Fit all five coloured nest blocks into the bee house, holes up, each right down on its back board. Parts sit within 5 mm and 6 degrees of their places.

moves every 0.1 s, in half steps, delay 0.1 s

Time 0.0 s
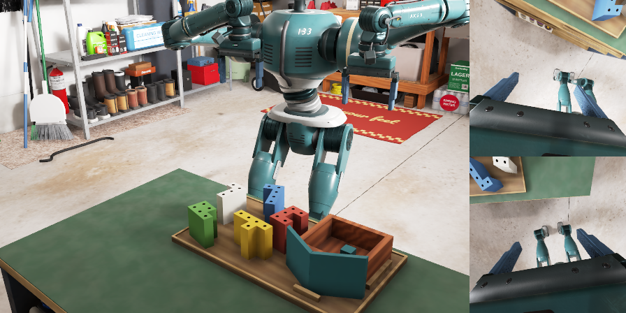C524 R506594584500600501414500551110e454564633 L588599545500600500414500550110e653543584

hold
B501500496
B505502486
B511504472
B517505459
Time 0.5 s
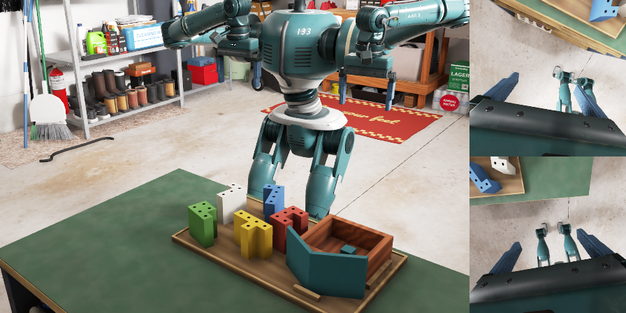C524 R503594585500600501415500553110e453564634 L585599544499600499415500553110e651544582

B522506447
B525507437
B528507430
B529507426
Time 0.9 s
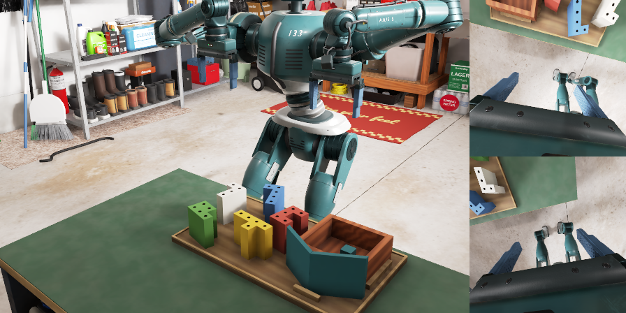C524 R486594586500600501425500566110e446564642 L560599532500600500425500566110e634543561

B530508424
B530508425
B528507429
B525506436
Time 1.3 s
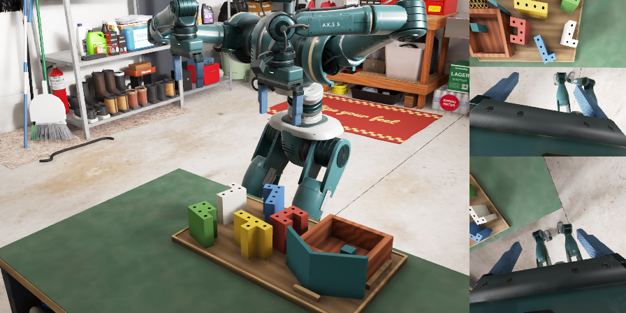C524 R465594591500600501441500581110e438564655 L525599522500600500441500581110e603543535

B521506445
B517505457
B512504470
B507502484
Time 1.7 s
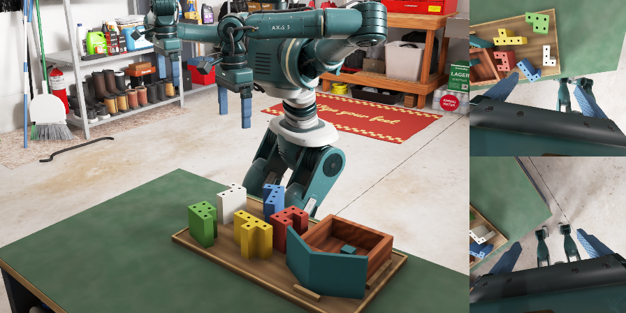C524 R451594598501600501454500589110e434564666 L500599521500600500454500589110e577543520

hold
hold
hold
hold
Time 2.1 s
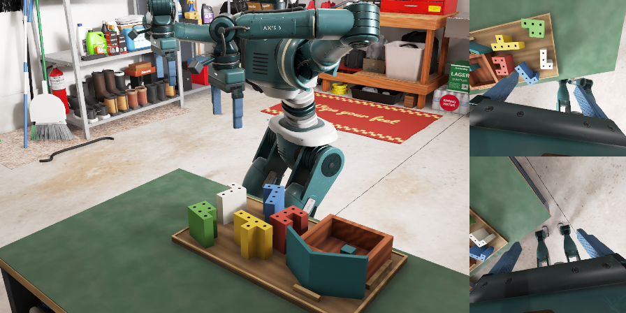C524 R449594599501600501456500590110e433564668 L497599521500600500455500590110e572543518

hold
L509506500500508500460
L521516500500518500460
L540532502500532500460
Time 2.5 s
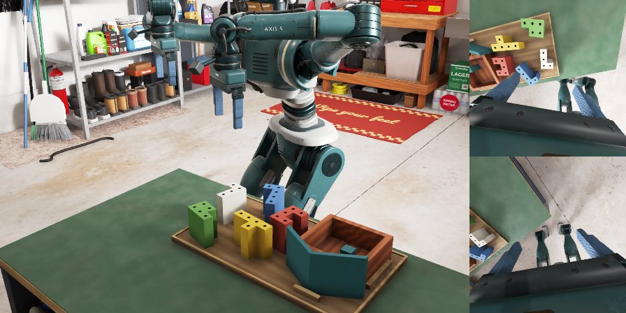C524 R449594599501600501456500590110e433564668 L498600521500600500459500591100e573544518

L555544503500546500460
L566554504500554500460
L568560505500556500463
L563568505498556499500
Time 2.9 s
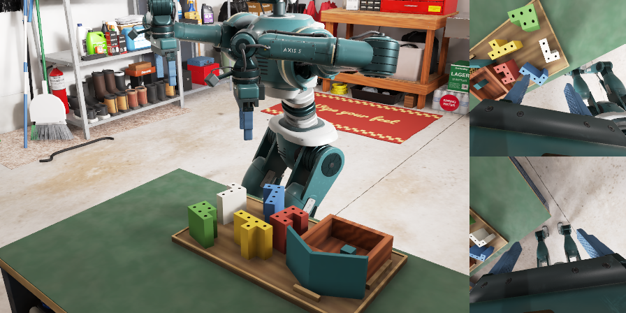C524 R449594599501600501456500590110e433564668 L510610522499600500492500600064e583561515

L559578505499554497500e530668524
L550584505499544497500e539616537
L538586502499528497500e542556537
L520576502498514499500e536522526
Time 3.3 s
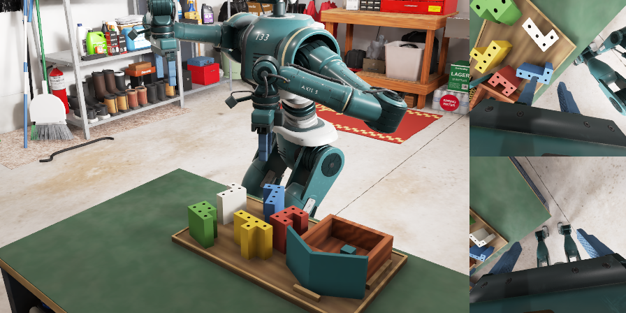C524 R449594599501600501456500590110e433564668 L521626523499600500527500596041e591594519

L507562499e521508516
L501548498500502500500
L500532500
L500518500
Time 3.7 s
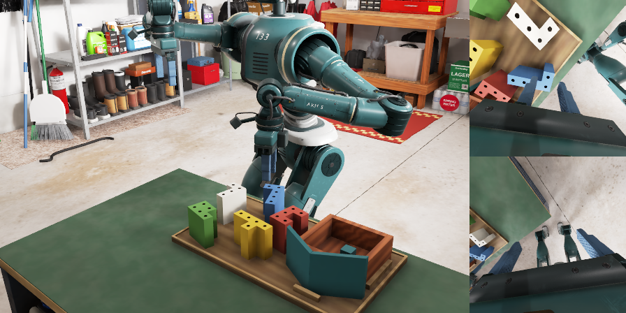C524 R449594599501600501456500590110e433564668 L523639523500600500531500595041e597598524

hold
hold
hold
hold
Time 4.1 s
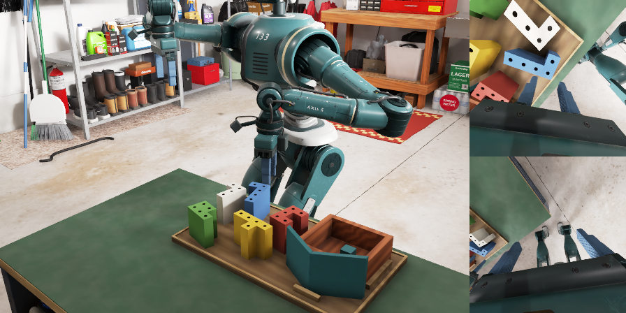C524 R449594599501600501456500590110e433564668 L523640523500600500531500595041e597599524

L491500504500502500500
L482502508502506501500
L477506508503508499500
L480512507503508499500
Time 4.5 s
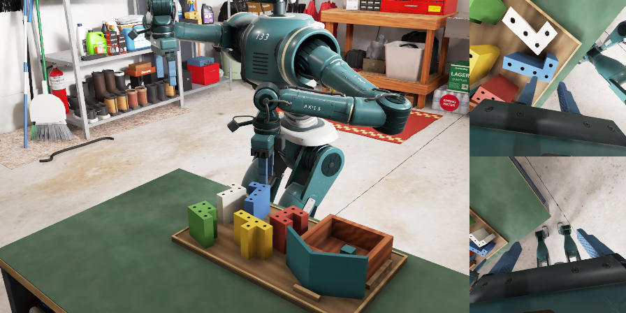C524 R449594599500600501456500590110e433564668 L521641524500600501534500594041e596596523

L488520505500504500500
L496528503
L500532500
L500530500
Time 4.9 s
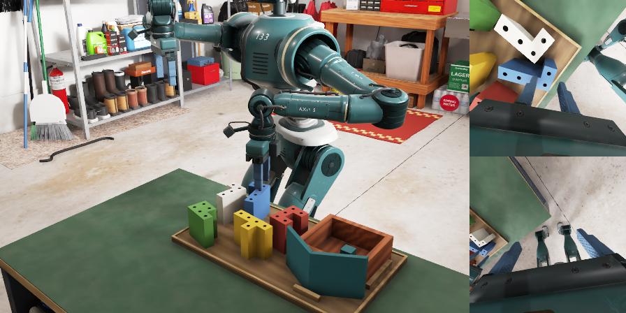C524 R449594599500600501456500590110e433564668 L519645525500600501536499593040e593592520

L500530500
L500534500504500500460
hold
hold
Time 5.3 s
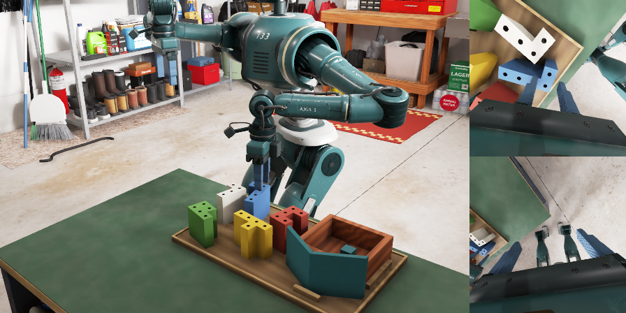C524 R450594600500600500456500590110e433564668 L519646525499600498536503593040e594592520

hold
hold
hold
hold
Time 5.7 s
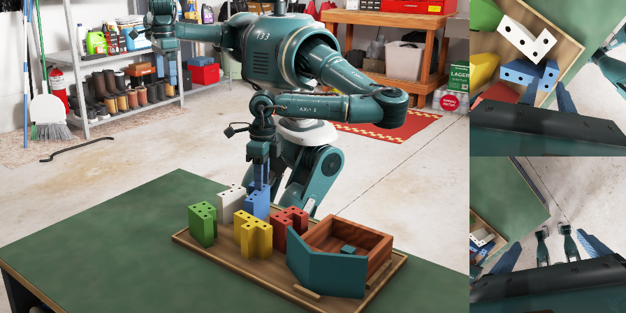C524 R450594600500600500456500590110e433564668 L518646524499600497536504593034e594592520

L503534511
hold
L503534511511500497500
hold
hold
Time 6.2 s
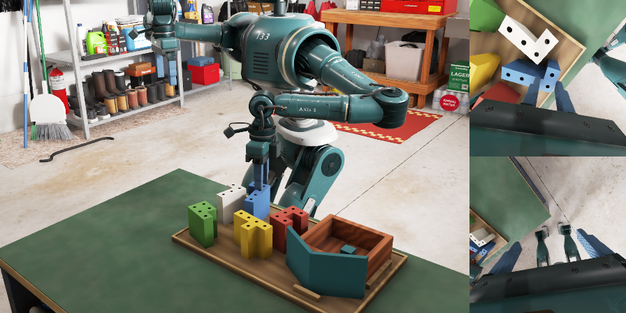C524 R450594600500600500456500590110e433564668 L518646524499600496536504593030e593592520

hold
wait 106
L503532511511500497510
L504516509
L503498506
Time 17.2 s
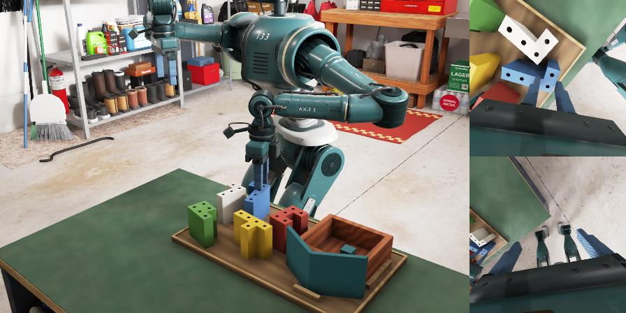C524 R450593600500600500456500590110e433564668 L518646524499600497536503593033e593592520

L502486501
L502476501504502500500
L500470500502510501500
L499472497500522500500
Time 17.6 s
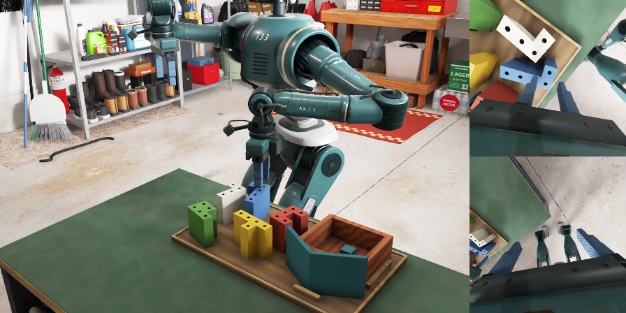C524 R449594599501600501456500590110e433564668 L519643525500600501537499593039e593593520

L497482494500538500500
L498494492500554500500
L497500489500566500500
L498502487500572500500
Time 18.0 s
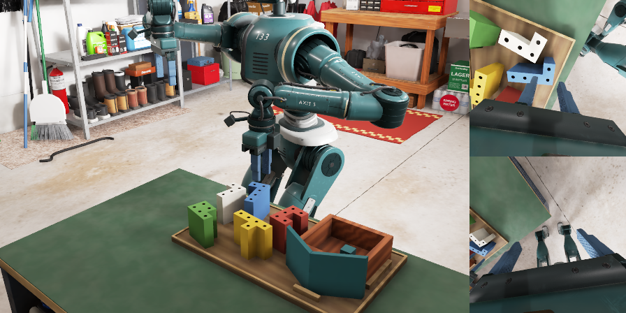C524 R449594599500600501456500590110e433564668 L518639524500600501560500580039e593591520

L498502487500574500500
L498502487500574500500
L498502487499574502500
L498500487499576502500
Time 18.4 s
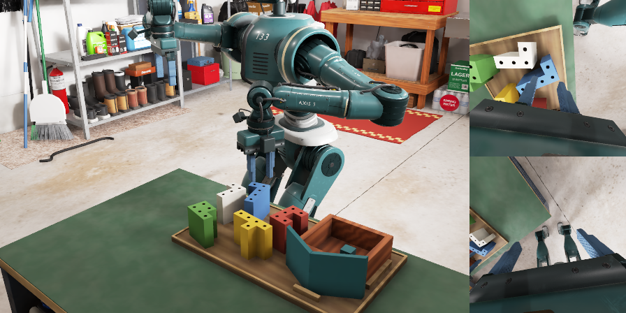C524 R449594599500600501456500590110e433564668 L518639521500600501589499545039e592590519

L497500489500576500500e496486495
L497500489500574500500e494482494
L497502489500564500500e497488496
L498502492499554502500e498494499
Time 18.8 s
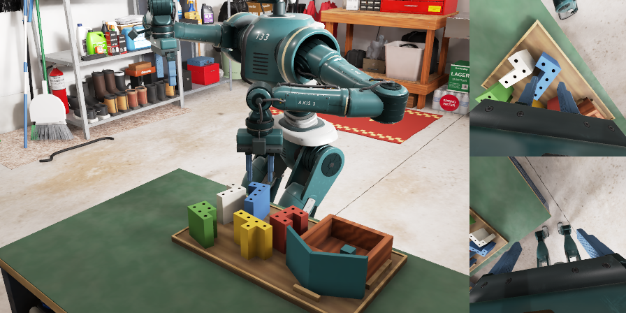C524 R449594599501600501456500590110e433564668 L517639519500600501600500491039e592588518

L498502495499536502500
L500504496500522500500
L499504497
L500504500
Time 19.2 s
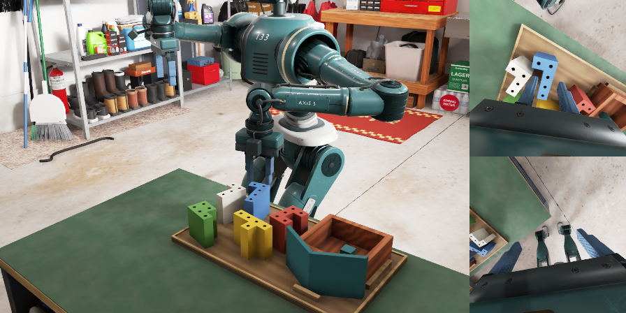C524 R449594599501600501456500590110e433564668 L517639517500600501590500457039e592587518

L500502500500500500500
hold
hold
L500506500
L500512500
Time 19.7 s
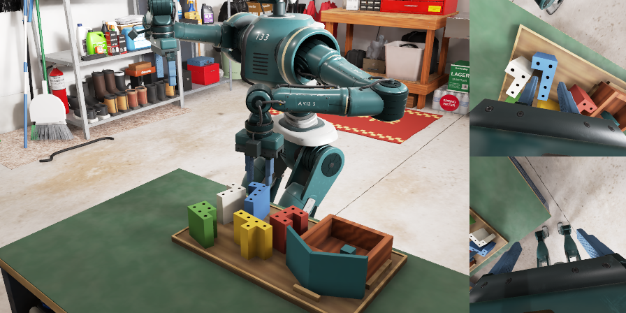C524 R449594599501600501456500590110e433564668 L517640517500600501590500456039e592587518

L500524500
L500534500
L500538500
L499536502
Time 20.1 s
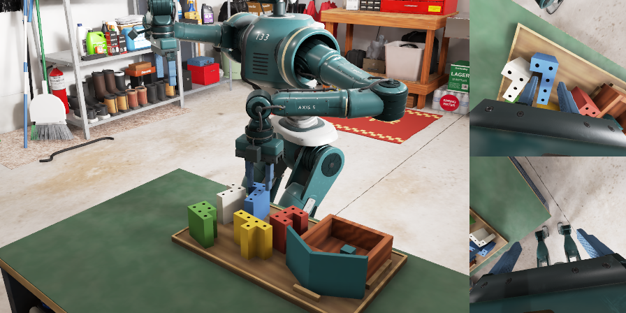C524 R449594599501600501456500590110e433564668 L517644517500600501590500456039e592586518

L499528502
L500516500
L500508500
L500502500
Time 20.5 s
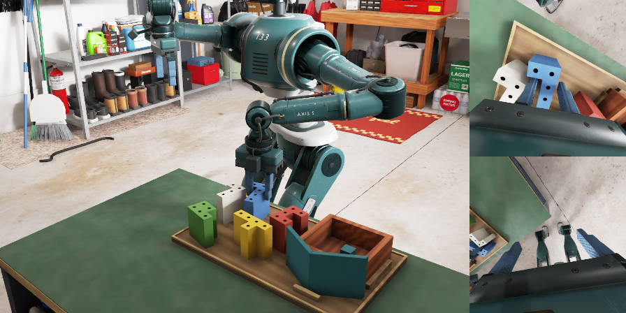C524 R449594599501600501456500590110e433564668 L517650517500600501590500456039e591585517

hold
L500500500499500502460
hold
hold
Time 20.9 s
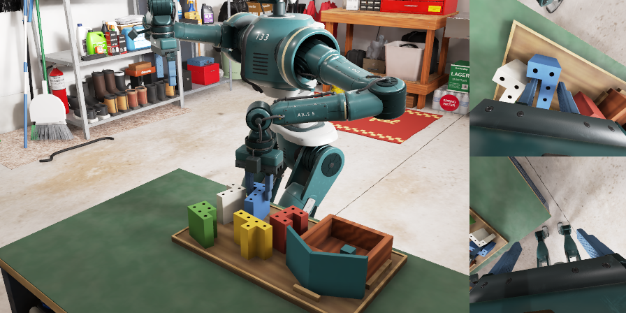C524 R449594599501600501456500590110e433564668 L517650517500600500590500456034e591586518

hold
hold
hold
L500488500
L500472500
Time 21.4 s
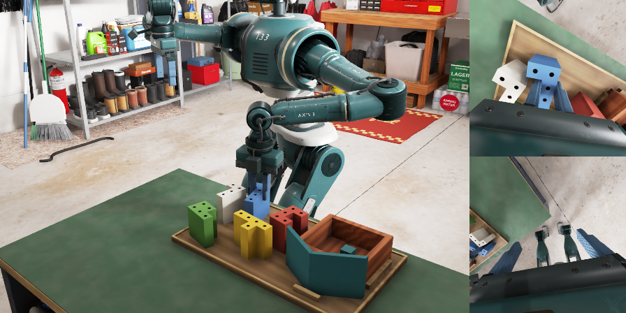C524 R449594599501600501456500590110e433564668 L517650517499600500590501456024e592586518

L498446499
L500422500
L501406498501496498500
L504406493499488497500
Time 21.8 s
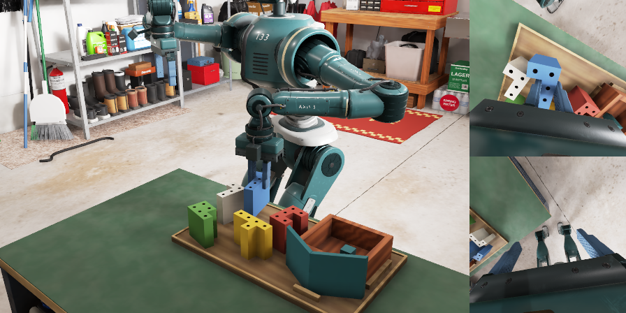C524 R449594599501600501456500590110e433564668 L517640517499600500590501456024e592588518

L509422484498474499500
L515446476500458500500
L523472467500440500500
L527488460500428500500
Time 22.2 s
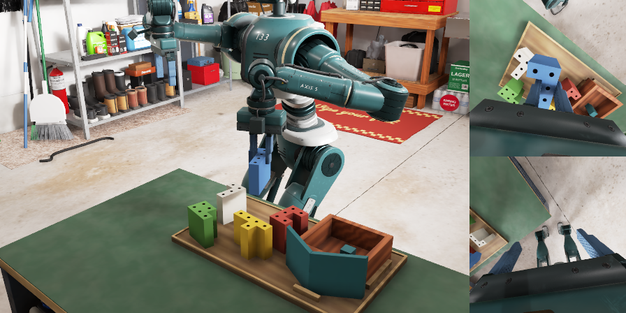C524 R449594599501600501456500590110e433564668 L518623514500600500596500473024e591587518

L529498456500422500500e512522511
L529500456500422500500e513506509
L529500456501422498500e516504509
L527498455498420499500e514500508
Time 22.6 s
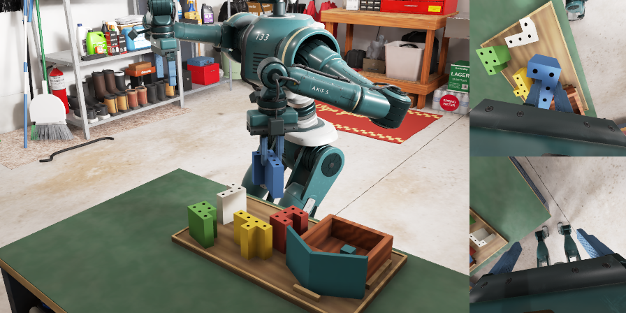C524 R449594599501600501456500590110e433564668 L524622505500600500596500527024e594592520

L527500455498420499500e512500507
L529500456500422500500e512500507
L529498456500422500500e509498505
L529498456500422500500e507496504
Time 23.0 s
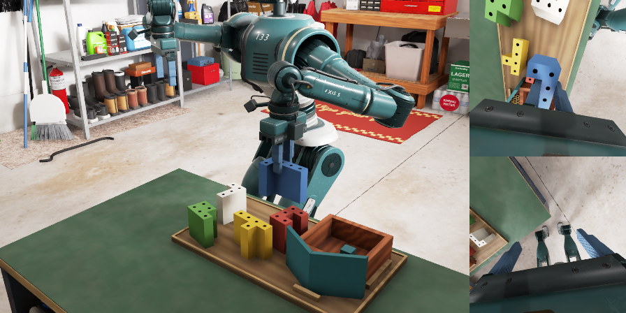C524 R449594599501600501456500590110e433564668 L531622496500600500565500576024e597592522

L529500456500420500500
L529500456500420500500
L527498455498420499500
L529498456500422500500
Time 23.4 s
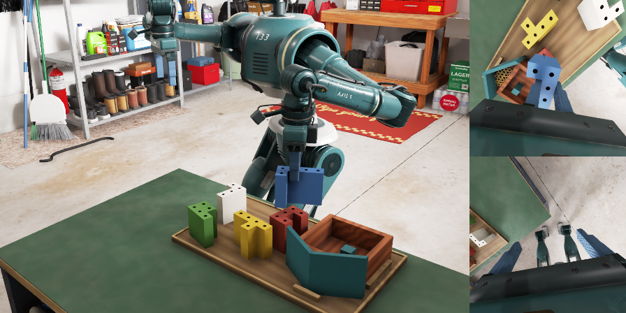C524 R449594599501600501456500590110e433564668 L537622487500600500512500599024e598592522

L529498456500422500500
L529500456500422500500
L525500459498426499500e499492497
L522498464500434500500e499490497
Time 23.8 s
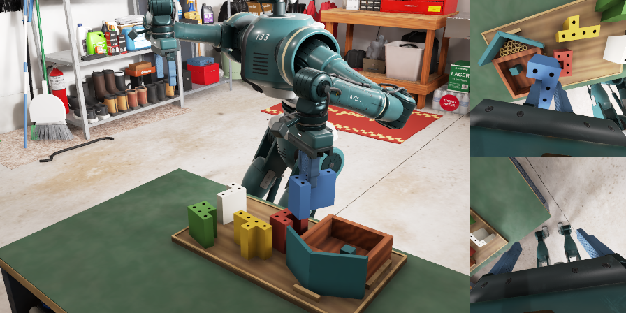C524 R449594599501600501456500590110e433564668 L543622477500600501456499590024e597593522

L517498473500450500500
L513502480500466500500
L508508490498482499500
L502514496
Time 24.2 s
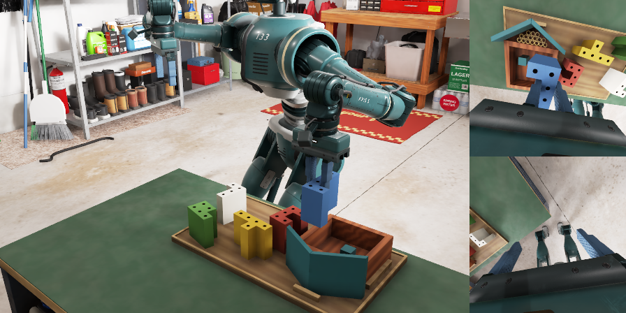C524 R449594599500600501456500590110e433564668 L547622471500600501425499566024e597591522

L500522500
L499528502
L499528502
L500526500
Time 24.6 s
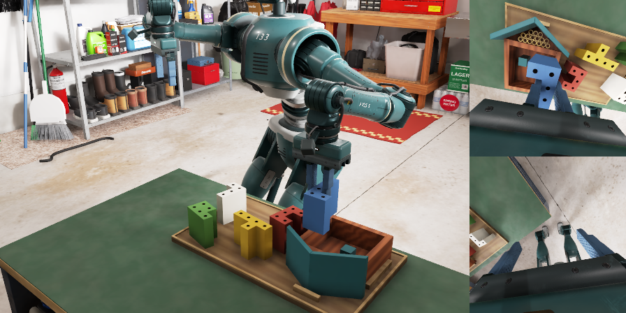C524 R449594599501600501456500590110e433564668 L547627471500600500423500564024e597593522

L500518500
L500510500
hold
hold
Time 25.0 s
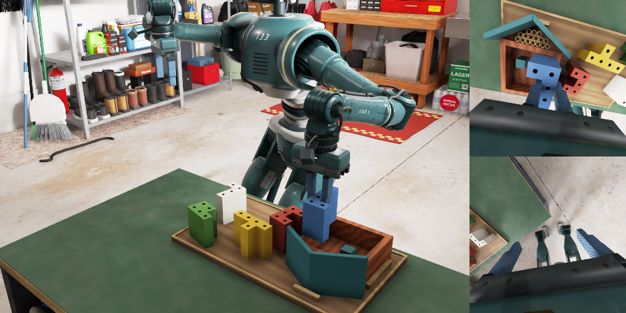C524 R449594599501600501456500590110e433564668 L547631471500600500423500564024e598594523

hold
L504506502
L506512501
L506516501
L502516501
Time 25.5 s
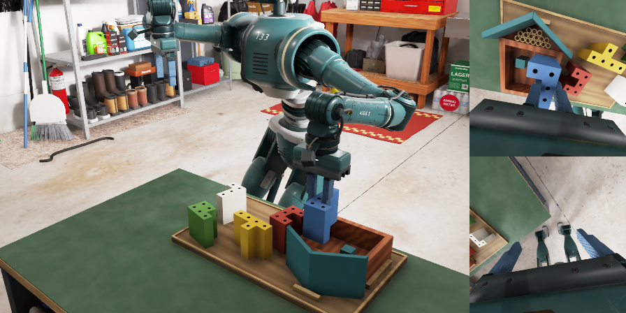C524 R449594599501600501456500590110e433564668 L548632471500600500423500564024e598595524

L500518500
L498520499
L498526499
L497530501
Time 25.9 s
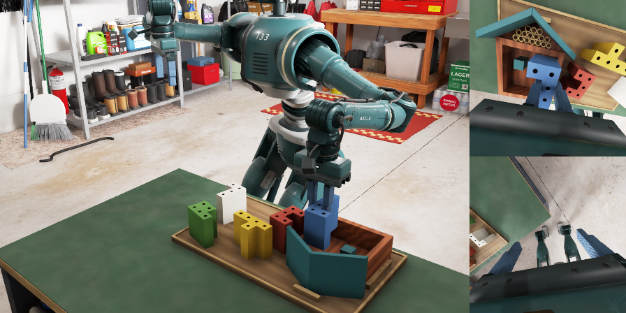C524 R449594599501600501456500590110e433564668 L548636471500600500423500564024e599596524

L497536501e504500502
L496538500
L497532501
L497526501
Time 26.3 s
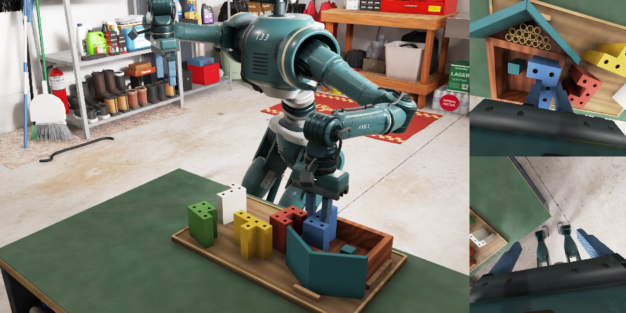C524 R449594599501600501456500590110e433564668 L547644471500600500423500564024e599597525

L500518500
L500510500
L500506500
hold
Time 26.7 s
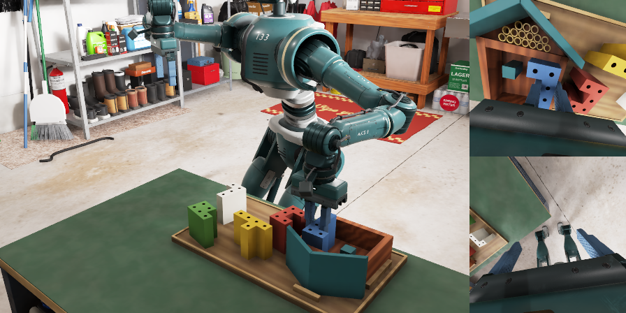C524 R449594599501600501456500590110e433564668 L547648471500600500423500564024e599597525

hold
L500502500502500501510
hold
hold
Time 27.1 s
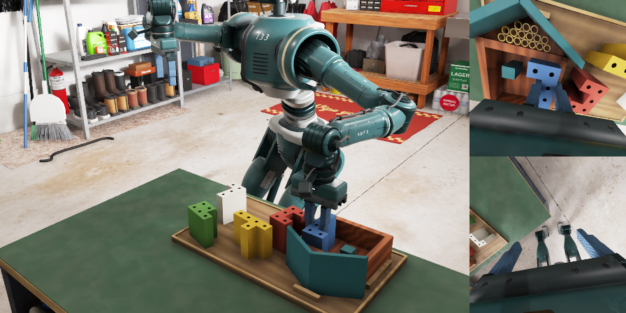C524 R449594599500600501456500590110e433564668 L547648471500600500423500564027e599597525

hold
hold
hold
L500488500
L502474501
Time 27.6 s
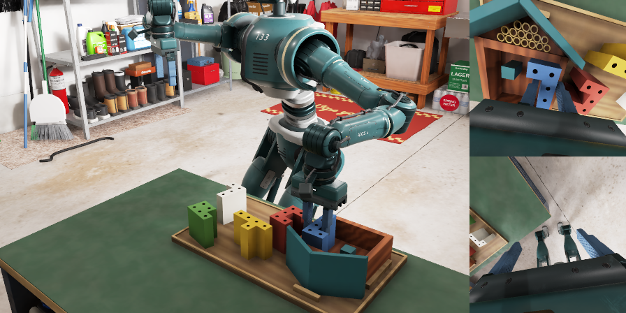C524 R449594599501600501456500590110e433564668 L547648471500600501423500564034e599597525

L500460500
L497454501500496500507
L489464503500488500500
L480482507500478500500
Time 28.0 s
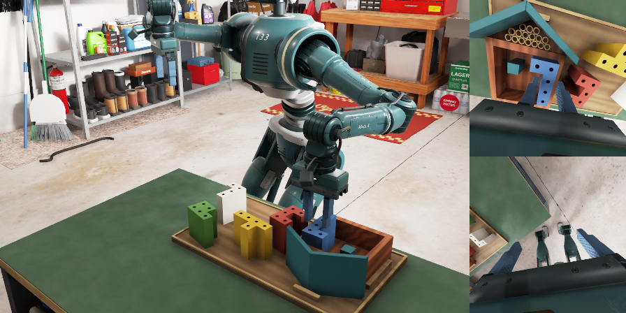C524 R449594599501600501456500590110e433564668 L547641471500600501423499564036e599596524

L464494512500460500500
L449500518500444500500e487478486
L437500523500434500500e479468479
L432500524500426500500e474458477
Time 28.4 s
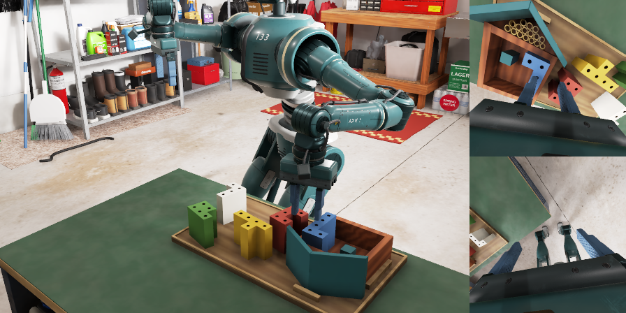C524 R449594599500600501456500590110e433564668 L541638473500600501411500545041e596593522

L429500525500422500500e471444475
L431502526500422500500
L430502528502422501500
L429500525501424503500
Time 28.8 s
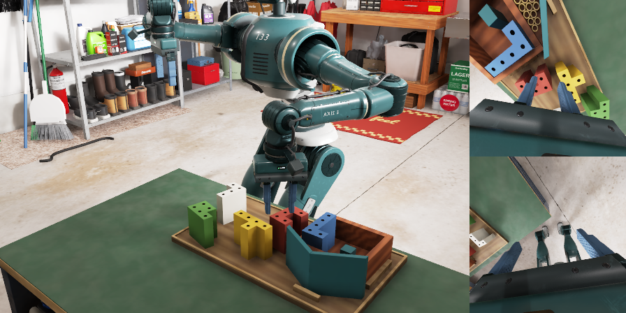C524 R449594599500600501456500590110e433564668 L525639479501600500401501486041e590582516

L437500523500432500500
L448500519500442500500
L463502514501460503500
L477506508501476503500
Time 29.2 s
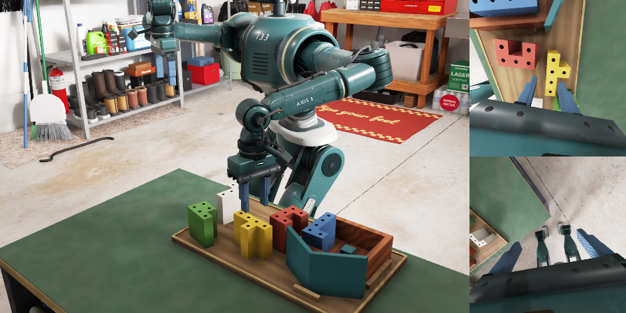C524 R449594599500600501456500590110e433564668 L512638483501600500420501441041e579566513

L489508503502488501500
L497506501
L500504500
hold
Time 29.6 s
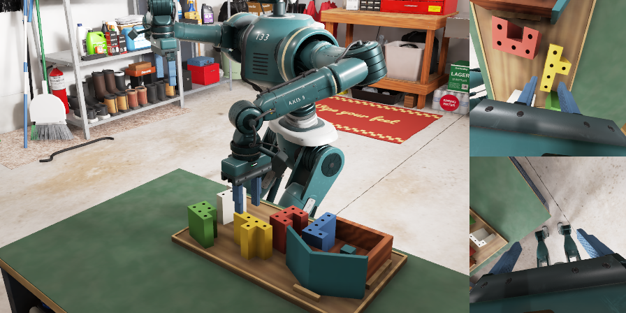C524 R449594599500600501456500590110e433564668 L509640484500600501427501432041e575564512

hold
hold
L501504498497502501500
L500510496
L502522496
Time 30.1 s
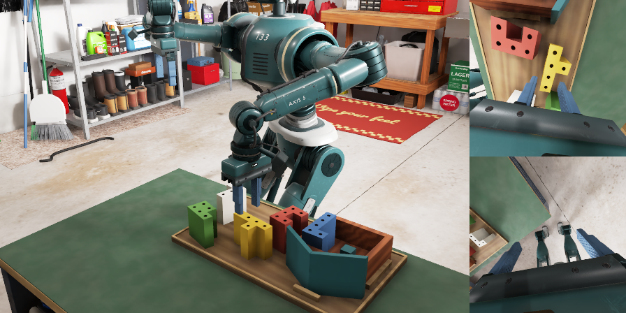C524 R449594599501600501456500590110e433564668 L509640484500600500427500432041e576564512

L501532498
L500536500
L500534500
L500524500
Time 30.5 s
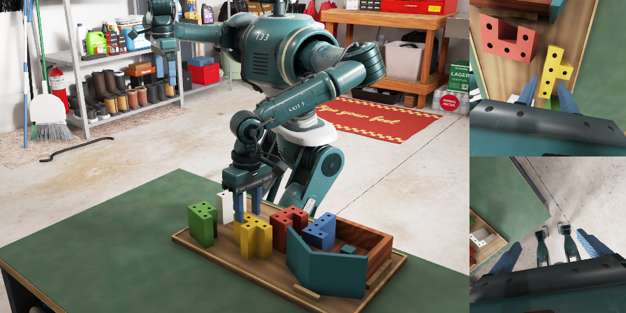C524 R449594599500600501456500590110e433564668 L509646484500600500426500432041e574564512

L500514500
L500506500
hold
hold
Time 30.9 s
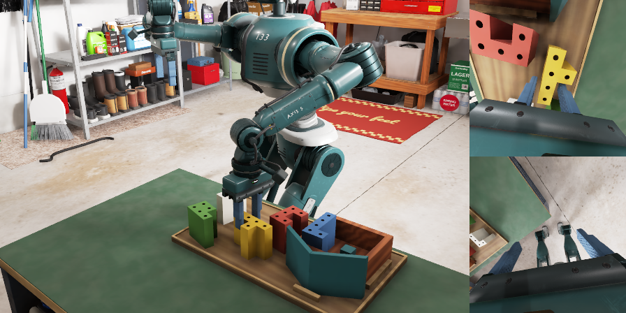C524 R449594599500600501456500590110e433564668 L509650484500600499426500432041e572564512

L500500500500500500460
hold
hold
hold
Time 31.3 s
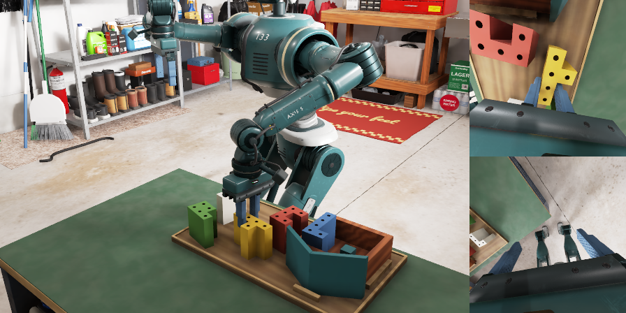C524 R449594599501600501456500590110e433564668 L510650484500600499426500432027e572564512

hold
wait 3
L500488500
L500470500
L500442500
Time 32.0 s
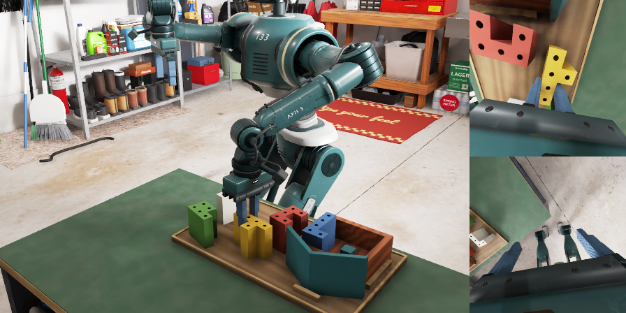C524 R449594599501600501456500590110e433564668 L510649484500600499426500432024e573564512

L500418500
L505406498500504500500
L515408494498512499500e533516507
L536428488498528499500e539534508
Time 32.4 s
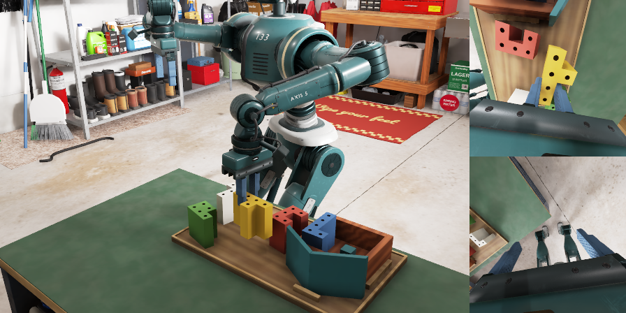C524 R449594599501600501456500590110e433564668 L510634484499600500426499433024e578564513

L559452480500546500500e547560510
L578476474500562500500
L594492470499574497500
L601502466499580497500e533604527
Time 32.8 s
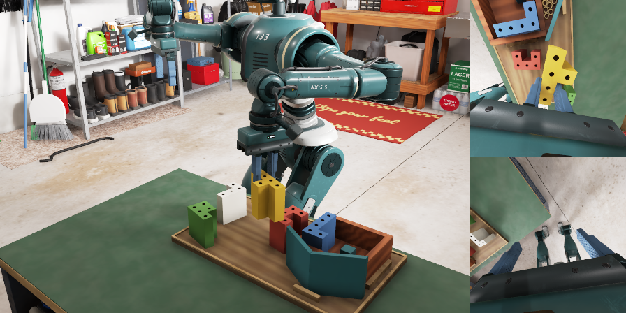C524 R449594599501600501456500590110e433564668 L521622480498600499409498459024e588577515

L602504467499582497500e531564526
L604504468500582496500e539530528
L603500470500580496500e541504525
L594500470499574497500e538498523
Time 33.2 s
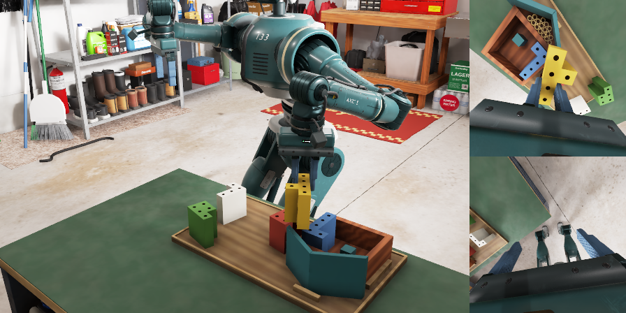C524 R449594599501600501456500590110e433564668 L542623474499600500401499516024e595593521

L582500472499566497500e531496519
L559500480499548497500e520498513
L536500488498530499500
L517502494498516499500
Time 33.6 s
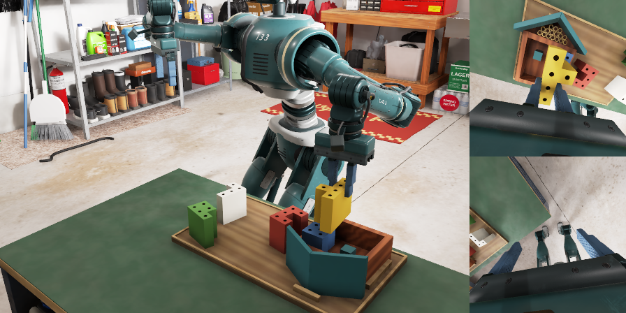C524 R449594599501600501456500590110e433564668 L559623469500600501419499559024e601593525

L506506497
L501508498
L500510500
L500508500
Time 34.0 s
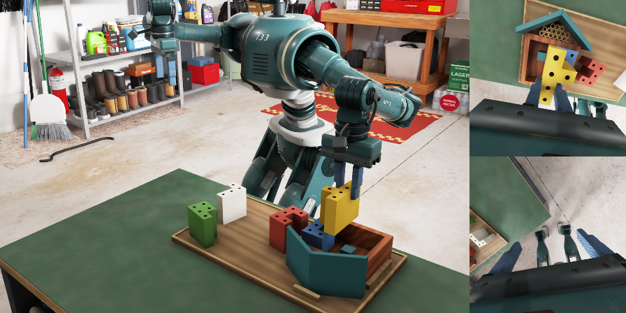C524 R449594599501600501456500590110e433564668 L561624468500600500423500564024e602594526

L500508500
L500506500
hold
hold
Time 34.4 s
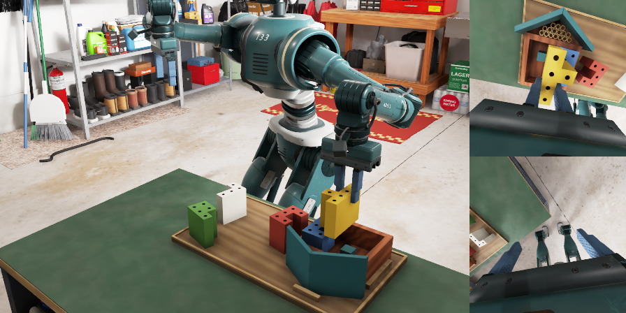C524 R449594599501600501456500590110e433564668 L562626468500600500423500564024e602594526

hold
L501502503
L503504504
L504506502
L500508500
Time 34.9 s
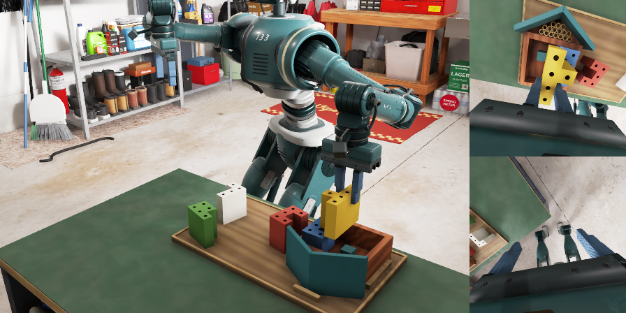C524 R449594599501600501456500590110e433564668 L562627468500600500423500564024e603595527

L500514500
L500518500
L499522502
L498524504
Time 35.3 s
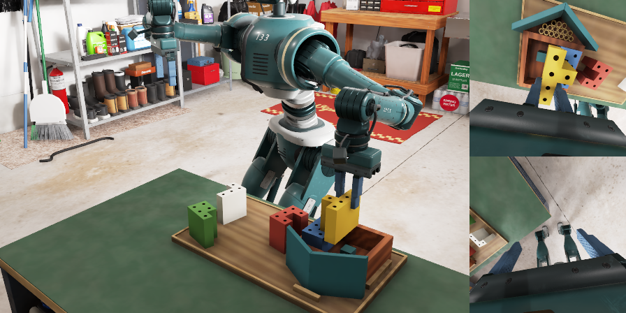C524 R449594599501600501456500590110e433564668 L562630468500600500423500564024e603595527

L498522504
L499518502
L500518500
L500520500
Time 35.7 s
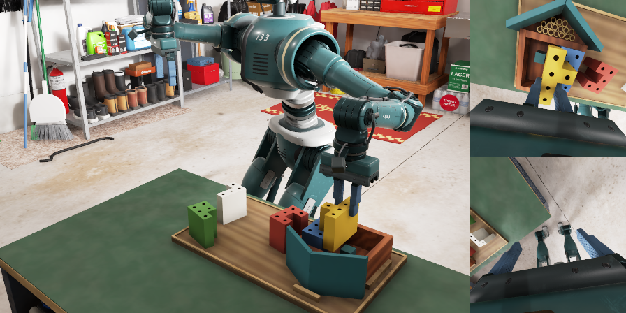C524 R449594599501600501456500590110e433564668 L562635469500600500423500564024e604597528

L499524497
L499530497
L499536497
L499538497e503502504
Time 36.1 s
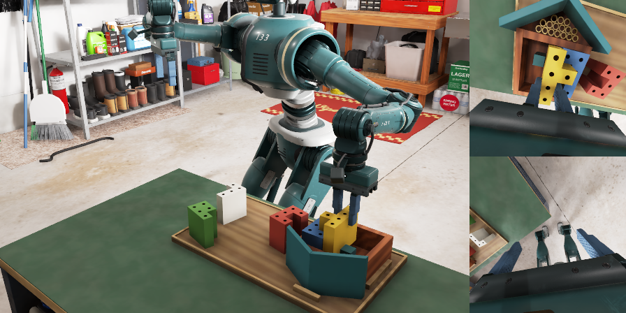C524 R449594599501600501456500590110e433564668 L561640468500600500423500564024e604598529

L499534497e502498501
L500526500
L499518502
L499510502
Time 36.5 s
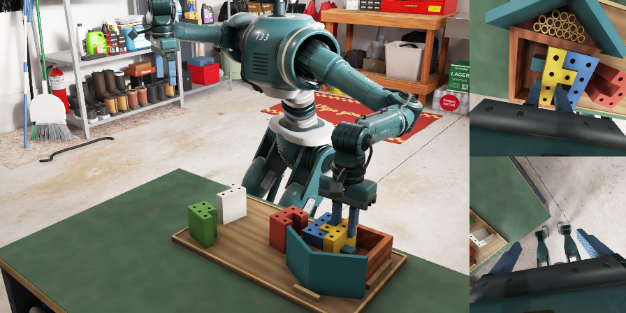C524 R449594599500600501456500590110e433564668 L562647468501600500423500564024e604598529

L500504500
hold
hold
L500504500500500500510
hold
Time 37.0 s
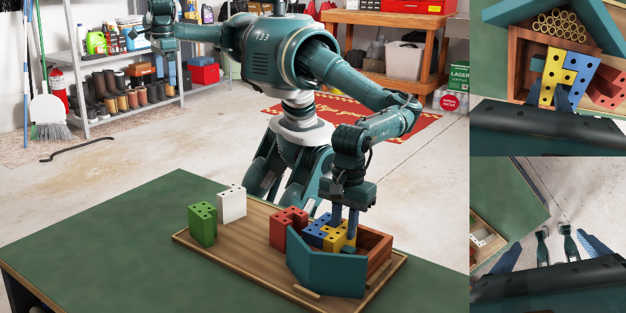C524 R449594599501600501456500590110e433564668 L562648468500600500423500564024e604599529

hold
hold
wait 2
L500488500
L500474500
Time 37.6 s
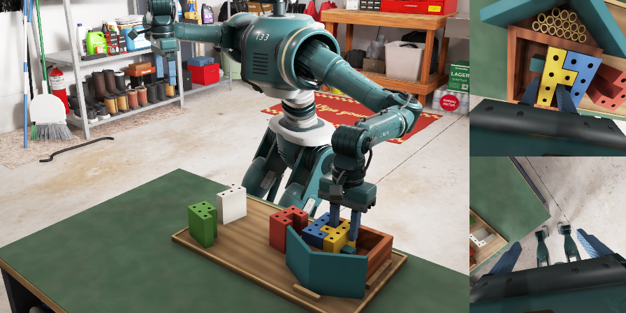C524 R449594599501600501456500590110e433564668 L561648468500600500423500564034e604599529

L500460500
L497454501500500500533
L488466509
L479484522500502500500
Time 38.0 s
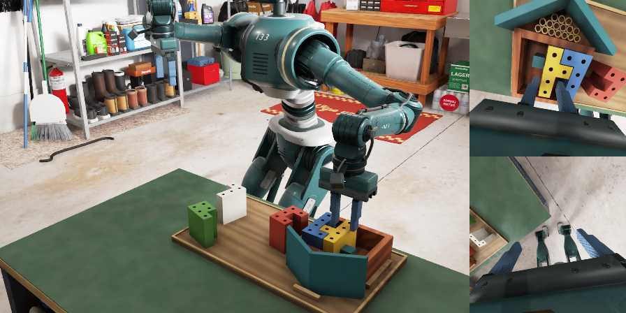C524 R449594599501600501456500590110e433564668 L561641468500600500423500564036e604598529

L461494538500504500500
L446498552502506501500e502498501
L432500565502506501500
L424502572500506500500
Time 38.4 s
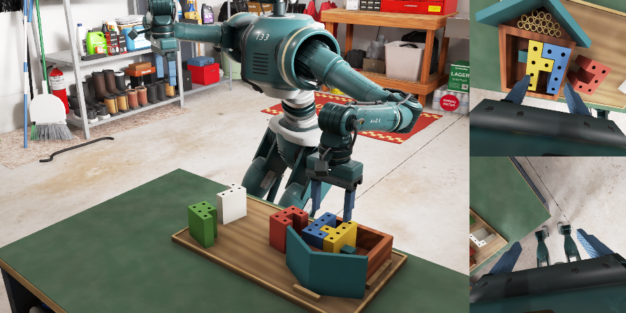C524 R449594599500600501456500590110e433564668 L553639476500600500425500566067e604598529

L420500575500508500500
L422500576502508501500
L420500575502508501500
L420500575502508501500e470458467
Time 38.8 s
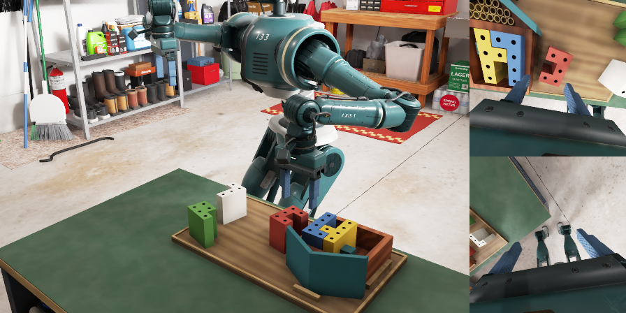C524 R449594599500600501456500590110e433564668 L537639491500600500428501570067e602596526

L420498575502508501500
L420500575502508501500
L420498575502508501500
L423500574502508501500
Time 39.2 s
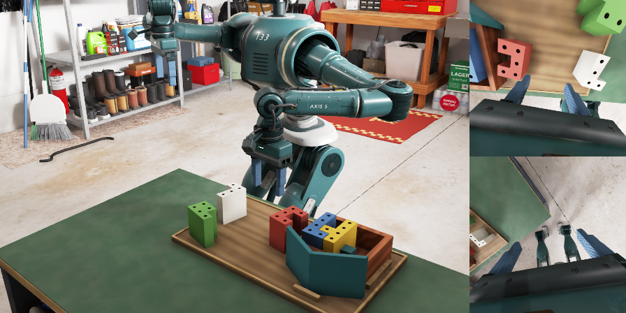C524 R449594599500600501456500590110e433564668 L522639505500600500432500573067e594586519

L431500567502506501500
L442500555502504501500
L459502537501504503500
L474504522
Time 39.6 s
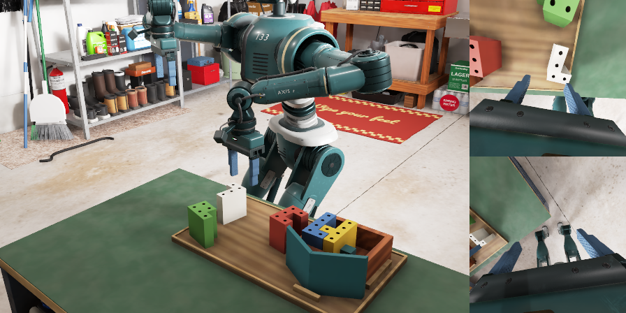C524 R449594599500600501456500590110e433564668 L505638521501600500436501577067e578567512

L488506509
L495506502
L498506499
hold
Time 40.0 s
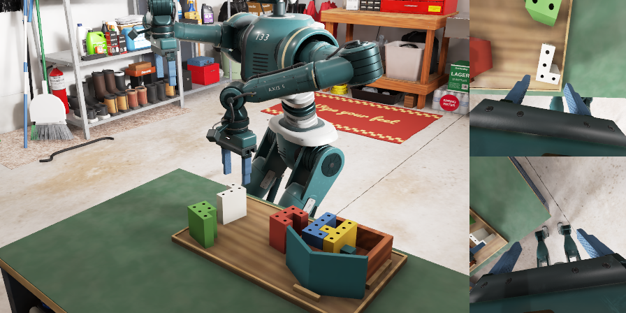C524 R449594599500600501456500590110e433564668 L502640523500600500437500578067e573564512

hold
hold
L500504500
L498510499
L498522499
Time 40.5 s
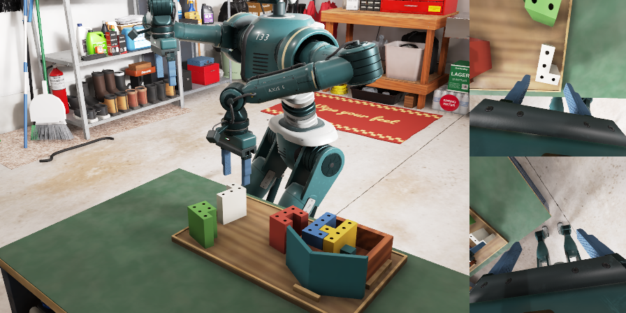C524 R449594599501600501456500590110e433564668 L502640523499600500437500578067e573564512

L498532499
L500536500
L500534500
L500524500e487492499
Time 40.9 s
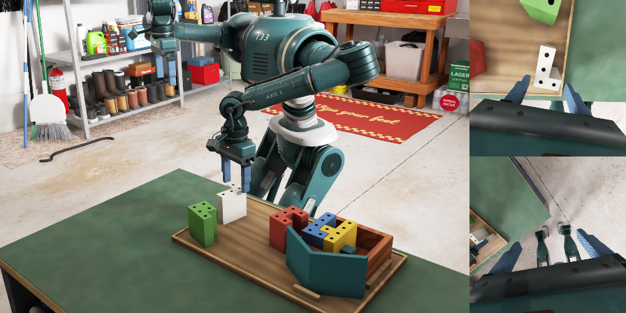C524 R449594599501600501456500590110e433564668 L502646523500600500437500578067e570563511

L500514500e488492500
L500506500e493494501
Le500502500
hold
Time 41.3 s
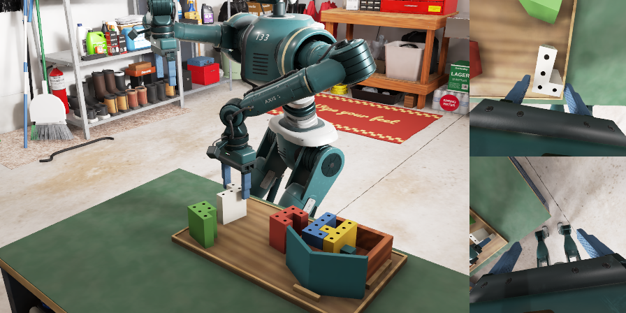C524 R449594599501600501456500590110e433564668 L502650523500600500437500578067e568562511

L500500500500500500460
L500500500500500500460
L500500500500500500460
L500500500500500500460
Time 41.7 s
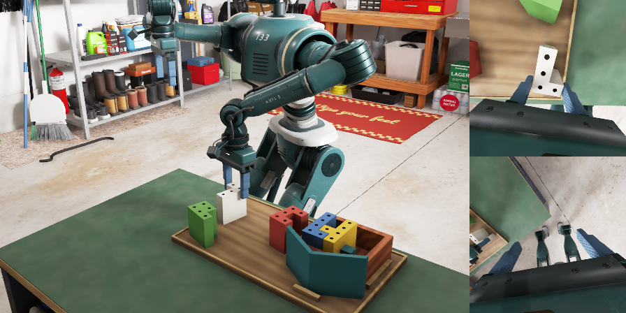C524 R449594599501600501456500590110e433564668 L502650523500600500437500578052e568562511

L500500500500500500490
L500500500500500500490
L500500500500500500490
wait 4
L508488493
L522472485500498500500
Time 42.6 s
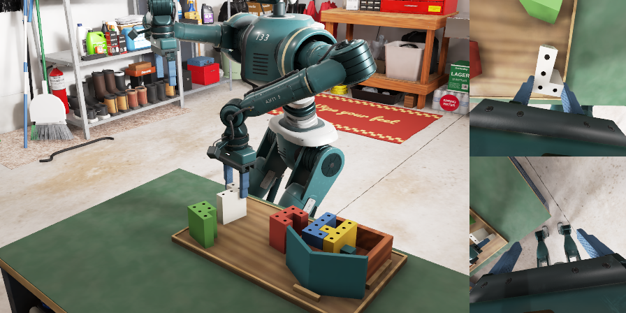C524 R449594599501600501456500590110e433564668 L502650523500600500437500578050e569563511

L540446472500496500500
L559424459498494499500
L575410447498494499500e597626535
L587410441498492499500e574626543
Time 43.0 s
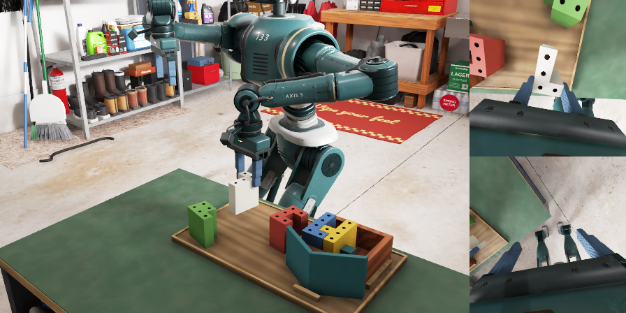C524 R449594599501600501456500590110e433564668 L512637517499600500434499576050e584573514

L596428437499490497500e554594543
L598450438500490496500e543554538
L596472437500492496500e547520535
L595488436499492497500e544514536
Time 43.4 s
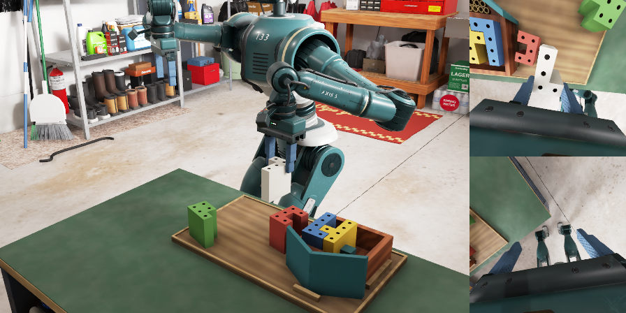C524 R449594599501600501456500590110e433564668 L531624504499600501430499571050e598595523

L595496436498490499500e540516536
L592500436498490499500e535506531
L587500441499492497500e529500525
L576498448499494497500e520498518
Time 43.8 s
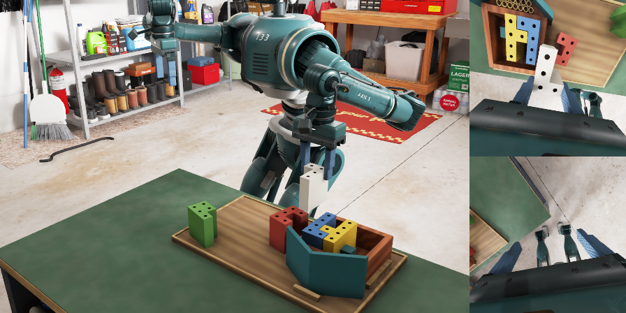C524 R449594599501600501456500590110e433564668 L551623491499600501425499566050e606598531

L555498462498494499500
L537500475
L518502487
L506504494
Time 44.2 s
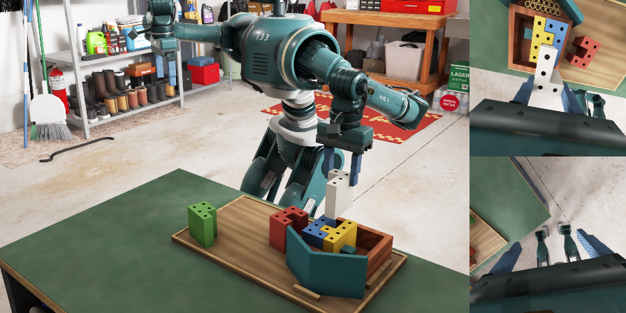C524 R449594599501600501456500590110e433564668 L562623484500600501423499564050e609598533

L499508497
L500508500
L500508500
L500508500
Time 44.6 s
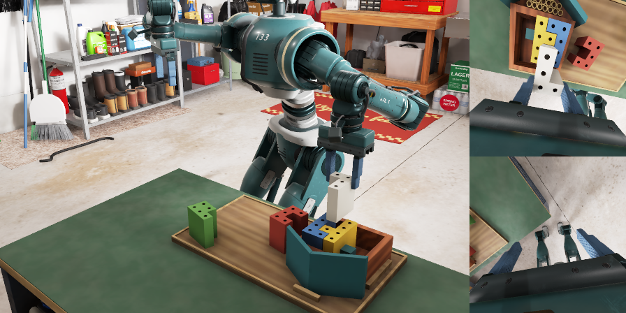C524 R449594599501600501456500590110e433564668 L562625484500600500423500564050e610598534

hold
L500502500
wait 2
L501502503
L502504505
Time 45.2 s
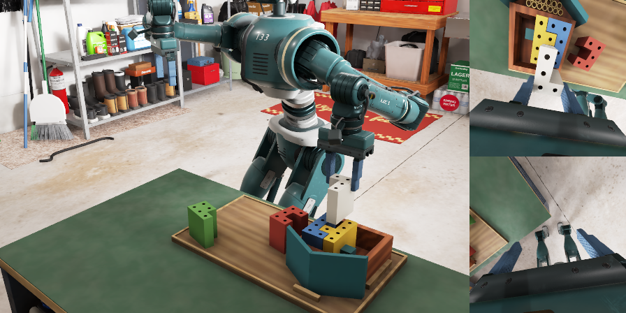C524 R449594599501600501456500590110e433564668 L562626484500600500423500564050e610599534

L502506505
L501508503
L500512500
L500516500
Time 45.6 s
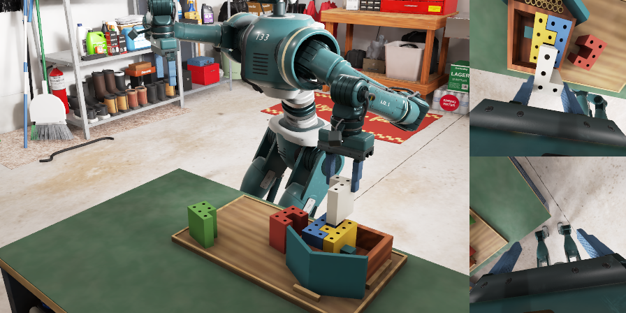C524 R449594599501600501456500590110e433564668 L562627484500600500423500564050e610599535

L500512500
hold
hold
hold
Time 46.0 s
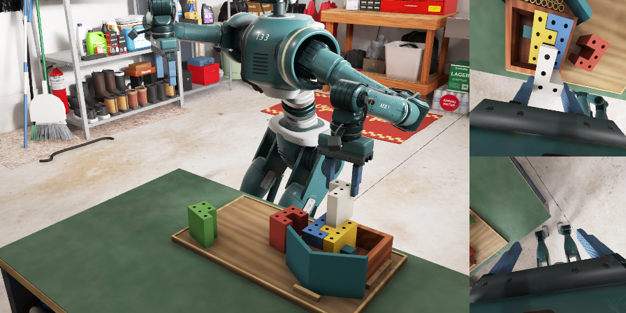C524 R449594599501600501456500590110e433564668 L562630484500600500423500564050e611600536

L499510497
L498520495
L497522496
L498520499
L500520500
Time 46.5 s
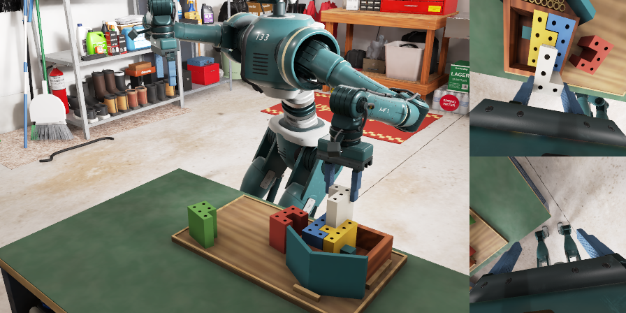C524 R449594599501600501456500590110e433564668 L562633484500600500423500564050e611600536

L500518500
L500510500
hold
hold
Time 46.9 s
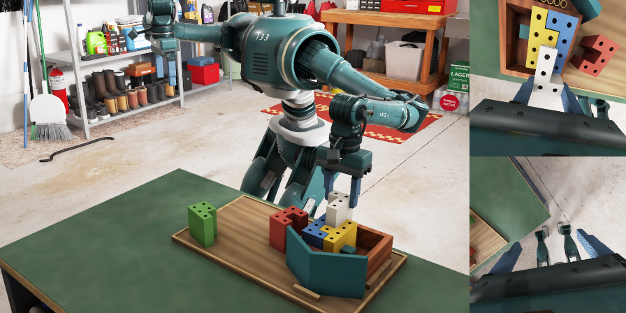C524 R449594599501600501456500590110e433564668 L562637484500600500423500564050e611601537

L500512500
L500528500
L500538500
L499538502
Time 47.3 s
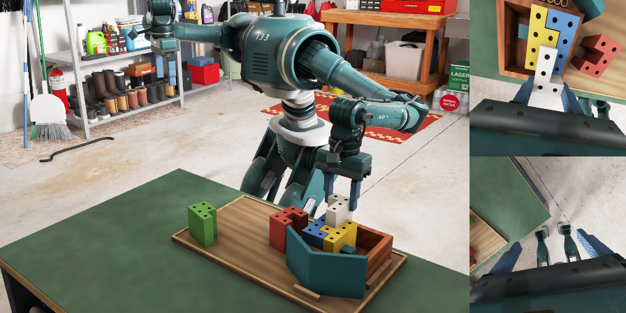C524 R449594599501600501456500590110e433564668 L562639484500600500423500564050e611602537

L499534502
L500526500
L500518500e504496502
L500512500
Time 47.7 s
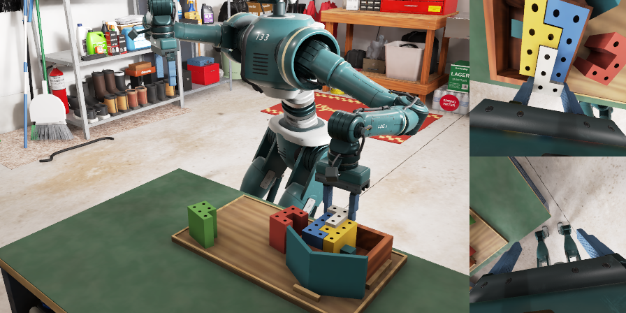C524 R449594599501600501456500590110e433564668 L562647484500600500423500564050e612603539

hold
hold
hold
L500502500500500500510
hold
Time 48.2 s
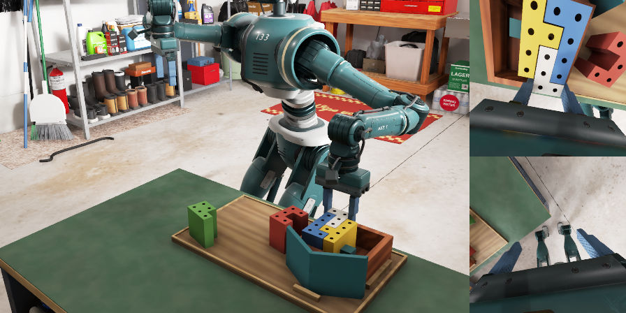C524 R449594599501600501456500590110e433564668 L562648484500600500423500564050e612603539

hold
hold
hold
hold
L500488500
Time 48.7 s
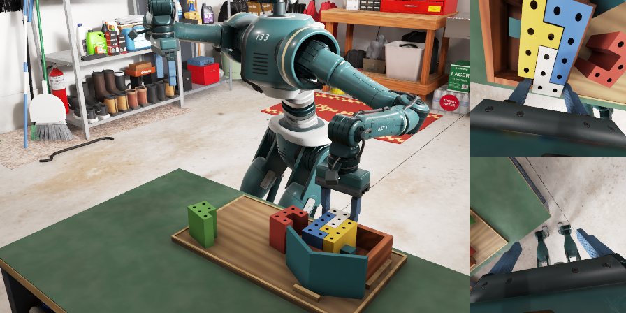C524 R449594599501600501456500590110e433564668 L562648484500600500423500564060e612603539

L500476500
L500460500
L498454499
L490466501500496500500
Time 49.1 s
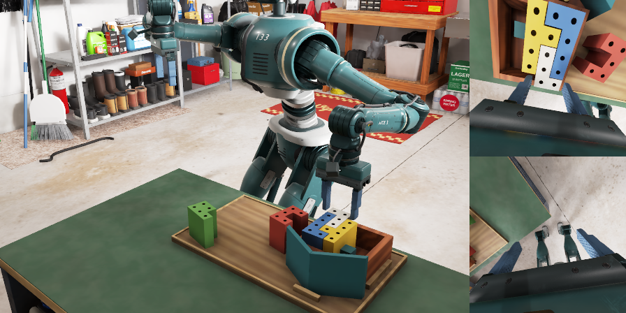C524 R449594599501600501456500590110e433564668 L562642484500600500423500564060e612602538

L479484505500490500507
L458494506500480500500
L436498508500468500500
L413500509500458500500
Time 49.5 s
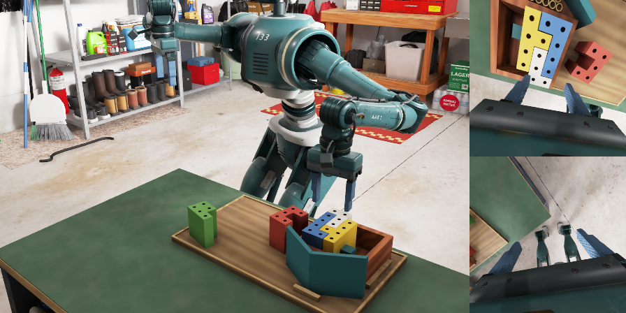C524 R449594599500600501456500590110e433564668 L555639485500600500417500555067e610601535

L397500512502452501500e457462449
L392500514502450501500e450448445
L391500515502448501500e442434443
L391500515499446502500e434420445
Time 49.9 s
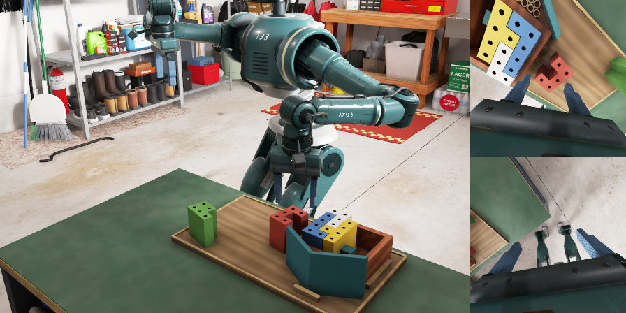C524 R449594599500600501456500590110e433564668 L534639487501600500403500524067e601593525

L391500515499446502500
L391500515501448503500
L391500515502448501500
L389500514502448501500e386418479
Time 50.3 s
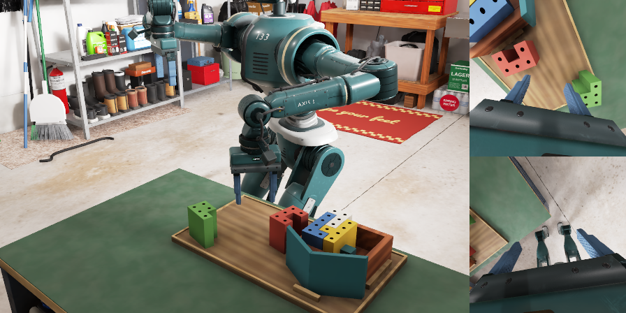C524 R449594599500600501456500590110e433564668 L511638490500600500401500485067e584573514

L391502515502448501500e380432491
L404502513501454503500e391450499
L419500510499462502500
L443502508499474502500
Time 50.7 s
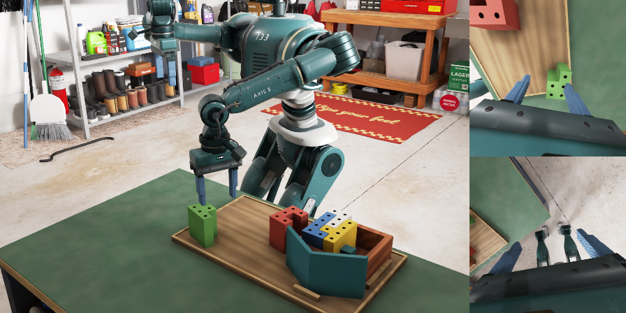C524 R449594599500600501456500590110e433564668 L492638492501600500411501454067e559558511

L466506504499484502500
L485508503e479490505
L495506502e486488504
L498504499e495496502
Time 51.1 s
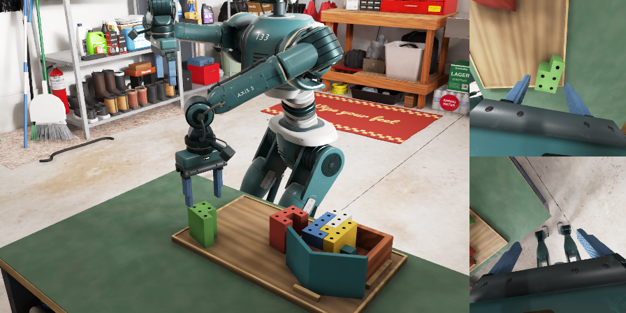C524 R449594599500600501456500590110e433564668 L483640494500600500418500443067e550555512

Le499498502
hold
hold
L500504500
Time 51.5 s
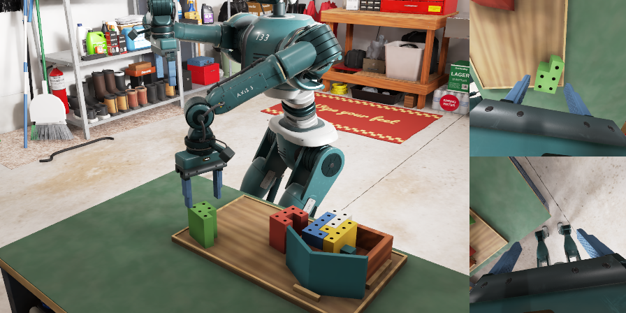C524 R449594599501600501456500590110e433564668 L483640493500600500418499443067e549554513

L501512498
L501522498
L501532498e487504499
L500536500e480498503
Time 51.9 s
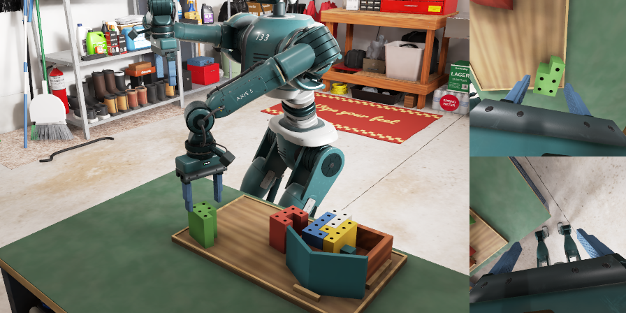C524 R449594599500600501456500590110e433564668 L483643493500600500418500443067e548555513

L500534500
L500524500
L500516500
hold
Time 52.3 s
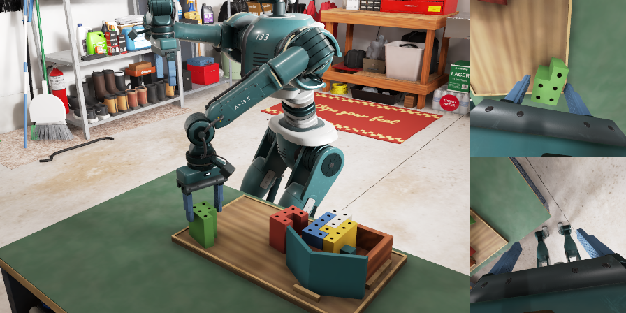C524 R449594599501600501456500590110e433564668 L483649493500600500418500443067e545556513

hold
L500500500500498500460
L500502500502498501460
L500502500500500500460
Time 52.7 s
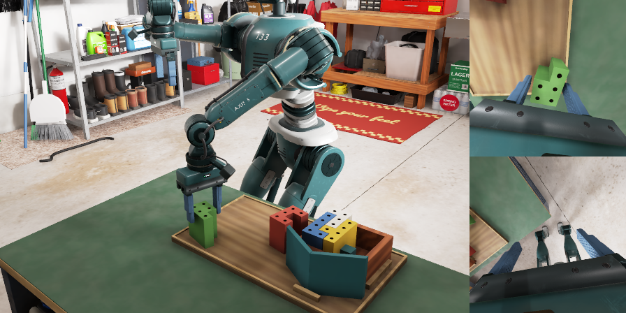C524 R449594599501600501456500590110e433564668 L483650493500600500418500442058e544556513

L500500500500500500460
L500500500500500500490
L500500500500500500490
L500500500500500500490
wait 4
L510488499500508500500
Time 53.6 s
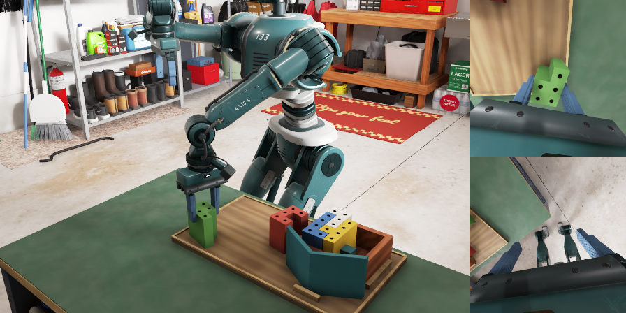C524 R449594599501600501456500590110e433564668 L483650493499600500418499442050e545556513

L521472495500518500500
L538446489500534500500
L553424486500550500500
L568410480500564500500
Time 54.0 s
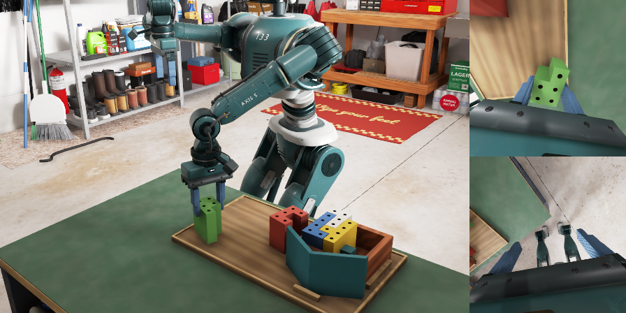C524 R449594599501600501456500590110e433564668 L486646492500600500413500450050e551555512

L581406478500574500500
L585422478500578500500
L585446478499578497500
L584472476499578497500
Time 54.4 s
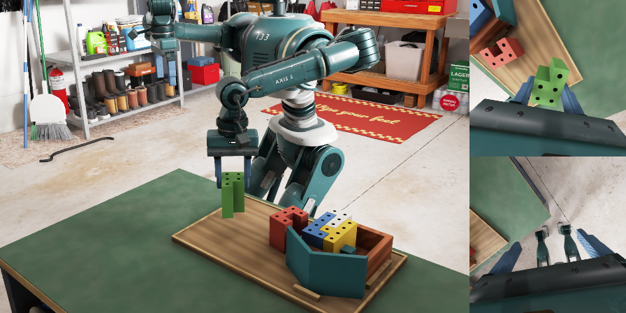C524 R449594599501600501456500590110e433564668 L503626488498600500400498503050e574557513

L586488477499578497500
L586498477498578499500e553636516
L585500478498578499500e535634524
L588502478499578497500e530594528
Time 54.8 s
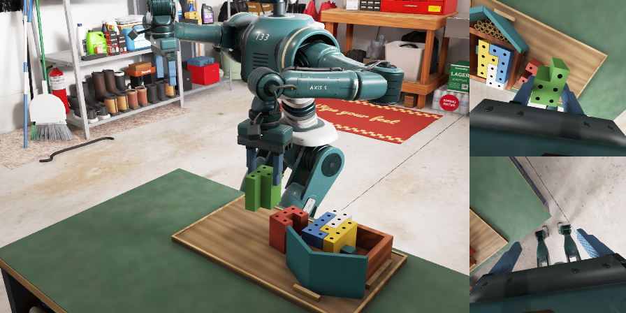C524 R449594599501600501456500590110e433564668 L521622483498600500418499557050e588580516

L585498478499578497500e533546527
L588502478499578497500e541512525
L586500477499578497500e546496525
L585500478499578497500e542502528
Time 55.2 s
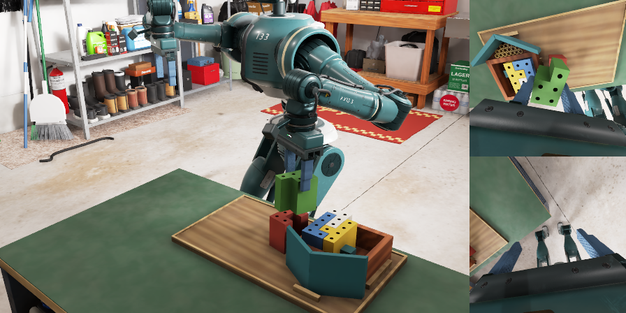C524 R449594599501600501456500590110e433564668 L539623479499600500461499592050e596593522

L585498478499580497500e532510525
L586498477499578497500e528514524
L583498477498576499500e524512522
L578498479500570500500
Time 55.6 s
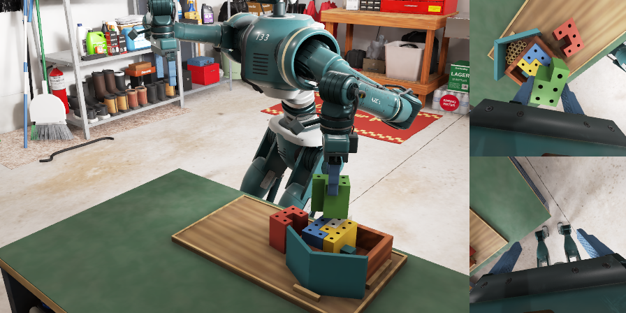C524 R449594599501600501456500590110e433564668 L557623475500600500518500598050e603595527

L569500483501562498500
L551500487499546497500
L532500492498530499500
L514502496500514500500
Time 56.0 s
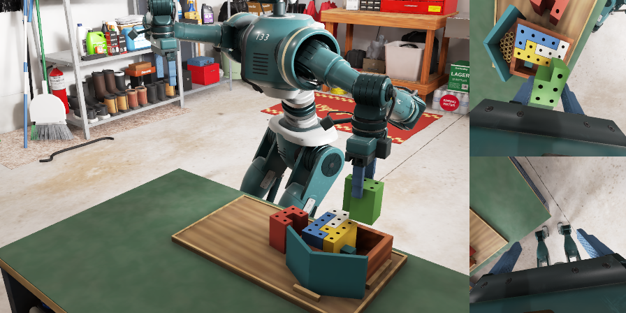C524 R449594599501600501456500590110e433564668 L571623471500600501559500581050e606597530

L505506498
L501508498
L500508500498500499500
L500508500
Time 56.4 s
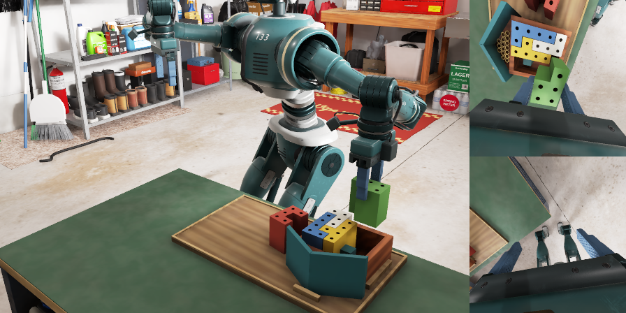C524 R449594599501600501456500590110e433564668 L573624470500600501564499577050e607597531

L500508500
hold
L500502500
hold
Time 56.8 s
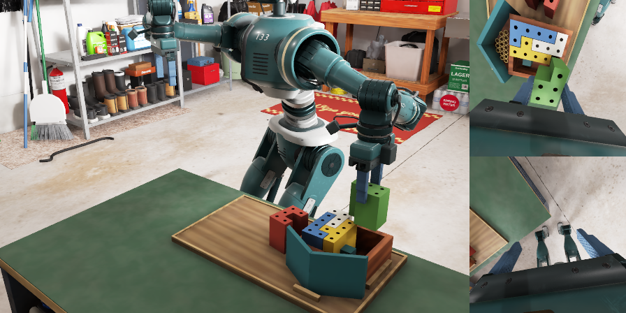C524 R449594599501600501456500590110e433564668 L573626470500600500564500577050e607598531

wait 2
L501500503
L501502503
L502506501
L502510501
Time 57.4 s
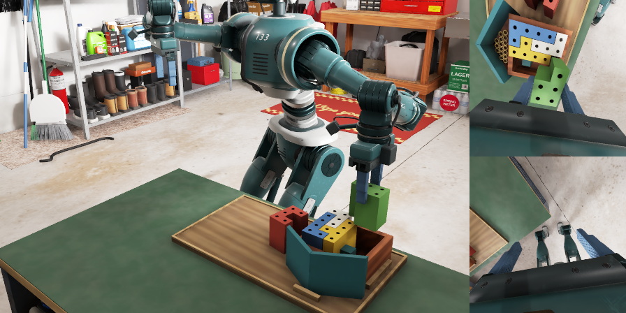C524 R449594599501600501456500590110e433564668 L573626471500600500564500577050e608598532

L502514501
L500518500
L496522500
L494524499
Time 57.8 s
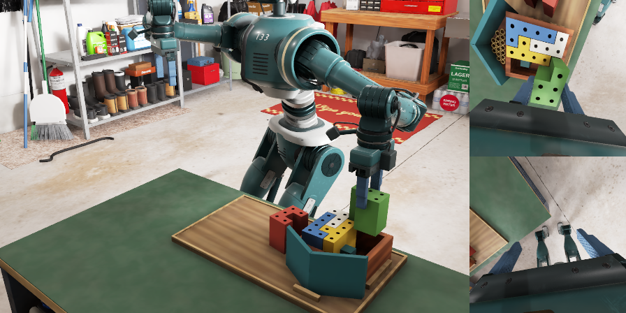C524 R449594599501600501456500590110e433564668 L573630471500600500564500577050e608599533

L496522500
L498520499
L500518500
L500520500
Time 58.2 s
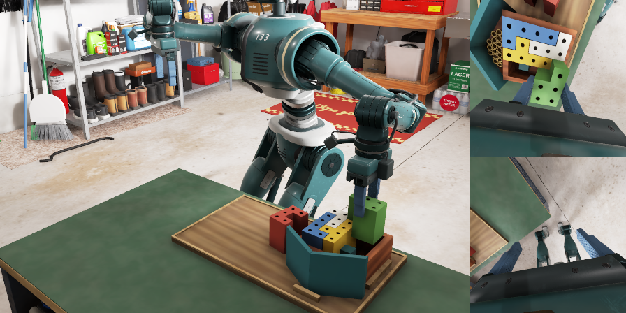C524 R449594599500600501456500590110e433564668 L573635471500600500564500577050e608600533

L500524500
L500530500
L502536501
L502538501e507502508
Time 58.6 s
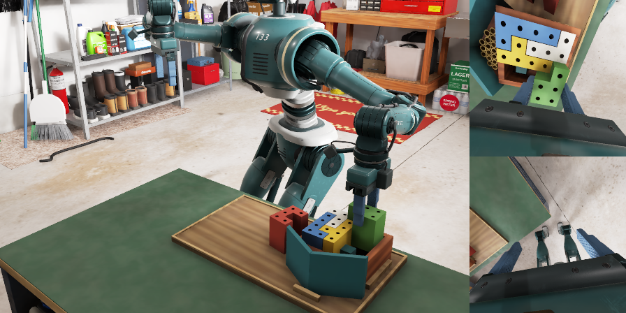C524 R449594599501600501456500590110e433564668 L573640471500600500564500577050e609601534

L500534500
L500526500
L500518500
L499512502
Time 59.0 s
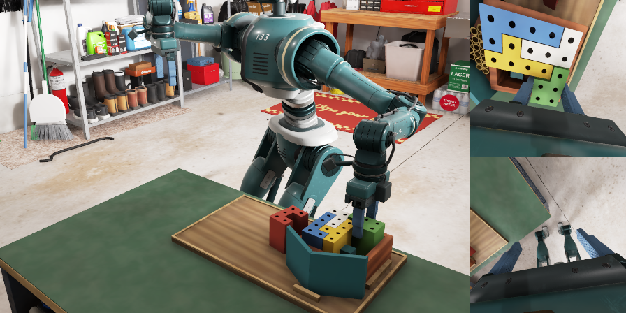C524 R449594599500600501456500590110e433564668 L573647471501600500564500577050e609602535

hold
L500500500
hold
hold
L500500500502500501510
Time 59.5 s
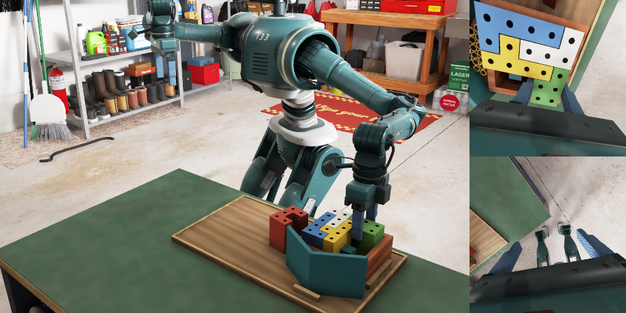C524 R449594599501600501456500590110e433564668 L573648471501600500564500577050e609602536

hold
hold
hold
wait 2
L500488500
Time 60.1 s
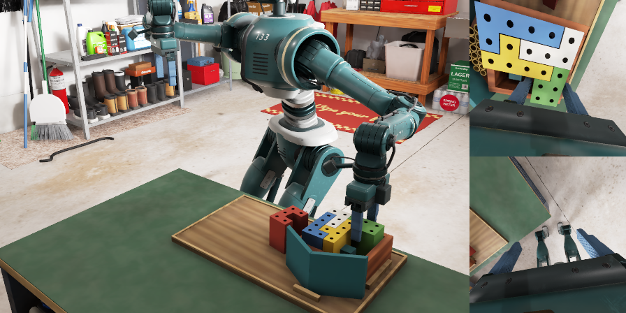C524 R449594599501600501456500590110e433564668 L573648471500600501564499577060e609602535

L500474500
L500458500
L499454502500502500480
L490466506
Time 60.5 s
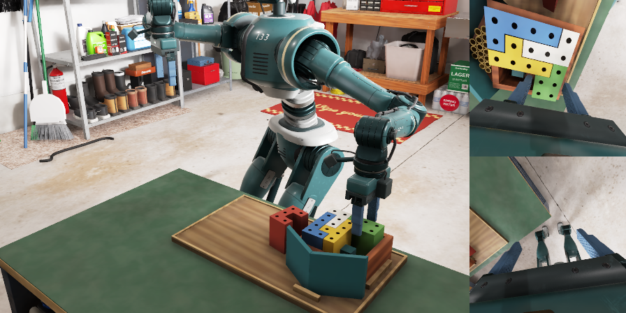C524 R449594599501600501456500590110e433564668 L573643471500600501564500577060e609602535

L477484513500504500500
L454494525500508500500
L431498538500510500500
L415500547500512500500
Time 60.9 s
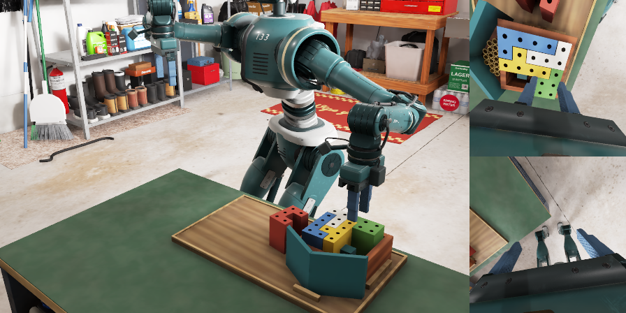C524 R449594599500600501456500590110e433564668 L568639474500600500566500575040e608601534

L405500553500516500500
L409500550500516500500e483482477
L421500543502512501500e483478477
L446502532502508501500
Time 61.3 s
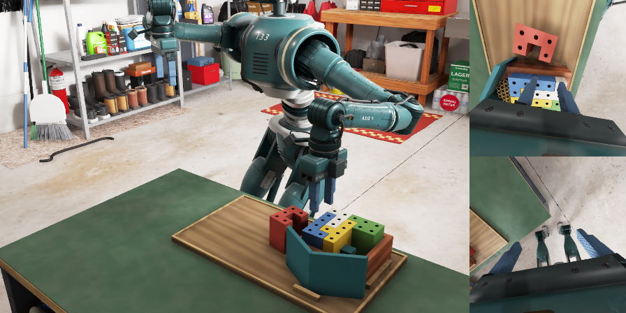C524 R449594599500600501456500590110e433564668 L549638484500600500574500568040e605599530

L465504517
L484508509
L495508502500502500500
hold
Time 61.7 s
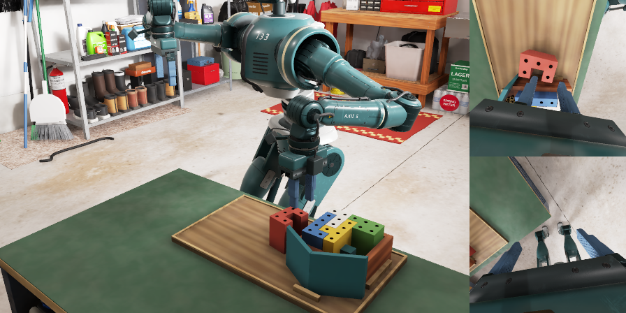C524 R449594599500600501456500590110e433564668 L541639488500600500576500565040e603597528

hold
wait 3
L502500501
hold
hold
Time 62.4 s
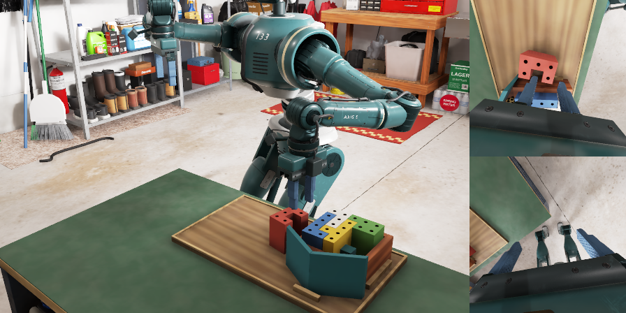C524 R449594599501600501456500590110e433564668 L540640488500600500577500564040e603597528

hold
L500506500
L502512501501500503500
L502522501
L500532500
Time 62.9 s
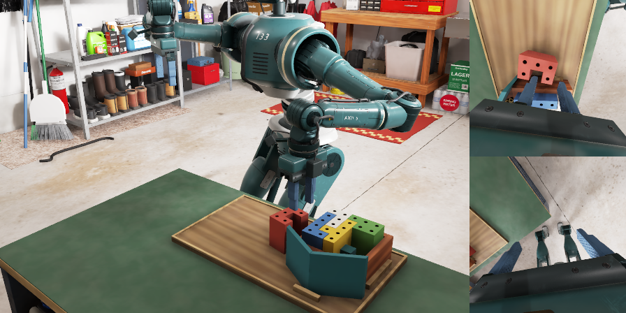C524 R449594599501600501456500590110e433564668 L541641488500600500577500564040e603597528

L500536500
L500536500
L500526500
L500514500
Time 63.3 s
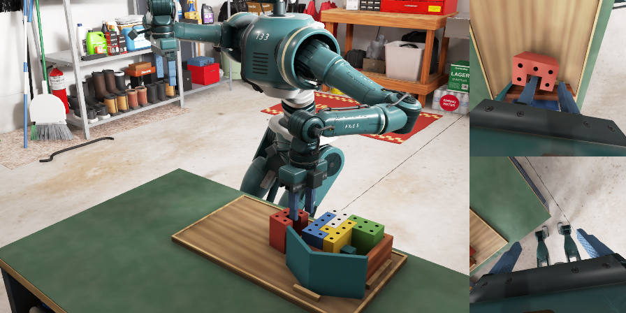C524 R449594599501600501456500590110e433564668 L541648489500600500577500564040e604599529

L500506500
hold
hold
L500500500500500500460
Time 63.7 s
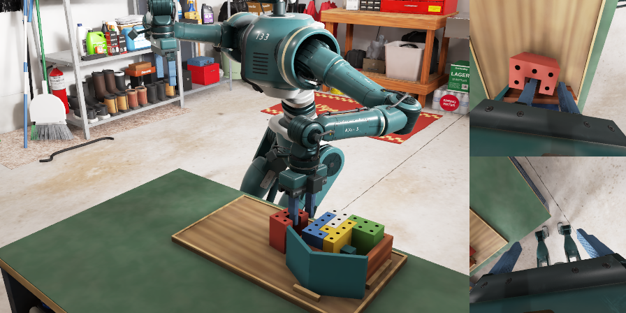C524 R449594599501600501456500590110e433564668 L541650489499600500577500564040e604599529

hold
hold
hold
hold
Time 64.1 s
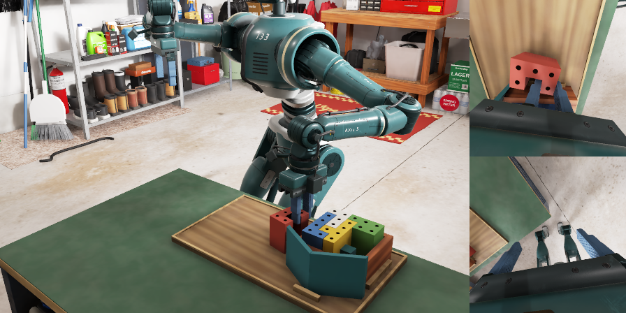C524 R449594599501600501456500590110e433564668 L541650488499600500577500564025e604599529

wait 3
L500488500
L500472500
L500444500
L500422500500496500500
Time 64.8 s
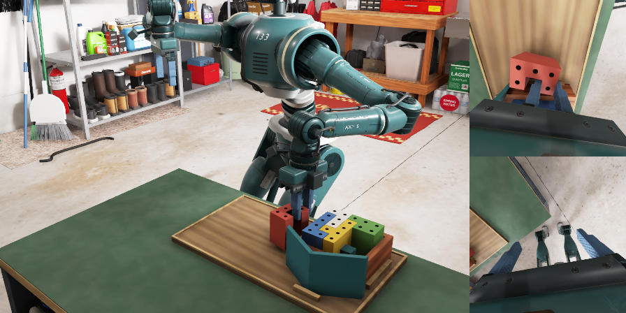C524 R449594599501600501456500590110e433564668 L541646489499600500577500564024e604599529

L502408496500486500500
L503408490500476500500
L507426483500458500500e488480484
L511448476500442500500e492480486
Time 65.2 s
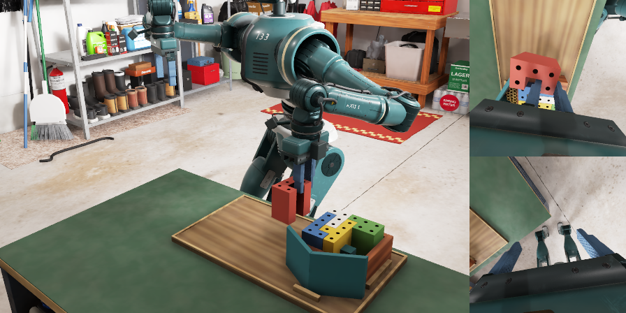C524 R449594599501600501456500590110e433564668 L541628487499600500568501574024e602597527

L514474474501430498500
L514490471500424500500
L514498471500420500500
L514500471500420500500
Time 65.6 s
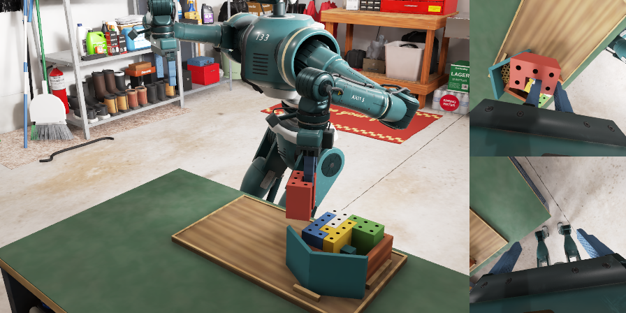C524 R449594599501600501456500590110e433564668 L544623481499600500522500598024e600594524

L514500471500422500500
L514500471498422499500
L514500471498422499500e497490496
L514500471499420502500
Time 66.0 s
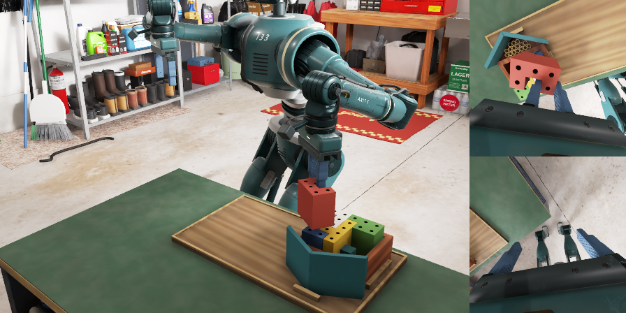C524 R449594599500600501456500590110e433564668 L547623475500600500464500593024e599594524

L514500471499420502500
L514500471500422500500
L514498471500422500500
L514498471500422500500
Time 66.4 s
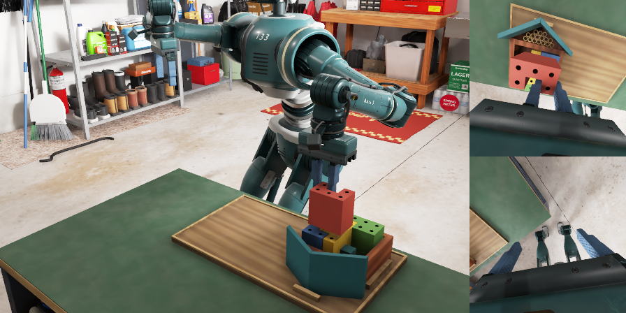C524 R449594599500600501456500590110e433564668 L550623469500600500419500558024e598592522

L515498469500420500500
L514498471498420499500e493484492
L514500471498422499500
L515500472500422500500
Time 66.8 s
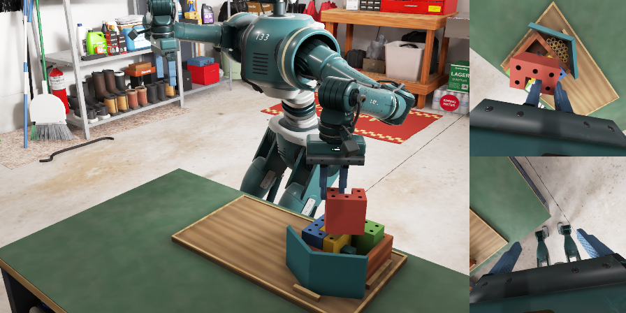C524 R449594599501600501456500590110e433564668 L553623463501600500400501503024e596590521

L514500471499422502500
L514500471499422502500
L513500473500426500500
L511498476500434500500
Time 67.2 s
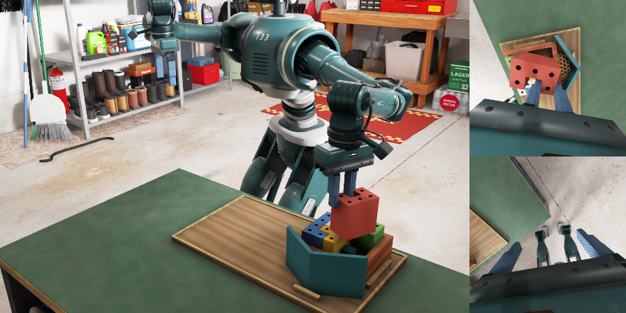C524 R449594599500600501456500590110e433564668 L556623457500600501414500448024e594588519

L508498482498452499500
L507500488498468499500
L503502495500484500500
L501504498500494500500
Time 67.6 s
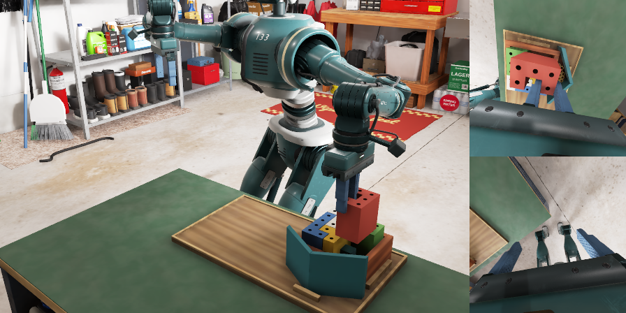C524 R449594599500600501456500590110e433564668 L558623453500600500435500424024e592585518

L500506500
L500510500
L500510500
L500508500
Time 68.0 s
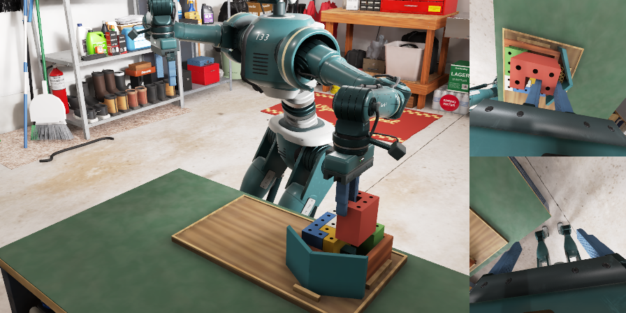C524 R449594599501600501456500590110e433564668 L558625453500600500436500423024e592586518

hold
L500502500
hold
hold
hold
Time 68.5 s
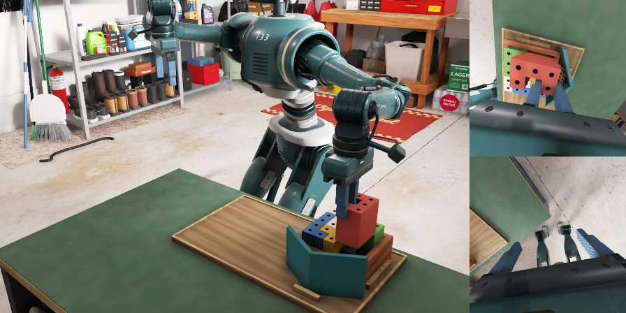C524 R449594599501600501456500590110e433564668 L558626453500600500436500423024e592586518

L500502500500498500500
L498504499
L498504499
L500504500
L502512501
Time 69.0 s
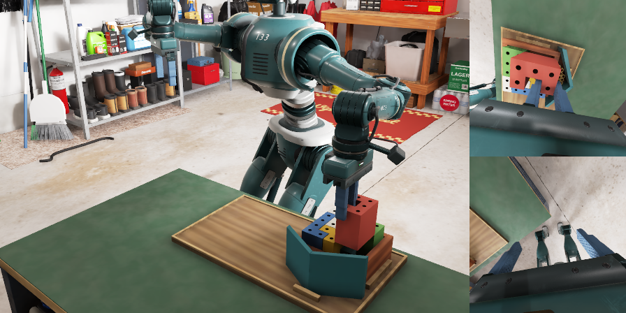C524 R449594599501600501456500590110e433564668 L558627453500600500437500423024e592586518

L502518501e504494500
L501522503e507498504
L500522504e505506503
L498522504e504510505
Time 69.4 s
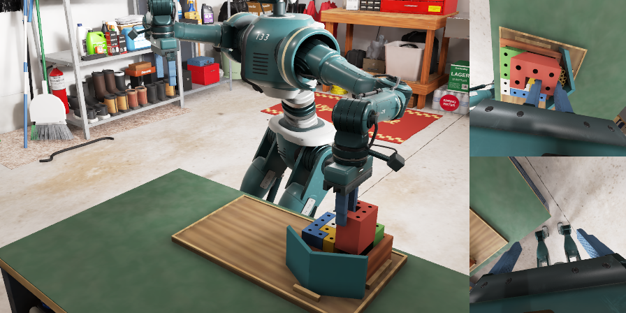C524 R449594599501600501456500590110e433564668 L558631453500600500437500423024e593586519

L499520502
L500518500
L502520501
L500512500
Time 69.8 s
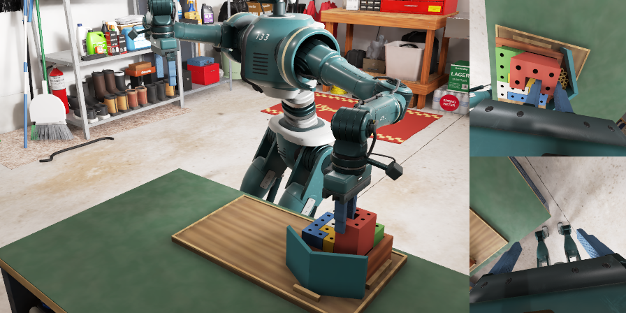C524 R449594599500600501456500590110e433564668 L558635454500600500437500423024e594587519

hold
hold
hold
hold
L500514500
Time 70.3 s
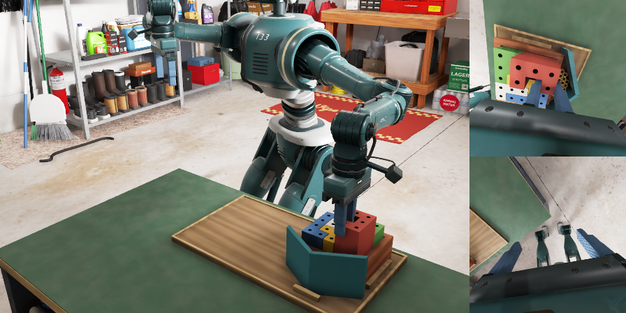C524 R449594599501600501456500590110e433564668 L558636454500600500437500423024e594588519

L500528500
L500536500
L500538500
L500534500
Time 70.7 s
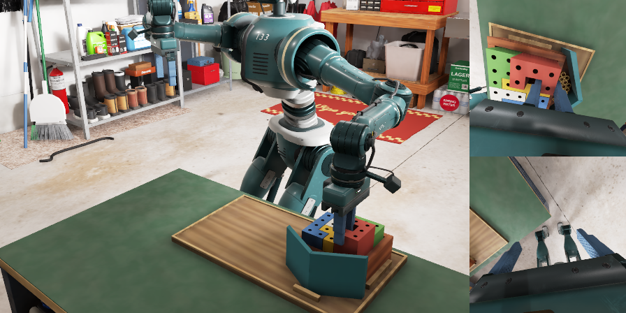C524 R449594599501600501456500590110e433564668 L558642454500600500436500423024e594588519

L500526500
L500516500
L500510500
L500506500
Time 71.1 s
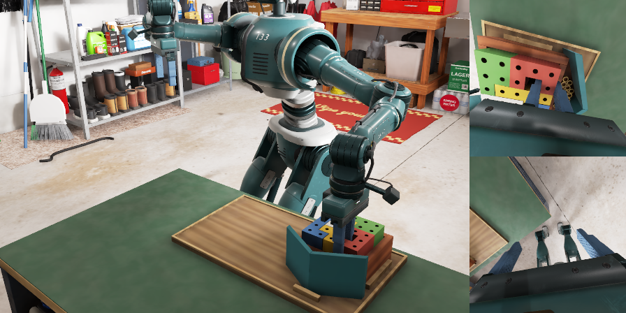C524 R449594599500600501456500590110e433564668 L558648454500600500437500423024e594589520

hold
L500502500
hold
L500502500502500501510
hold
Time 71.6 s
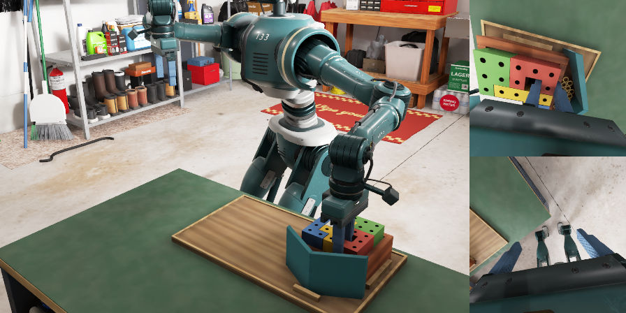C524 R449594599501600501456500590110e433564668 L558648454501600500437500423024e594589519

hold
hold
hold
hold
L500486500
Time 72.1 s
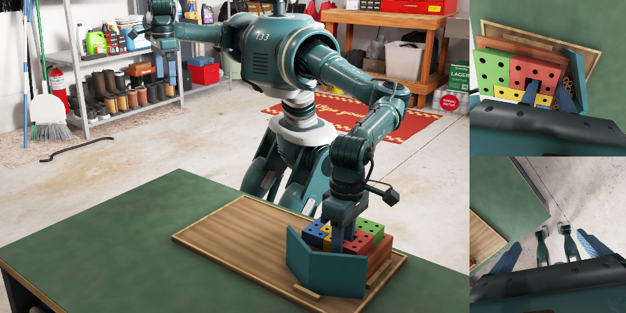C524 R449594599501600501456500590110e433564668 L558648454500600501437501423034e594588519

L500470500
L499442502
L500418504498500499535
L500406521
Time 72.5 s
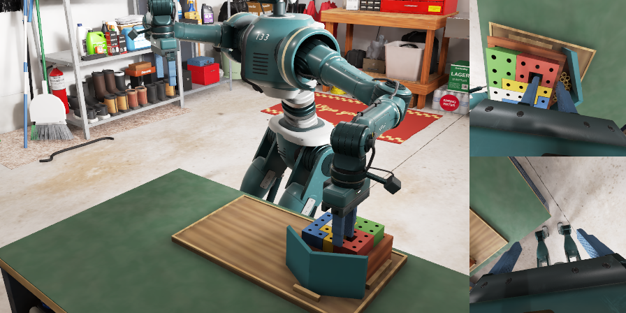C524 R449594599501600501456500590110e433564668 L558639454500600501437500423034e594588519

L500412541
L500436562e522526519
L502462572e529528525
L503484561e529518523
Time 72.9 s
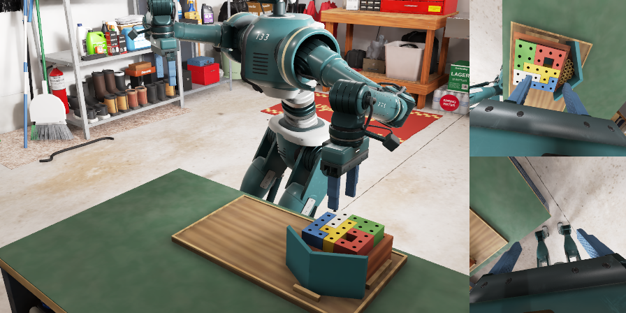C524 R449594599501600501456500590110e433564668 L558623464500600500437500423065e597592522

L500496541e523506517
L500500521
hold
L499502502500500500500
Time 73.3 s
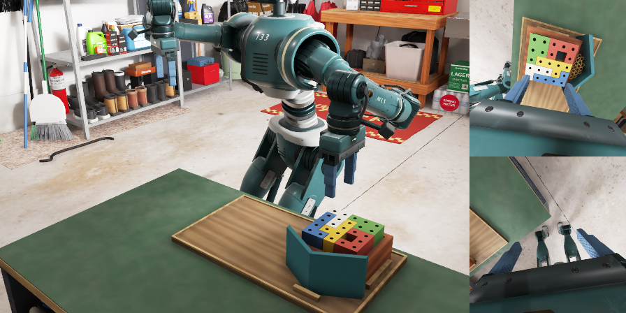C524 R449594599501600501456500590110e433564668 L558621471500600500437500423069e601594525

hold
hold
hold
hold
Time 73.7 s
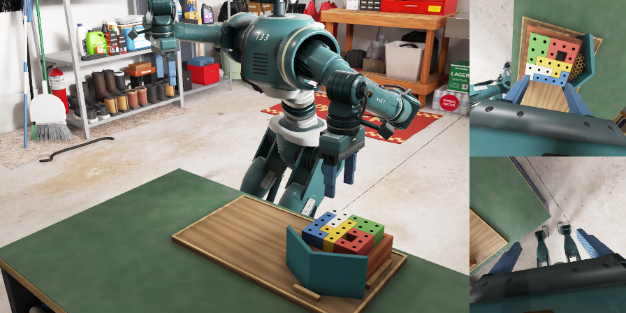C524 R449594599501600501456500590110e433564668 L558622471500600500437500423069e601595525

hold
hold
hold
hold
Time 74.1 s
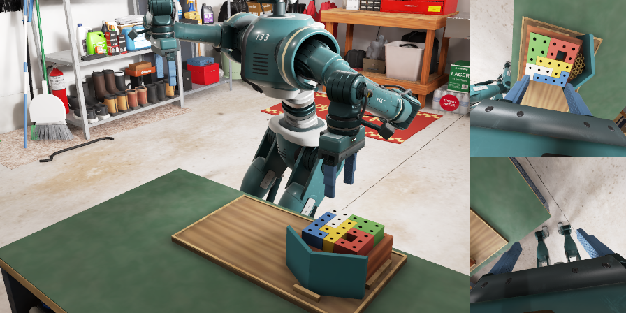C524 R449594599501600501456500590110e433564668 L558622471500600500437500423069e601595525

hold
hold
hold
hold
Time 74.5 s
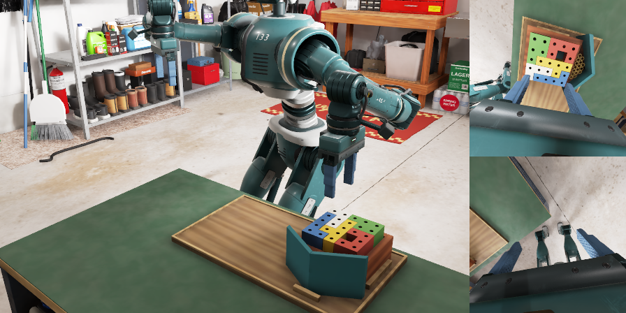C524 R449594599501600501456500590110e433564668 L558622471500600500437500423069e601595525

done
